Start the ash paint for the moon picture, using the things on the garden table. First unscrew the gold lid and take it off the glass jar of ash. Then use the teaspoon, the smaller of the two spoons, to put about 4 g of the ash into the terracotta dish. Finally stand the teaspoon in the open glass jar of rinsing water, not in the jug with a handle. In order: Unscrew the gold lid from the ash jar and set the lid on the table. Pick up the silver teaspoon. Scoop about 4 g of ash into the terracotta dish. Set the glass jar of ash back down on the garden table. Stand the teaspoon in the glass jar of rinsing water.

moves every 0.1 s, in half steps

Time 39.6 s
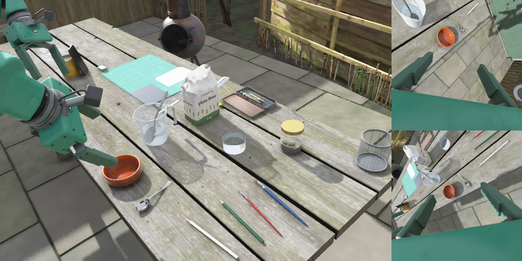C537 R445596377529580552535542416104e347591363 L392598457541579455472464411104e292594452

hold
B503496499
B510486497
B520474494
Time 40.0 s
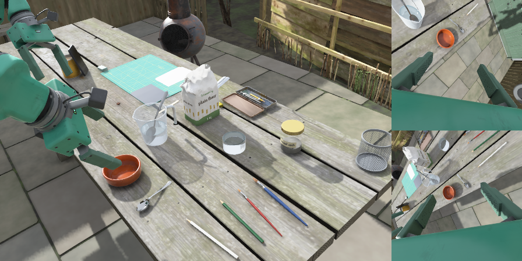C537 R449596375529580552534542416104e349591363 L396598456540579455471464411104e295594451

B527464491
B531458490
B531458490
B527463491
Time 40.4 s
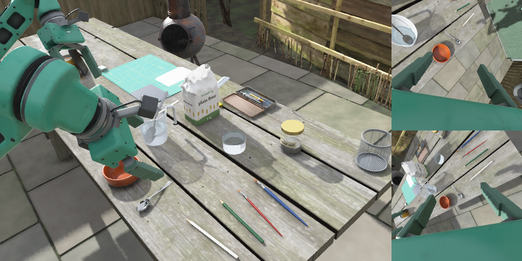C537 R468596366531580551532542415104e369591356 L417598448539579453469464412104e317594446

B520474494
B510487497
hold
hold
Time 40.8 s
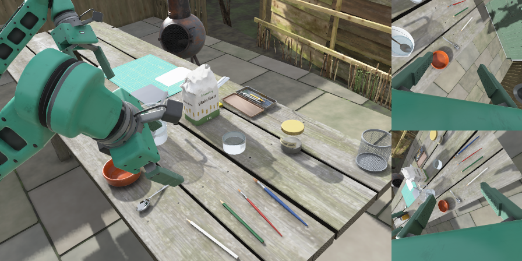C537 R476596361531580551531542415104e377591353 L427598444539579453468464413104e327594443

hold
hold
hold
hold
R501502498 L500500500500500500484
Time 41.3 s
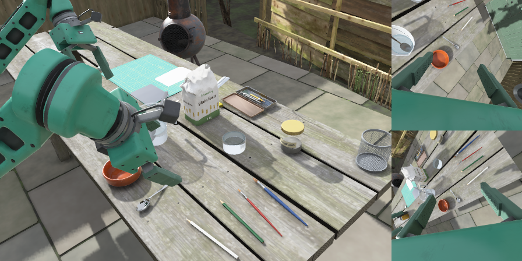C537 R476596361531580551531542415104e377591353 L426598445539579453468464413104e326594443

R511506496500508503500 L508500499
R522512492500516503500 L514502498
R535520487501526506500 L517502498503498500500
R545528482499534507500 L517502498
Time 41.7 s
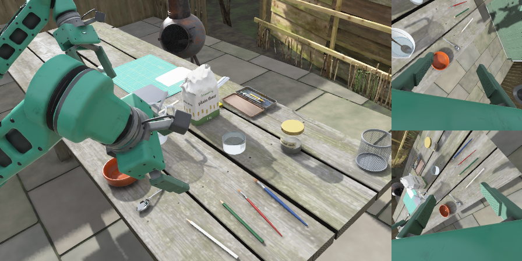C537 R482599359535581546517543411104e378592352 L429598444539580454468465412095e328595444

R554530476499538507500 L520502498503498500500
R557530473499538504500 L524502496503498500500
R557528469498540503500 L525502494503498500500
R559528467496540502500 L527502495503498500500
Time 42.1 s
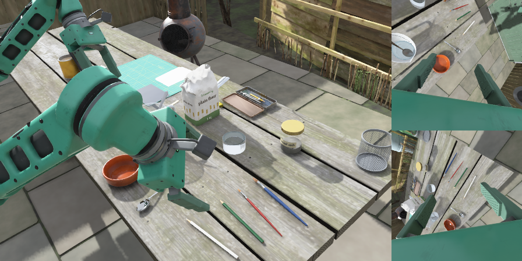C537 R494605354544583534490542410104e382594350 L434599443540581456469466411088e331595445

R561526464494540498500 L529502495504498498500
R564526461494540495500 L533500493506498499500
R565522459493540492500 L535500492506498499500
R566518458491538488500 L537498491504498498500
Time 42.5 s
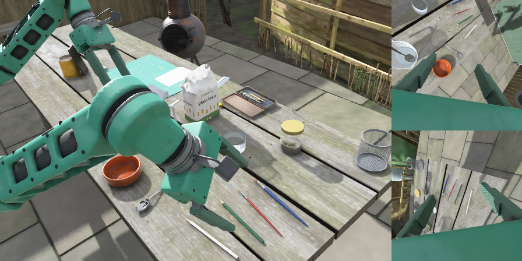C537 R507611345554582517466539415104e387596349 L442599442541582460470470409088e336595447

R565514457490536484500 L537500491504496498500
R566510455488534483500 L540498488505496497500
R567504456488532480500 L541496486505498497500
R571494459486530476500 L545494485505498497500
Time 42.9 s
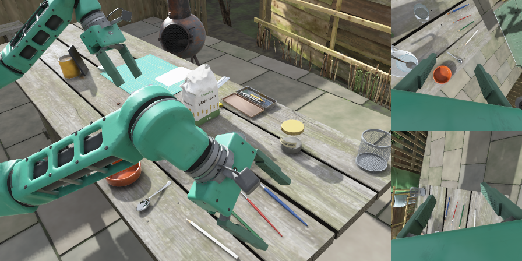C537 R522612336566575496451538422104e391597348 L450598439543583463472474408088e342594447

R568488462484526475500 L545494485505498497500
R567484466484524472500 L544494483507498495500
R561478474484518472500 L543492481507498495500
R555476482485514473500 L542492479507496495500
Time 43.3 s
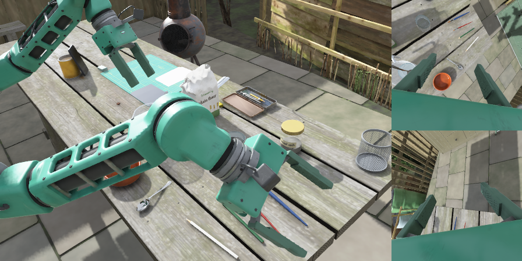C537 R535609330576560477447539425104e396598347 L460597435546583468473479406088e349593447

R556468490484510472500 L542490479507496495500
R562460498482506468500 L540490481507498495500
R563456511479500466500 L540488481507498495500
R561454523479496466500 L539486477505498494500
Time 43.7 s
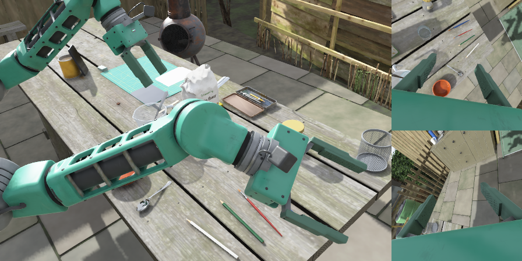C537 R548600331587538468454541421104e401599347 L469595431549583473474484405088e356592446

R557452537480492467500 L538484474506498492500
R553450549482486468500 L538484474506500492500
R549454564481482470500 L538484474505500494500
R544462573481478472500 L535482474505498494500
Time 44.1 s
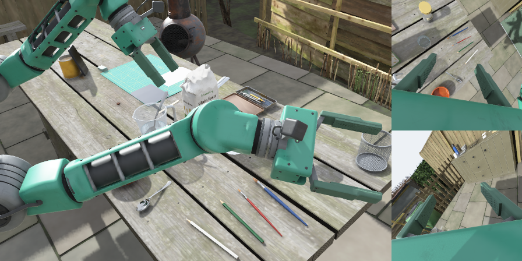C537 R558591340595516473469538413104e406599348 L476592426553581476473489404088e362589444

R539466584483474474500 L534482473506498492500
R532472589483472476500 L534482473506500492500
R527480598484470482500 L532482472506500492500
R523488604484468485500 L532476472506500492500
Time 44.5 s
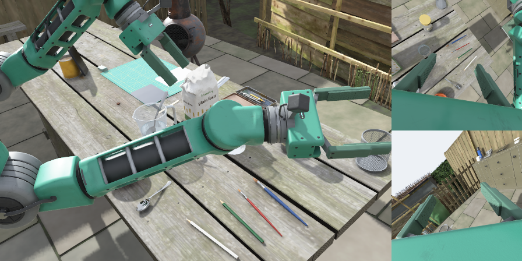C537 R566585362600496495496529404104e410599349 L484587419558579480474495404088e367587441

R516494606484466488500 L531478471506500492500
R510504604483468492500 L528478471503500492500
R505506581487474495500 L520484478502500494500
R499510553491482498500 L514488486
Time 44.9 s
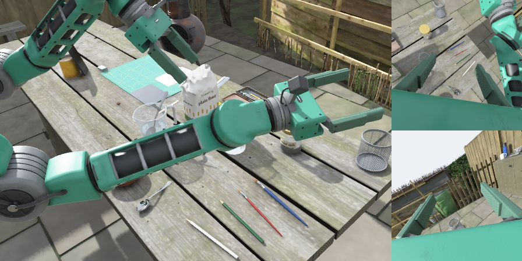C537 R568585381598490516517518403104e413597351 L489583414561577482473499404088e371585438

R498510539496486499500 L507494488502500497500
R498510539496488499500 L509494489502500497500
R500508538496488499500 L510492490502500497500
R499510543493486499500 L511488489502500497500
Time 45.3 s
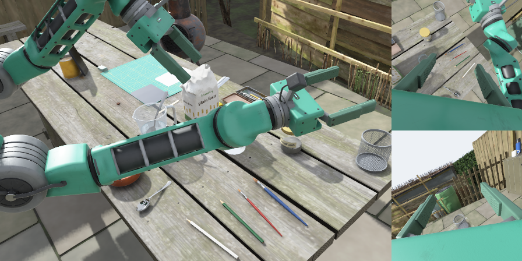C537 R568587390596491525526515405104e415592352 L491581412563576484474501404088e372584437

R493520563489478501500 L513484480502500494500
R488532587486470505500 L519480472503500492500
R482540598485468506500e526424513 L523478470505500494500e509496492
R477546601484466508500 L523474470506500492500
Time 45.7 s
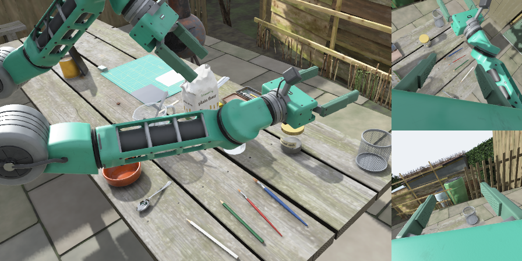C537 R565594408589497545545506411104e419578353 L495577406566573486474506404088e375582434

R472554597483466509500 L521474470505500491500
R467562591482466514500 L516480470503500492500
R465566584480466515500e524478514 L517478472502500494500
R462568577479468517500e523492516 L517478475502502494500
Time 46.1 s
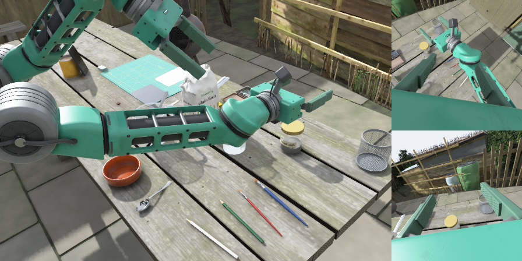C537 R558607427575512565565500424104e424570357 L499572400570570488474509404088e378579431

R460572570481470518500e519500515 L512482479504502495500
R458568563481474518500e516504512 L507488485504500495500e506496492
R466556547485480516500e513508510 L506490489e499490494
R477534530490486510500e509506507 L505492491500500497500
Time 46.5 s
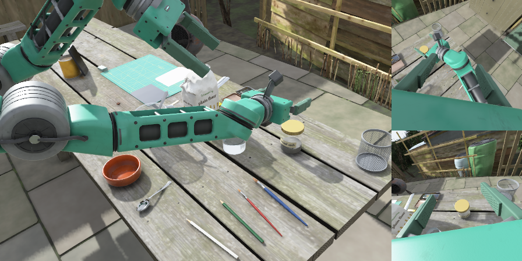C537 R550620438561528574577500436104e427571359 L501570397572569489474512404088e380578429

R489518514493492505500e505502504
hold
hold
R500500500
L501500498
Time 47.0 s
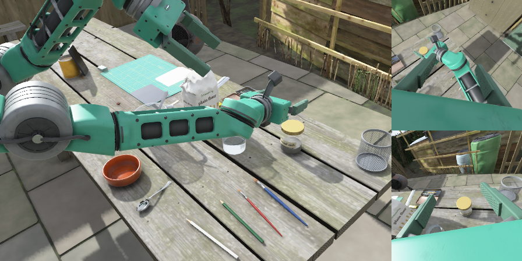C537 R549621439559530575578500438104e428571360 L501569397572568489474512404088e380578428

R500506500 L501506498
R500518500e500520500 L500518500e500514500
R500530500e500534500 L499532502e500532500
R500544500e500544500 L499544502e500544500
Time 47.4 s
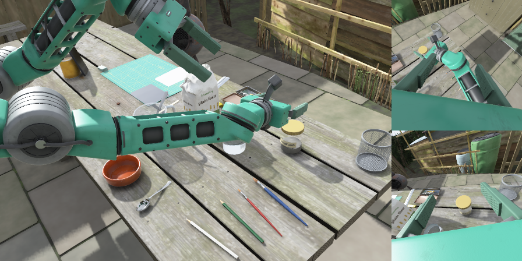C537 R549625439559530575578500438104e428575360 L501573397572568489474512404088e380581428

R500552500e502550501 L500550500e497548500
R500556500e502552501 L500556500e497550500
R500554500e502548501 L500554500e497548500
R500546500e502546501 L500546500e500544500
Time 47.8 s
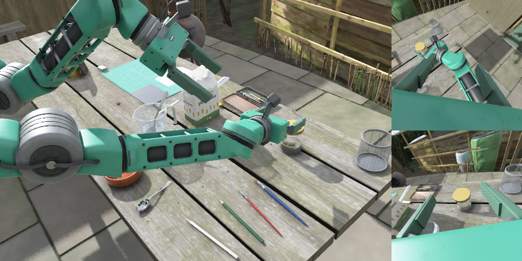C537 R549637439559530575578500438104e428586360 L501585397572568489474512404088e379591429

R500540500e500542500 L500540500e501542498
R500542500e500542500 L500540500e501542498
R500542500e500542500 L500542500e501542498
R500542500e500544500 L500542500e501542498
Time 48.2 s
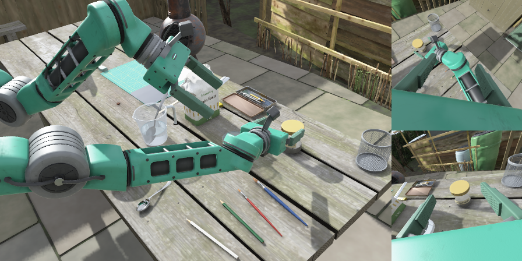C537 R549646439559530575578500438104e428595360 L501594397572568489474512404088e379601429

R500542500e500544500 L500544500e500544500
R500544500e500544500 L500544500e501544498
R500542500e500544500 L500542500e501542498
R500536500e498540499 L500534500e504538498
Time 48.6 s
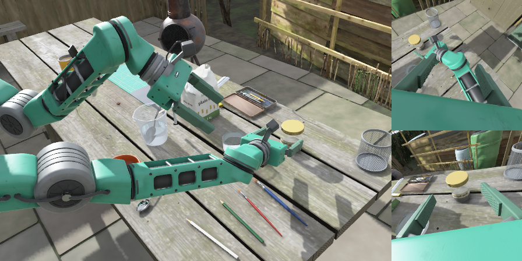C537 R549655439559530575578500438104e428604360 L501603397572568489474512404088e379610429

R500524500e498532499 L500524500e504532498
hold
hold
hold
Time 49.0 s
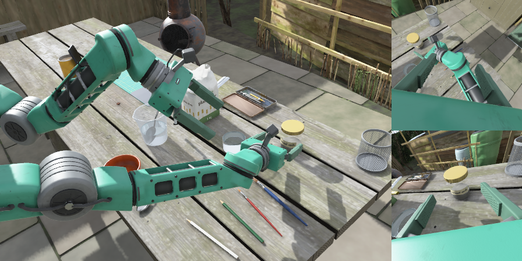C537 R549658439559530575578500438104e428608360 L501606397572568489474512404088e380614428

L500504500
hold
R500502500500500500492
R507508508
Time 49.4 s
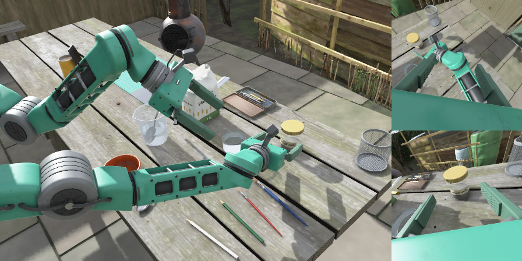C537 R549658439559530575578500438104e428608360 L501606397572568489474512404088e380614428

R516516518
R527524531e535514520 Le500498500
R535530540502500501500e546516526 Le500496500
R535530540
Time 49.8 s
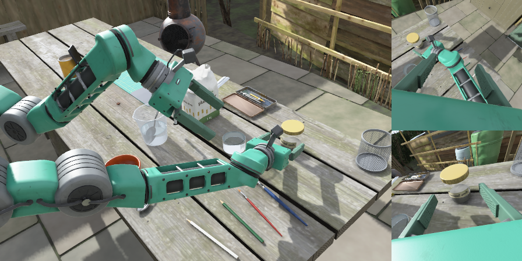C537 R554663445559530575579500438096e435611364 L501606397572568489474512404088e380614428

R531522535
R530522533
R531522532
R526518528
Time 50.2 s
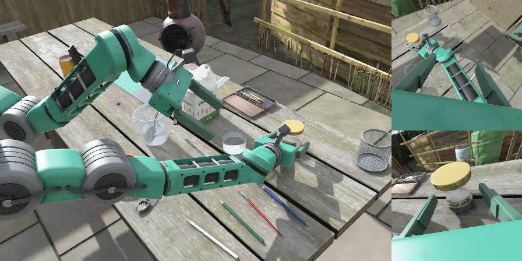C537 R560668452559530575579501438096e445610370 L501606397572568489474512404088e379614428

R520512523
R510508513
hold
hold
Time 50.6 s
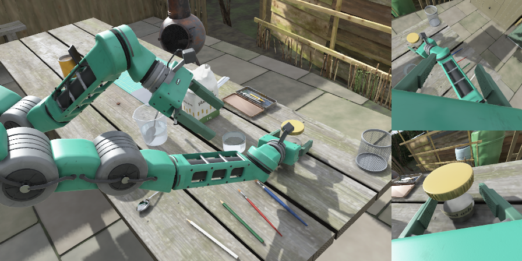C537 R563669456559530575579501438096e449608372 L501606397572568489474512404088e379614428

R498500499500500500460
R500500500500500500460
R500500500500500500460
hold
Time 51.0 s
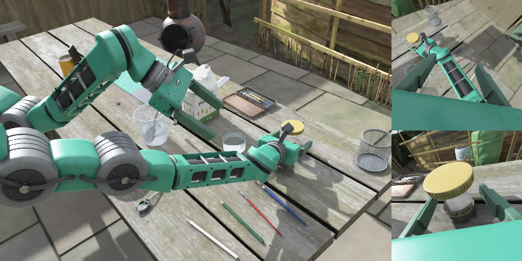C537 R563670456559530575579501438093e449609372 L501606397572568489474512404088e379614428

R500500500500500500460
R500500500500500500460
R500500500500500500460
R500500500500500500460
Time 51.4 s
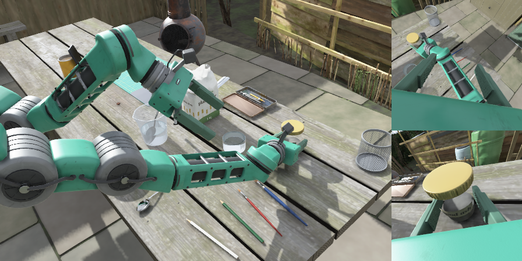C537 R563670456559530575579501438067e449609372 L501606397572568489474512404088e379614428

R500500500500500500490
R500500500500500500490
R500498500500500500490
R501486498
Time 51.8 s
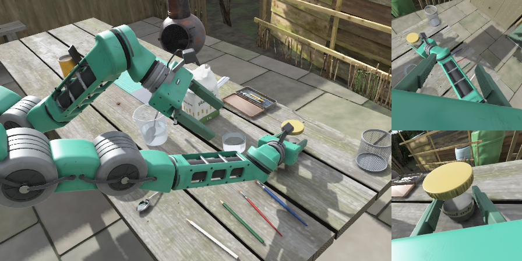C537 R563670456559530575579501438066e449609372 L501606397572568489474512404088e379614428

R501470498
R496452492499498494500e474504485
R488442480497496490500e461512475 Le503502500
R473446456495492483500
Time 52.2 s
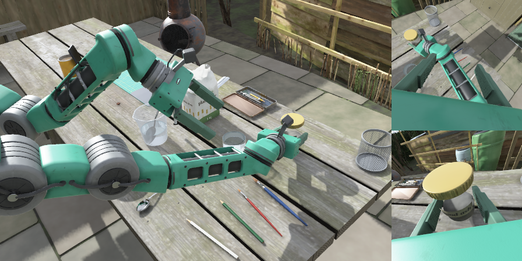C537 R562661454559529575579497439066e444609369 L501606397572568489474512404088e380614428

R461454436491488475500
R454462426489484471500
R452462425489484471500
R452462425491484470500
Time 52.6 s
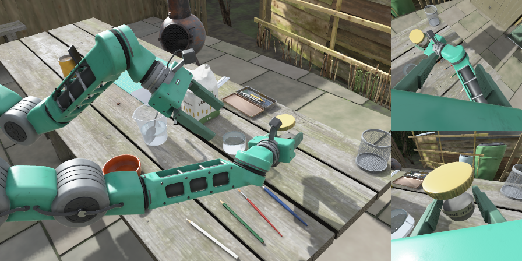C537 R553652439556524579582478448066e430615359 L501606397572568488474512404088e380614428

R452462425491484470500
R454466426491484470500
R456466430489486471500
R461472439491488475500
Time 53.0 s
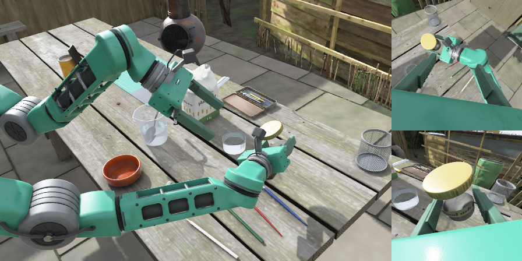C537 R543645423553519583580456459066e418620352 L501606397572568488474512404088e380614428

R465474447494488478500
R463472443493486477500
R456468433491486473500
R454468429489486471500
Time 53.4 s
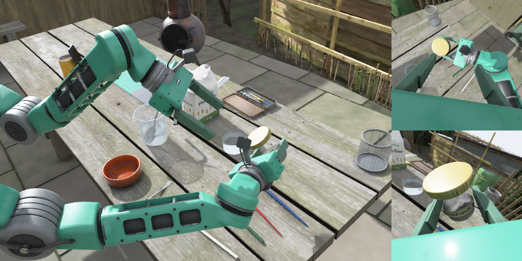C537 R534639410548516586574440469066e410621348 L501606397572568488474512404088e380614428

R456470433491486473500
R466474446493488479500
R478482463495492486500
R490490484499496492500
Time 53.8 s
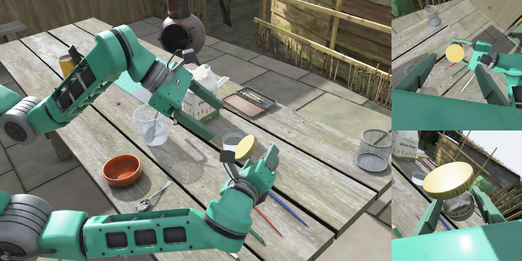C537 R527634399544514589567429478066e405622347 L501606397572568488474512404088e380614428

hold
R500500500
hold
hold
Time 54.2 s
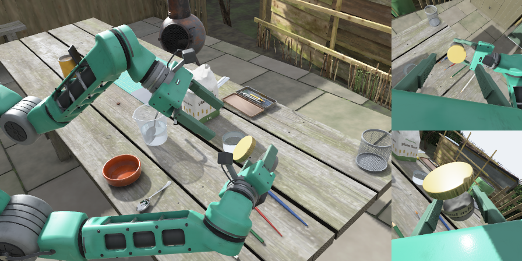C537 R527634398543513589565427479066e405622347 L501606397572568489474512404088e380614428

hold
L508512499
L518526496
L531544493
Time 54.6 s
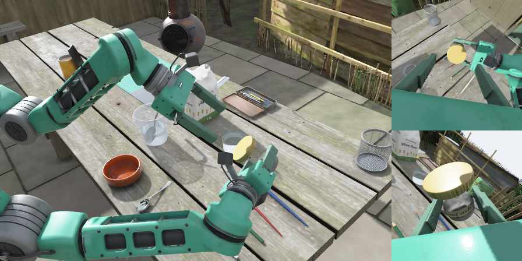C537 R527634398543513589565427479066e405622347 L503609396572568489474512404088e380614428

L539554492
L539556492
L536548493
L532542495
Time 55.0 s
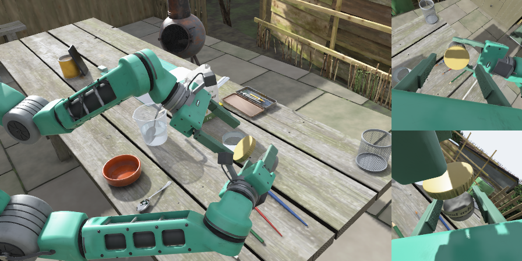C537 R527634398543513589565427479066e405622347 L511620395572568489474512404088e382613428

L529534495
L527524495
L521522496502500501500
L511512499
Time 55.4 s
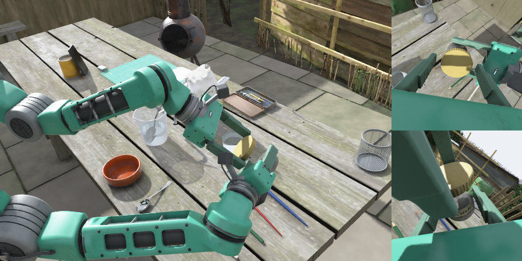C537 R527634398543513589565427479066e405622347 L517626394572569489474512404088e385611427

hold
hold
L500498500500500500460
L503498500500500500460
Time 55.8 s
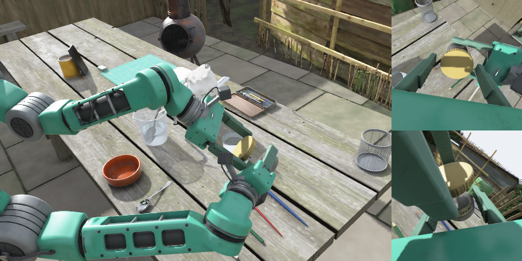C537 R527634398543513589565427479066e405622347 L517627394572569489474512404088e385611427

L503498500498500499460
L500500500
L499502502500500500460
L500500500501500498460
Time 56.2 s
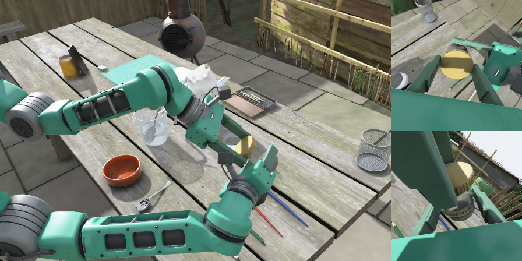C537 R527634398543513589565427479066e405622347 L517627394572568489474512404068e385611427

L500498500501500498460
L500500500500500500490
L500500500499498502490
L502500501485486503490
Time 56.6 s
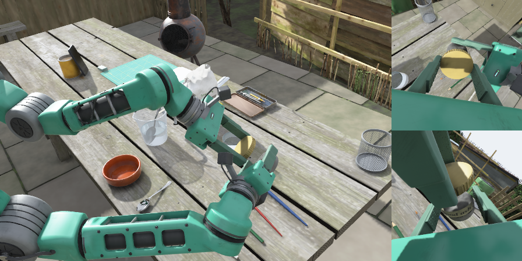C537 R527634398543513589565427479066e405622347 L517627394572568489474512404065e385611427

R501498498 L502498501466468504500
L500498500443446508500
L500500500427430512500
L500500500422424512500
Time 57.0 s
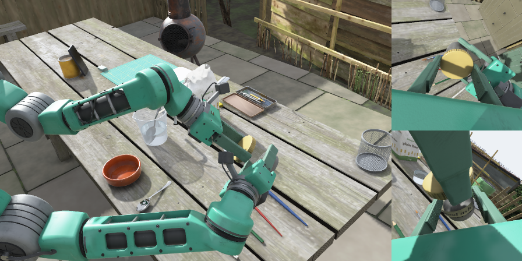C537 R527634398543514589566427480066e405622347 L517627394572568488508475403065e385611427

L499500502422426512500
L499498502423426514500
L500500503423426514500
L502498501422424512500
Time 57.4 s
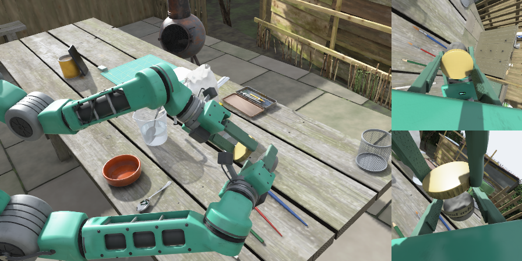C537 R526634398543513589566428479066e405622347 L517627394572568488550437441065e385611428

L500498500422424512500
L499498502423426514500
L500500500423426514500
L500500500423424514500
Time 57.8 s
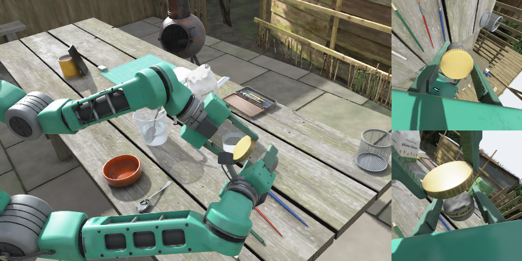C537 R527634398543513589566428479066e405622347 L517626394572568488568432527065e385610428

L499500502423426514500
L499498502422426512500
L499498502420424514500
L497498500420424514500
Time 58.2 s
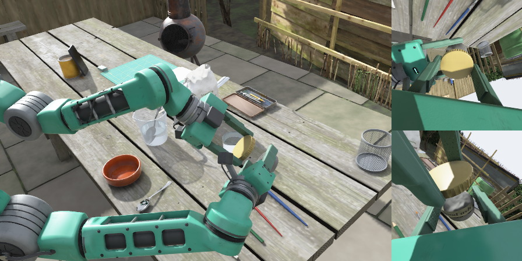C537 R526634398543513589566428479066e405622347 L517626394572568489540472587065e384610428

L497496500425428512500
L497496500439442510500
L497498500455458508500
L500500500476478504500
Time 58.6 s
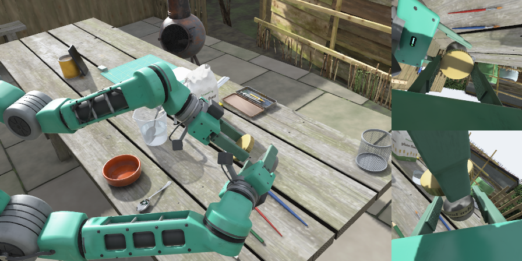C537 R527634398543513589565427479066e405622347 L516626394572568489499517599065e384610428

L500500500492492501500
hold
hold
L489488501
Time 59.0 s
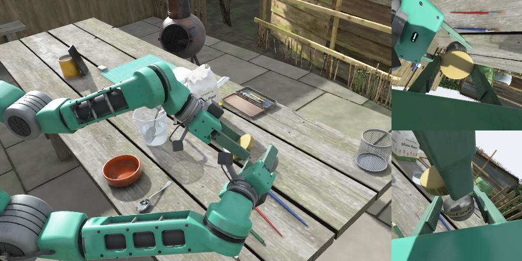C537 R527634398543513589565427479066e405622347 L516626394572568489495521598065e384610428

L476476504e489514504
Re503494500 L461468510501508506500e488514509
L458470515503516510500e495506513
L464474520505522514500e505494517
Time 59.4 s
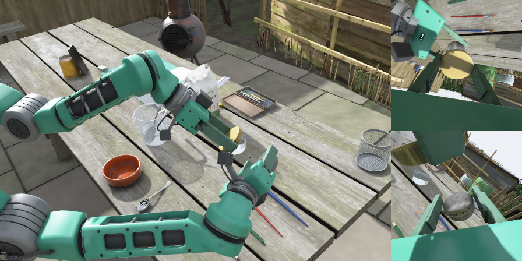C537 R526634398543513589565427479066e405621347 L509620396570570485500520598065e382612429

L471490523505528519500e515488520
L479500524505532519500
L481506524506532518500
L484512520506530518500
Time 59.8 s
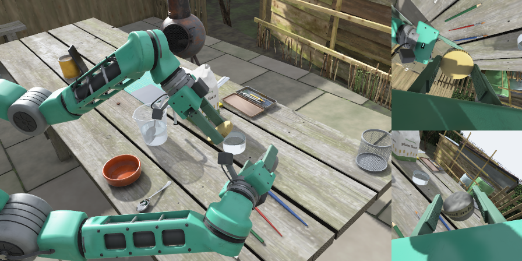C537 R527634398543513589565427479066e405621347 L504619400558578476516517597065e385610433

L485514519508526516500
L486518522510528516500
L484524523510530516500
L487526523509528515500
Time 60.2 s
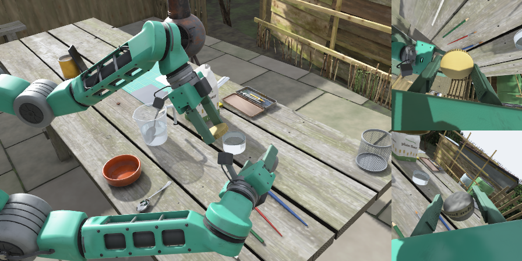C537 R527634398543513589565427479066e405621347 L500623405541587471537514592065e389606436

L487528523510526513500
L487530523513526513500
L485538526514528514500
L486538524513528513500
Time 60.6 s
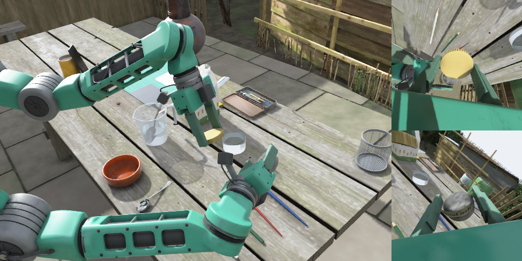C537 R527634398543513589565427479066e405621347 L497630410526592472554511584065e392602438

L486538524513526510500
L486544524515526510500
L486550527515528510500
L487558530517530511500
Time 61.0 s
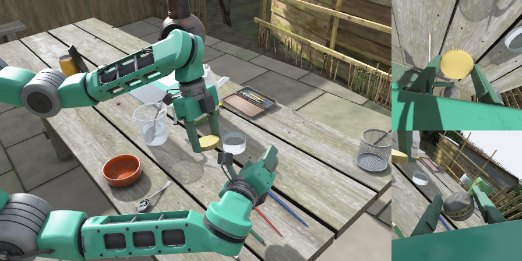C537 R527634398543513589565427479066e405621347 L494639415513597477569507572065e394600438

L487560533518532509500
L485566532519532508500
L487570530519532505500
L488572529519530505500
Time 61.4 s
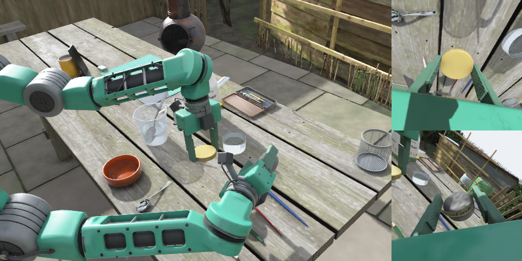C537 R527634398543513589565427479066e405621347 L491654422503599489584504554065e396601438

L491572528518526504500
L493566522513520503500
L496554515508514499500
L498550509506508499500
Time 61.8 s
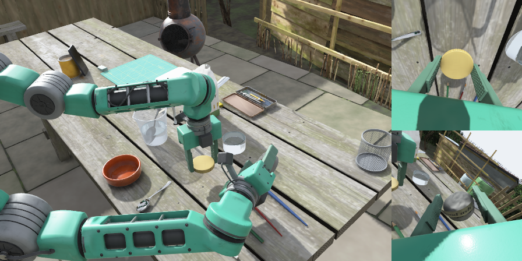C537 R527634398543513589565427479066e405621347 L490666427500600498591501541065e396602438

L498550506504504501500
L502542501
L503532500500502500514
L500520500
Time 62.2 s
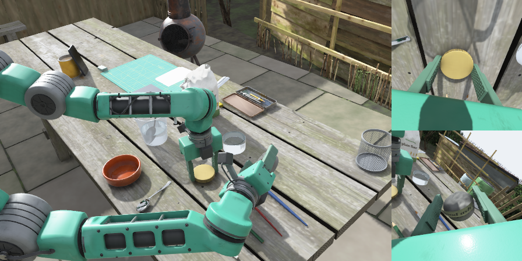C537 R527634398543513589565427479066e405621347 L489677428499600500592501538065e397601437

hold
hold
hold
hold
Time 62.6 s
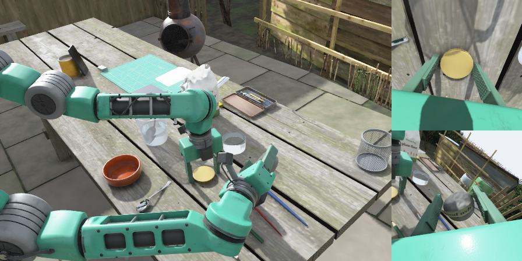C537 R526634398543513589565427479066e405621347 L489677428499600500592501538075e397602437

L500500500
L500486500
L500470500498500499500
L495456496494506498500
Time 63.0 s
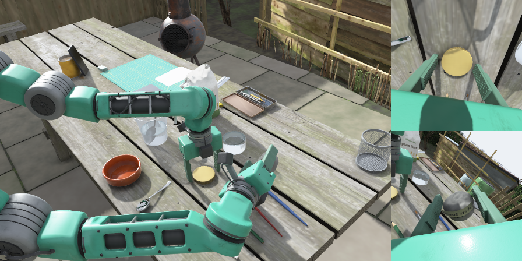C537 R527634398543513589565427479066e405621347 L490674427500600500592500538079e396602438

L487456495490514497460
L480466490485522496460
L476480489481526495460
L477490487481526495500
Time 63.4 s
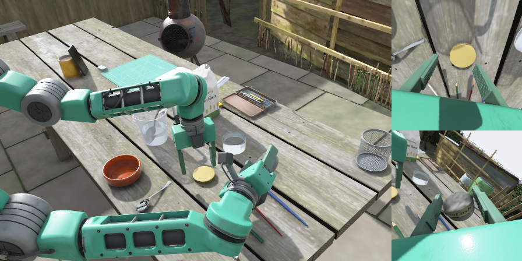C537 R527634398543513589565427479066e405621347 L486667426503599489597500524079e390609440

L479494488482524496500
L479494488483524499460
L477494487480526500460
L477496487480526500467
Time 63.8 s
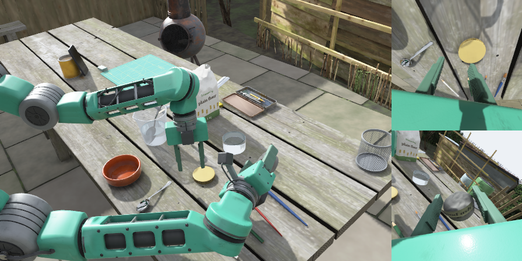C537 R527634398543513589565427479066e405621347 L481665423501597476600500506048e386612442

L476498489482524501500
L476498489483524502500
L476500489483524502500
L473502489480526502500
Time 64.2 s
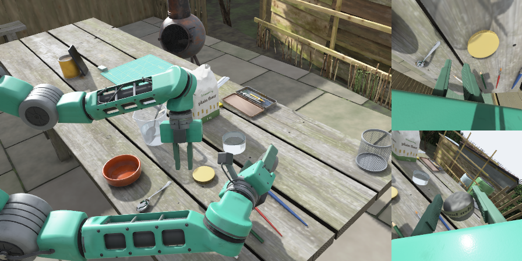C537 R527634398543513589565427479066e405621347 L476665421496594465599500490024e384614444

L472504491479526504500
L473504492482524506500
L475506490483524505500
L473506489483524505500
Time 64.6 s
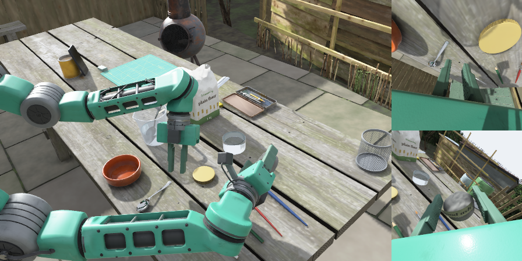C537 R527634398543513589565427479066e405621347 L470666418485587453595500470024e385613446

L469508491481524508500e511498506
L471508492483524509500
L472510493484524508500
L472512491483526509500
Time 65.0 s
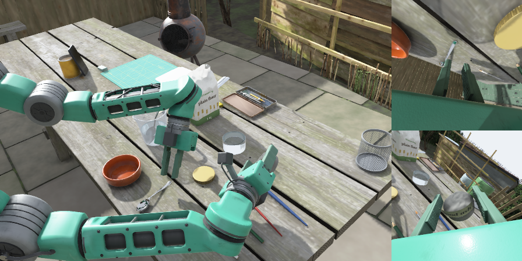C537 R527634398543513589565427479066e405622347 L463668416471579446588500453024e387612447

L469514491484528510500
L474512495487522510500
L482508496492514507500
L490506500495508503500
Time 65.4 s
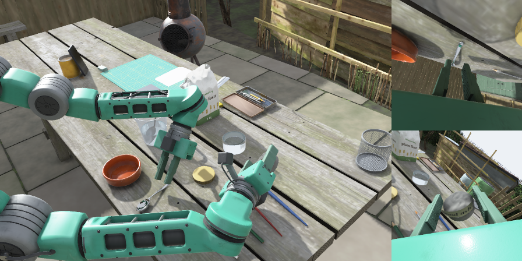C537 R527634398543513589565427479066e405622347 L458670415459572445580500440024e392608447

hold
hold
hold
L500502500
L500506500
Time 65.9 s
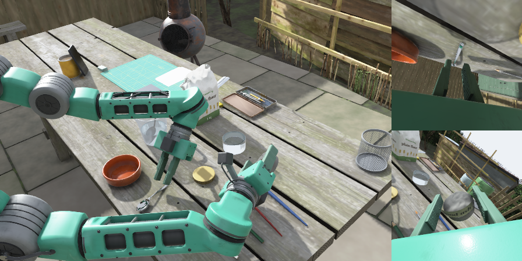C537 R527634398543513589565427479066e405622347 L458670415457571444579500438024e392607447

L500510500
L499510502
L499510502501500498500
L497510500
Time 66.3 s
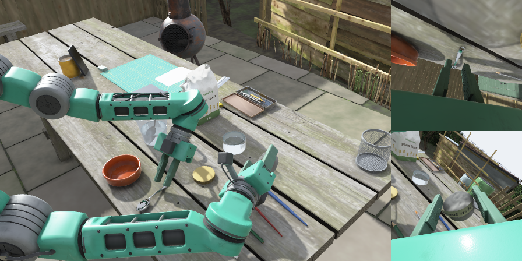C537 R527634398543513589565427479066e405622347 L457673415457571445579500438024e392608447

L497510500
L499510502
L500510500
L500510500
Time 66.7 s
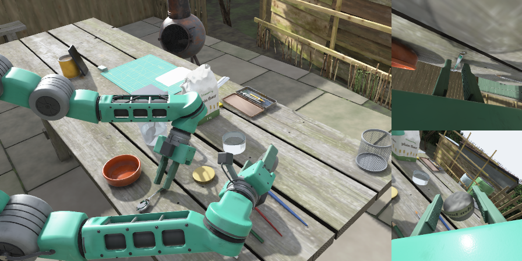C537 R527634398543513589565427479066e405622347 L457675415457571445579500438024e392609447

L501510498500498500500
L500512500
L502510501
L500500500
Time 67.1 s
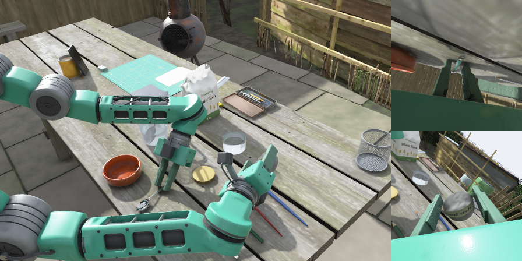C537 R526634398543513589565427479066e405622347 L457677415457571444579500439024e392608447

hold
hold
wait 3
L500502500
L500504500500500500476
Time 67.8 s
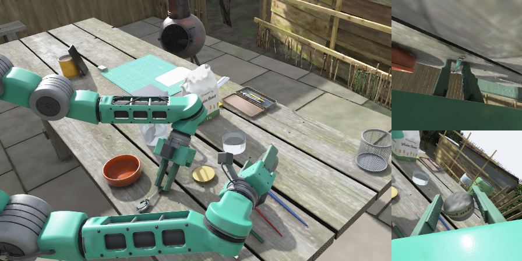C537 R527634398543513589565427479066e405622347 L457677415457571444579500439024e392609447

hold
hold
hold
hold
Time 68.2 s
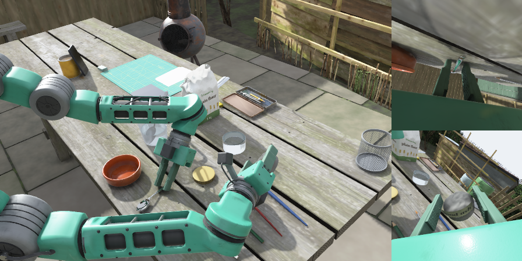C537 R526634398543513589565427479066e405622347 L457677415457571444579500439024e392608447

L499504502
hold
hold
hold
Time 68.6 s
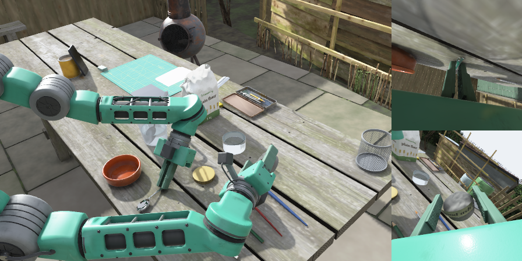C537 R527634398543513589565427479066e405622347 L457677415457571444579500439007e392609447

hold
hold
hold
L500484500
L500466500
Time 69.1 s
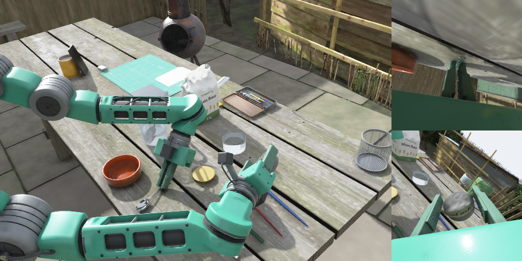C537 R527634398543513589565427479066e405622347 L457676416457571444579500439007e392609447

L500446500501498498500
R499500502 L497434500503494500500
R488500503498502499500 L490416503504484498500
R473502505497506498500 L485406506506474499500
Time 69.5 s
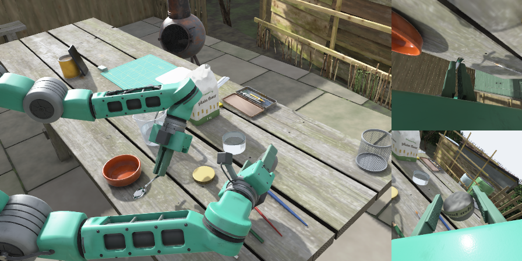C537 R526634398544513589565427479066e403622347 L456662416462574444583500444007e385611447

R455506508494508498500 L478402508507468498500
R445510512492510497500 L477402510507466498500
R443508511491510495500 L479406511507464498500
R446510511494510495500 L481414511507464498500
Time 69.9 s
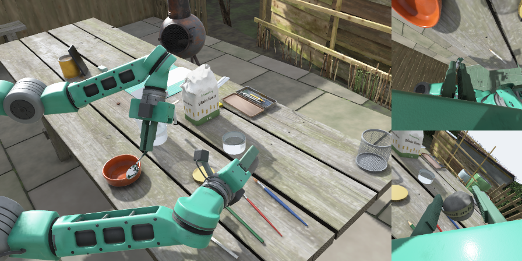C537 R515636400550517585562424479066e389621347 L451642418479578441594500467007e372610448

R447512509494508495500e428498497 L483426509508466499500
R444516510494510495500e427504493 L481434511508466499500
R443520511492510497500 L481446511507468501500
R439522513492510497500e422502482 L481454511507470501500e448456498
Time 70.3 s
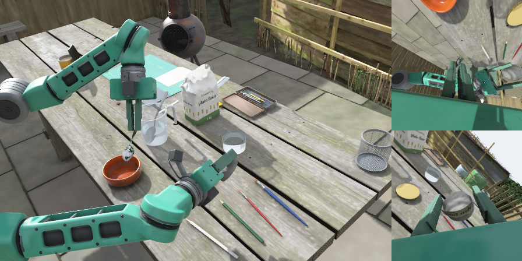C537 R505638402556519581558422478066e373620346 L448629420494581442599500489007e362609448

R437524512494512495500 L483462512507470501500e448460495
R436528511492512494500 L482466514508468499500e455492495
R436534511492512497500 L480472512508470499500
R437530512494510495500 L481478511507470501500
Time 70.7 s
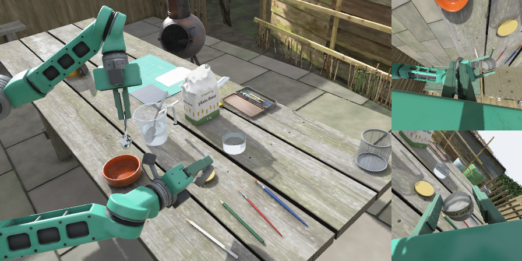C537 R489645405564522573553418478066e357617339 L443620423508585448599500515007e352605447

R439532510492510494500e469480471 L483486512508470503500e470518497
R439536510491510495500 L479492514508468503500
R444534510492512497500 L479498514509470502500
R448532508495510496500 L480504512508470503500
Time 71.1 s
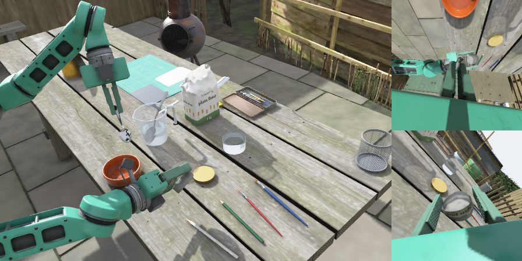C537 R477652407570524567549415479066e350613325 L439618426518588456593500537007e345608446

R462526506495508496500 L480510512508470503500
R475516506 L479516517508468503500
R489506504498502499500 L478524516506468505500
R496502502 L476530514508470506500
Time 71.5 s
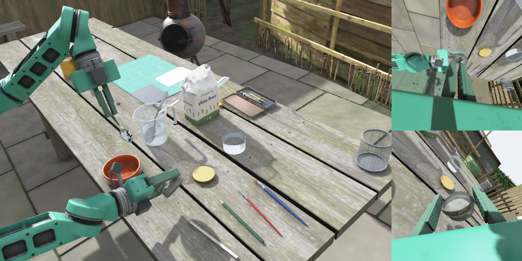C537 R470657408573525564547414479066e351611315 L434621429525590465582500558007e337611445

L475538516508468506500
L476548514508466506500
L488556506508468506500
L503554492507474508500
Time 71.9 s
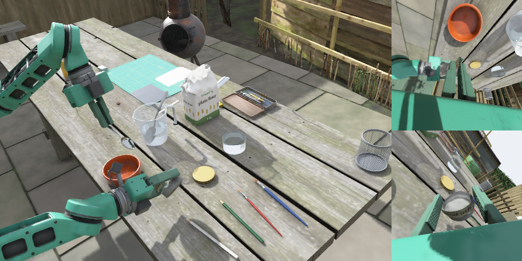C537 R470657408573525563547414479066e351612315 L430631431527593477566499575007e328615445

L526544480505486507500
L542534469506496505500
L544528466505500504500
L540524468502500504500
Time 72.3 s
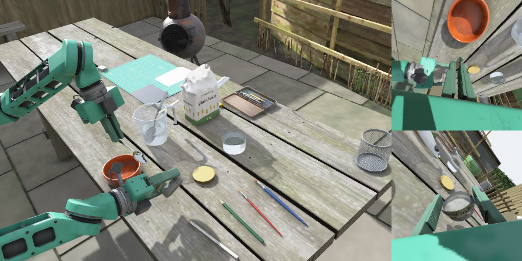C537 R471656408573525563547414479066e351611315 L436639426525595482561499579007e335616444

L534524473503500505500
L533524475505500504500
L530522478503500502500
L524516483502500504500
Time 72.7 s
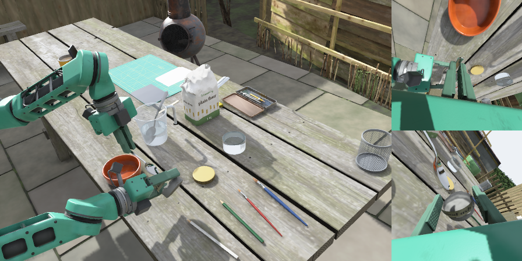C537 R471657408573525563547414479066e351611315 L444645420521597485561499580007e343616443

L512508491
hold
hold
L500500500
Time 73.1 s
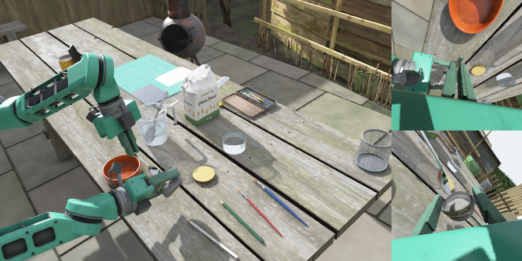C537 R470657408573525563547414479066e351611315 L445646419520597486561499580007e345616442

L503502500
L507510495500498497500
L512518491
L516522490
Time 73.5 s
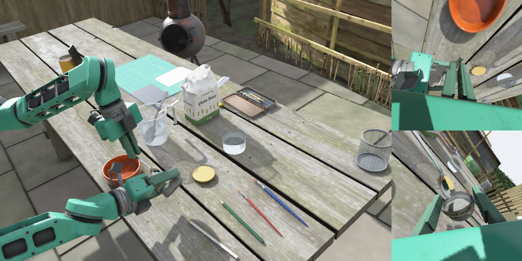C537 R470656408573525563547414479066e351611315 L447648418521597486560499580007e345617442

L519520489
L517518488
L517510488
L513510490498500499500
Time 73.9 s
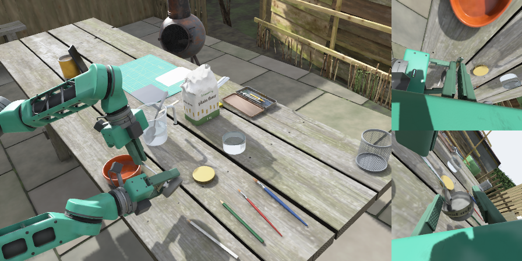C537 R471657408573525563547414479066e351611315 L450651416521597486560499580007e348617441

L513508490497500495500
L508508493491500488500
L502506497486500482500
L500508500485500480500
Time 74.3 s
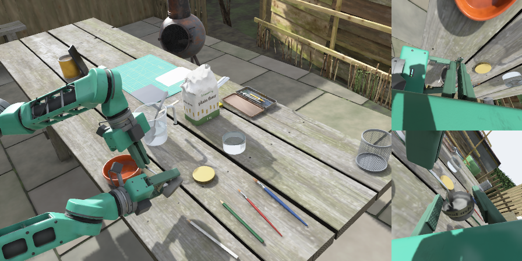C537 R471656408573525563547414479066e351612315 L452653414526595482560499580007e344620442

L503508500485500480500
L505506497485500480500
L505506497483500479500
L505506497483500479500
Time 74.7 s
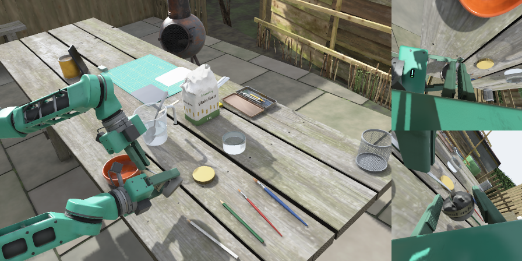C537 R471656408573525563547414479066e351612315 L453655414541586470560499580007e336623444

L505506497485500480500
L501502498488500483500
L495498503491500488500
L488492509
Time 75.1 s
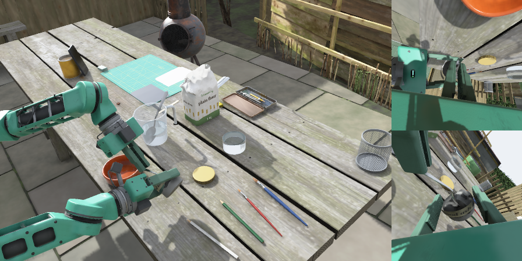C537 R470657408573525563547414479066e351612315 L453655414551578463560500580007e328625445

L486490512
L483488515
L480490515
L478492516
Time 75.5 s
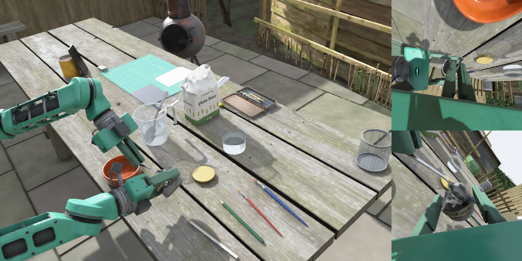C537 R470657408573525563547414479066e351612315 L449653417551577462560500580007e324625445

L476494517
L479496517
L482496514
L489498507
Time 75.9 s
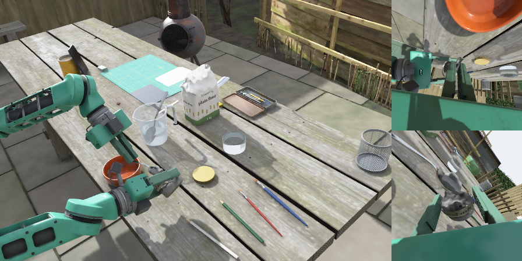C537 R470656408573525563547414479066e351612315 L444652420551577462560500580007e320624445

hold
hold
hold
hold
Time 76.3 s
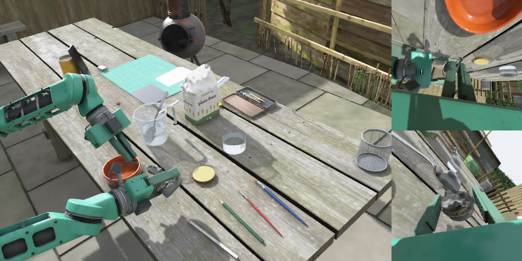C537 R471656408573525563547414479066e351611315 L444652420551577462560500580007e319624445

L491494508
L483488515
L473482522
L467480525
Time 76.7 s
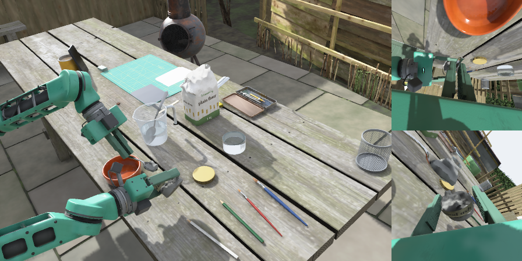C537 R470657408573525563547414479066e351612315 L441650423551577462560499580007e316623444

L465482528
L465486531500502500500
L466498537500508500500e478506486
L467510542500510500500e486512482
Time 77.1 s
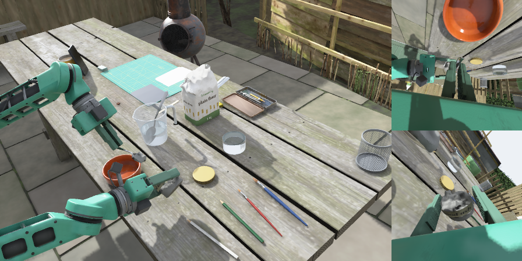C537 R470657408573525563547414479066e351612315 L433647430551577461562499579007e310622442

L467520545500512500500
L467526545500514500500
L467530548500514500500
L470528548500514500500
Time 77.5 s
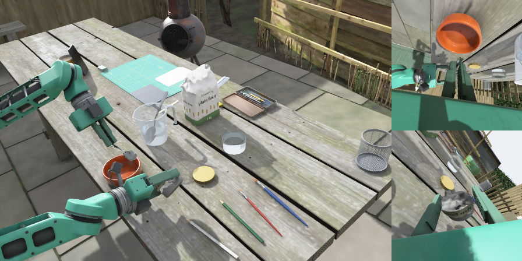C537 R470656408573525563547414479066e351612315 L426652440547577456569499572007e309623438

L469526547500514500500
L469528547502514501500
L469526547503514502500
L470524545506514502500
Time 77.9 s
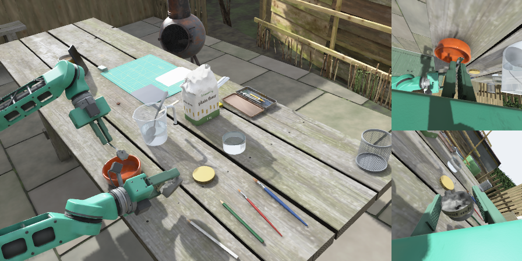C537 R470657408573525563547414479066e351612315 L419658450542577452576499565007e311623434

L478512534519512505500
L489498517529506508500
L498488506537502508500
L501486498537500508500
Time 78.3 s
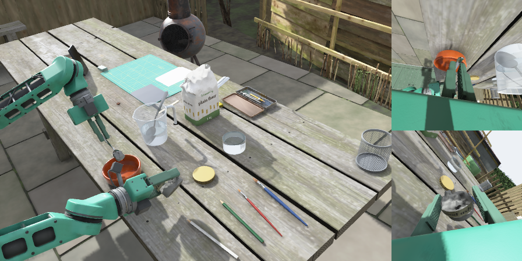C537 R470656408573525563547414479066e351612315 L416659454536585462580493560007e311623435

L501484496537500508500
L502484494538500507500
L502486494535502507500
L503486492535502507500
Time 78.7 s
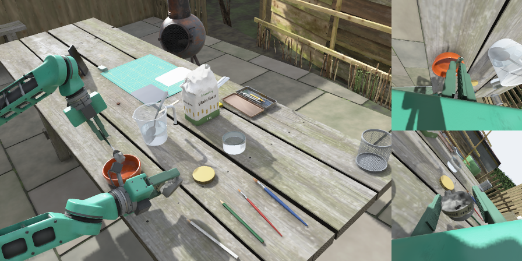C537 R470657408573525563547414479066e351612315 L416656454531594488581481556007e309623440

L505486491537500508500
L503488490537500508500
L501490488537500508500
L503490487537500508500
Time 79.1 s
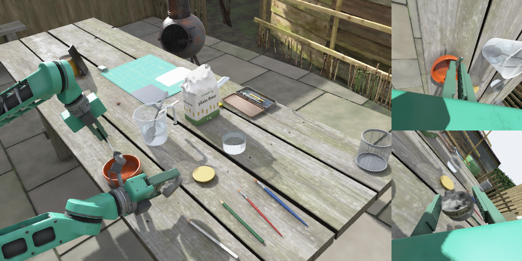C537 R470657408573525563547414479066e351612315 L417653451524596517583471548007e312623446

L504490485537502508500
L504490485538502507500
L504492485536500506500
L504494482535500507500
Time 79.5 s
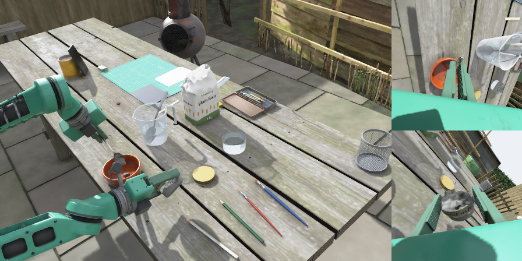C537 R471657408573525563547414479066e351612315 L417651449520590539584464540007e319623448

L504496485532500508500
L504498485529500508500
L503498490522500504500
L502498491513500503500
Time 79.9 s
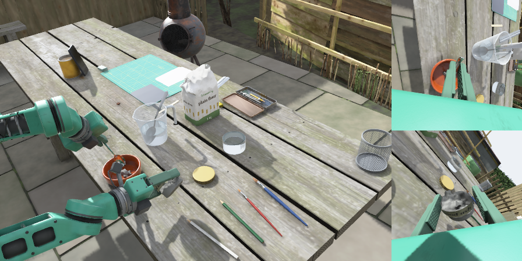C537 R471657408573525563547414479066e351612315 L418650445515578560587460530007e326623446

L500500497506500502500
L500500500
hold
hold
hold
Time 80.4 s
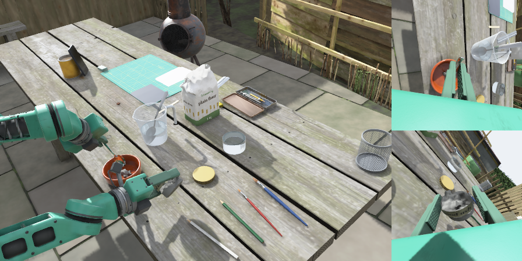C537 R470657408573525563547414479066e351612315 L418650445514577562587460529007e327623446

R516498505503500502500 L500490500
R534496512508502506500 L500480500
R556492519511502511500e527528547 L503472500500502500500
R574492522513502515500e537538557 L504468501
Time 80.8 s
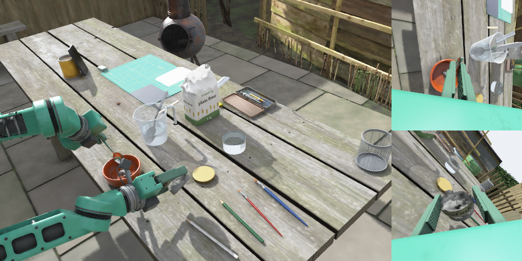C537 R477656410573525564550417475066e354615321 L418646445515577562587460529007e327622446

R584490525514504518500e548542558 L507464501
R587490525515504520500 L510462500500502503500
R584494525515504520500 L523462503499508504500
R584494525516504518500 L535462504499512504500
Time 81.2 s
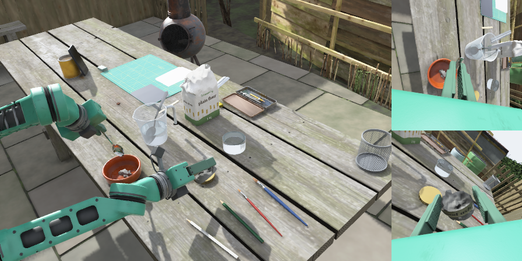C537 R495654416570527565561429465066e367624333 L421638445515577562589462526007e330619444

R583494527516504518500 L545464507499514504500
R583496530516502518500 L552466508499516504500
R584498533515502520500e546514523 L557468509498518506500e541490486
R584498533517504521500 L561470510498520506500
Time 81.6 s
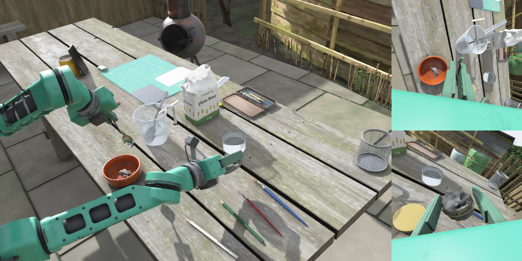C537 R513654423568529567569443455066e384629342 L431631446519579559593466516007e338618441

R582498534517502521500 L564472509498520506500
R583500537516502518500 L565476511498520506500
R580502540516504518500 L567474509498522506500
R576504539516504518500 L564478509501522506500
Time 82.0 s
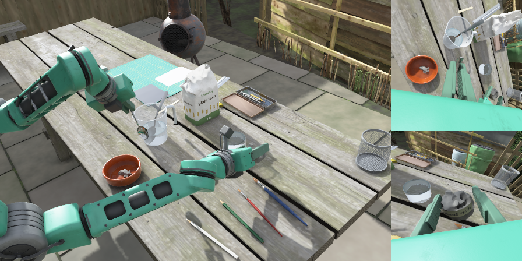C537 R529654430565530569574457449066e402629350 L443626449523580555595470504007e349616439

R566506536515502517500 L564480509501522506500
R558508533512502514500 L565480511499522507500
R559508538513504515500 L567482512499522507500
R563508547516504518500 L567484512501522506500
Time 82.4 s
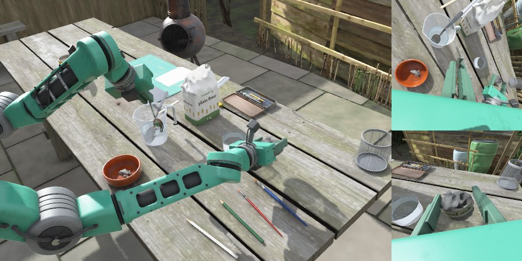C537 R545656439563530572578474442066e418627357 L459622451527582550596476487007e360613438

R566510555516502518500 L567486512502522507500
R565512556515502520500 L567488509502522507500
R559514554514504518500 L568490510502522507500
R548516545512504514500 L568492510502522504500
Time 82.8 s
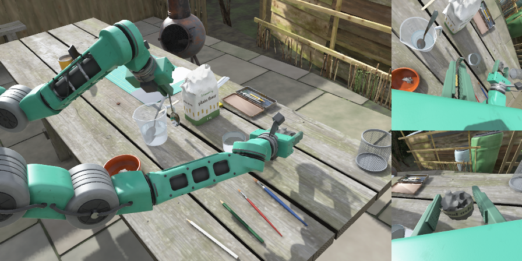C537 R557657449560530574579490439066e435620365 L472619453530583548595481473007e371609438

R531524532510502510500 L561494510502520504500
R518528519505500507500 L554496509502518504500
R510534510 L551498507503518505500
R505534507502500501500 L548500507503516505500
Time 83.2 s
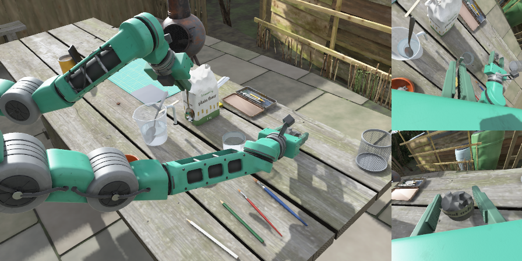C537 R563663455559530575579499438066e444616370 L485618456533583544590486460007e380604438

R500532503 L548500507502516504500
R500528500 L548502507503516502500
R500516500 L551504510503518502500
R501504498500500500528 L558504510505518504500
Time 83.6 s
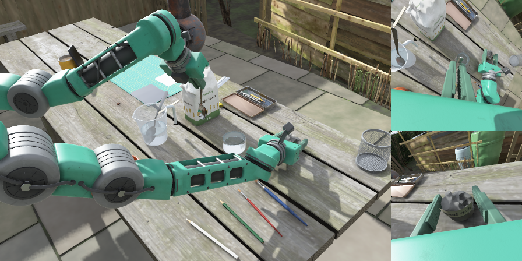C537 R563669456559530575579500438066e447615371 L495618457535584543585490449007e386600439

L563504511505520504500
L564506509505522504500
L562510508505520504500
L558510510505518504500
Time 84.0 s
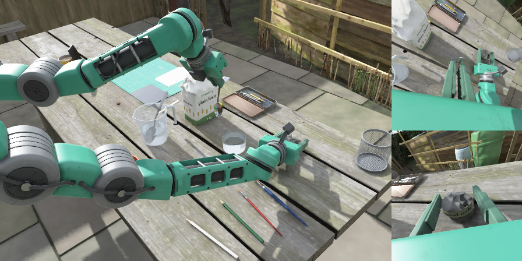C537 R564669456559530575579500438072e446615371 L510620460538584540576496435007e395592440

L549510508503516502500
R498502499 L541508506503514502500
R489500489 L530506503503510500500
R480496477 L522504502503508500500
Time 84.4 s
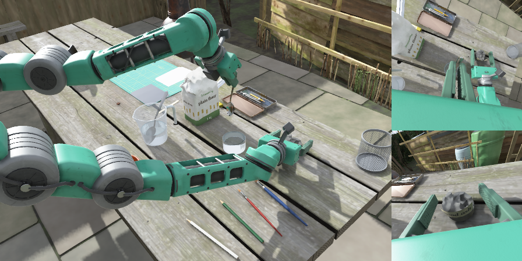C537 R563669455559530575579500438094e445616370 L519621462540583538569500428007e400586441

R470494464 L510504500
R463488456 L503502500500502500500
R461476452
R460466451
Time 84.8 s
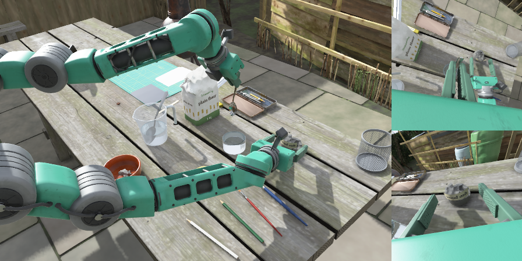C537 R556666446559530575578500438094e434623363 L520622462541583538568500426007e401585442

R461458452
R466456456
R475462467
R483474479
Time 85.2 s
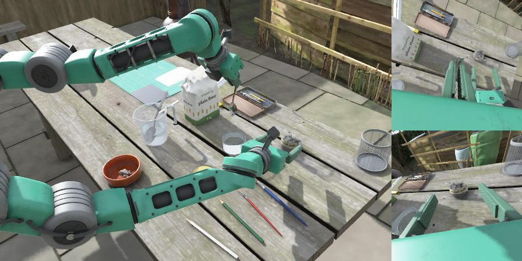C537 R548657437559530575578500438094e423626357 L520622462541583538568500426007e401585442

R493484489
R497494498
hold
hold
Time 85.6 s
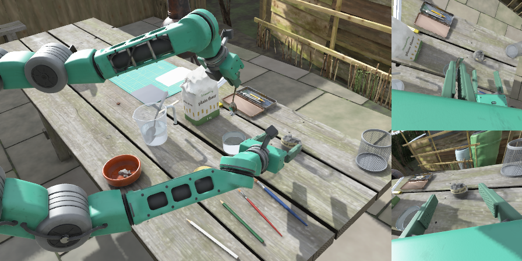C537 R547655435559530575579500438094e421627356 L520622462541583538568500426007e401585442

L502514501
L502530501
L499548502499500502500
L500556500496500502500
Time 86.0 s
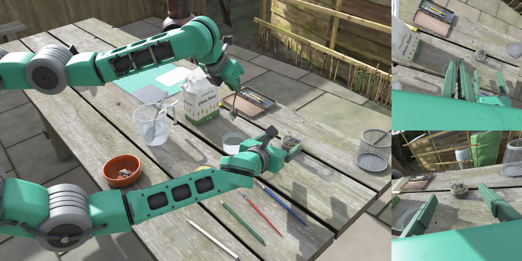C537 R547655435559530575579500438094e421627356 L520628462540584537568500426007e401587442

L498562499496500502500
L498562499496500502500
L497560498496500505500
L497558498496502505500
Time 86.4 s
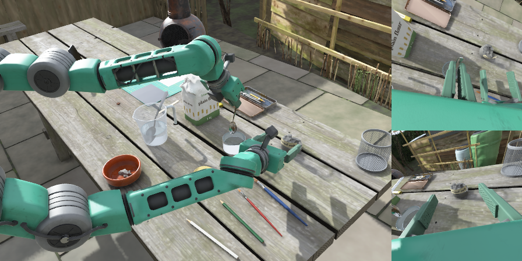C537 R547655435559530575579500438094e421627356 L520641462538586535568500427007e401589442

L498550496496502505500e503508502
L497542498496500502500
Re500492500 L497530498496500502500e499510502
L498526499498500503500e509494502
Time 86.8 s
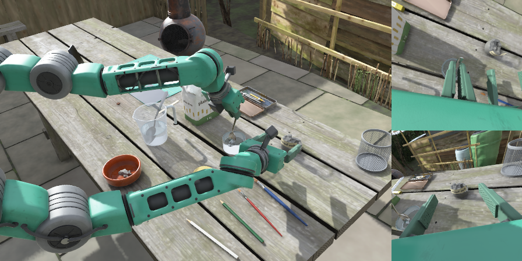C537 R547655435559530575579500438094e421627356 L519650461536587532567499426007e402590443

L501522498498500503500
L501520498498500503521
hold
hold
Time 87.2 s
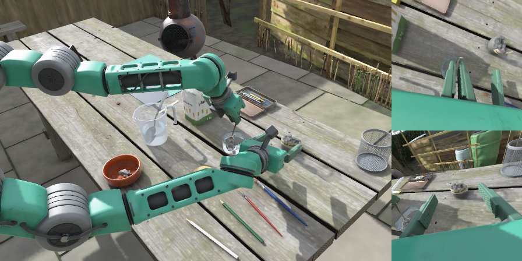C537 R547655435559530575579500438094e421626356 L519654461534589531568500426008e404588443

L500500500
hold
hold
L498496499
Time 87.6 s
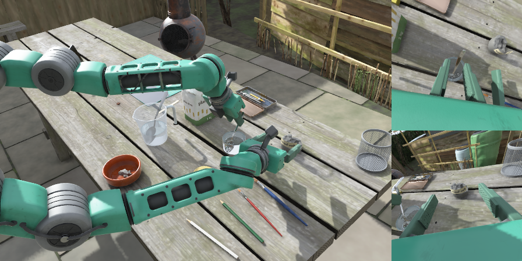C537 R547655435559530575579500438094e421626356 L519654461534589531567500426028e403588443

L494484495
L489470489
L484458485
L481448482499500502532
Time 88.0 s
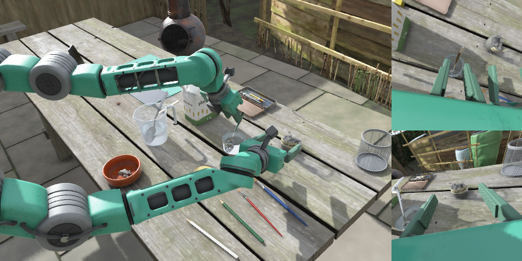C537 R547655435559530575579500438094e421626356 L517649459535589531567499426028e401591442

L479440481
L479432481
L476428481
L478424483
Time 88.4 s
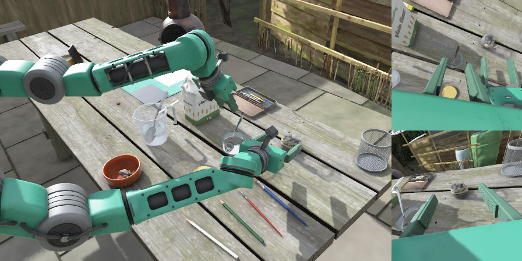C537 R547655435559530575579500438094e421626356 L513636455535589530567499426040e397592441

L484440485
L490458490
L494480495
hold
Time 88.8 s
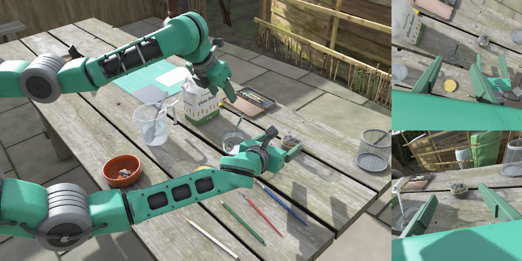C537 R547655435559530575579500438094e421626356 L510625452534589530567499426060e396591440

hold
hold
hold
hold
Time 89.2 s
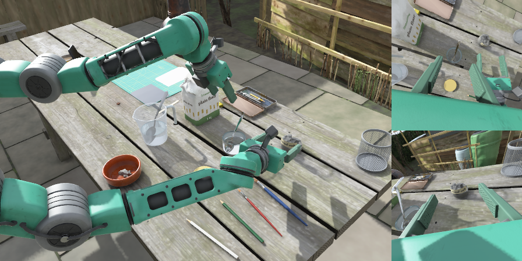C537 R547655435559530575579500438094e421626356 L510625452534589531567500426060e397591440

hold
hold
hold
hold
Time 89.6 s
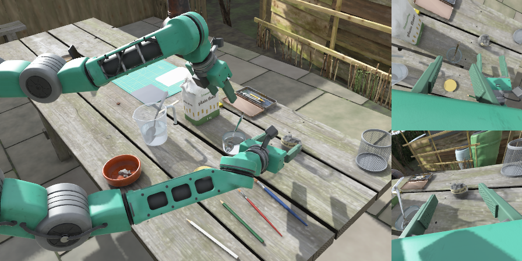C537 R547655435559530575579500438094e421626356 L510625452534589531567500426060e397591440

hold
hold
hold
hold
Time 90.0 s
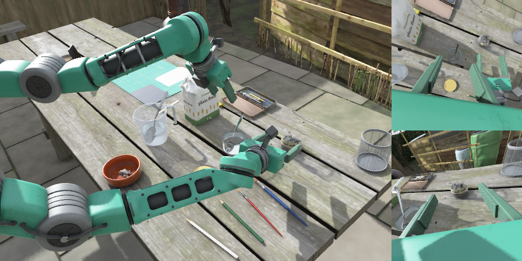C537 R547655435559530575579500438094e421626356 L510625452534589531567500426060e397591440

hold
hold
hold
hold
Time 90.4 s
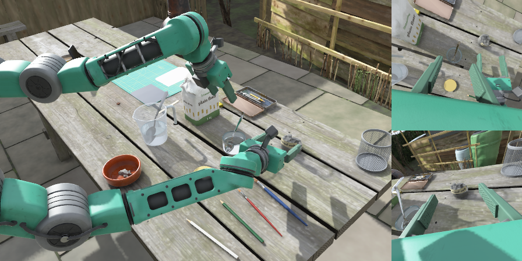C537 R547655435559530575579500438094e421626356 L510625452534589531567500426060e397591440

done
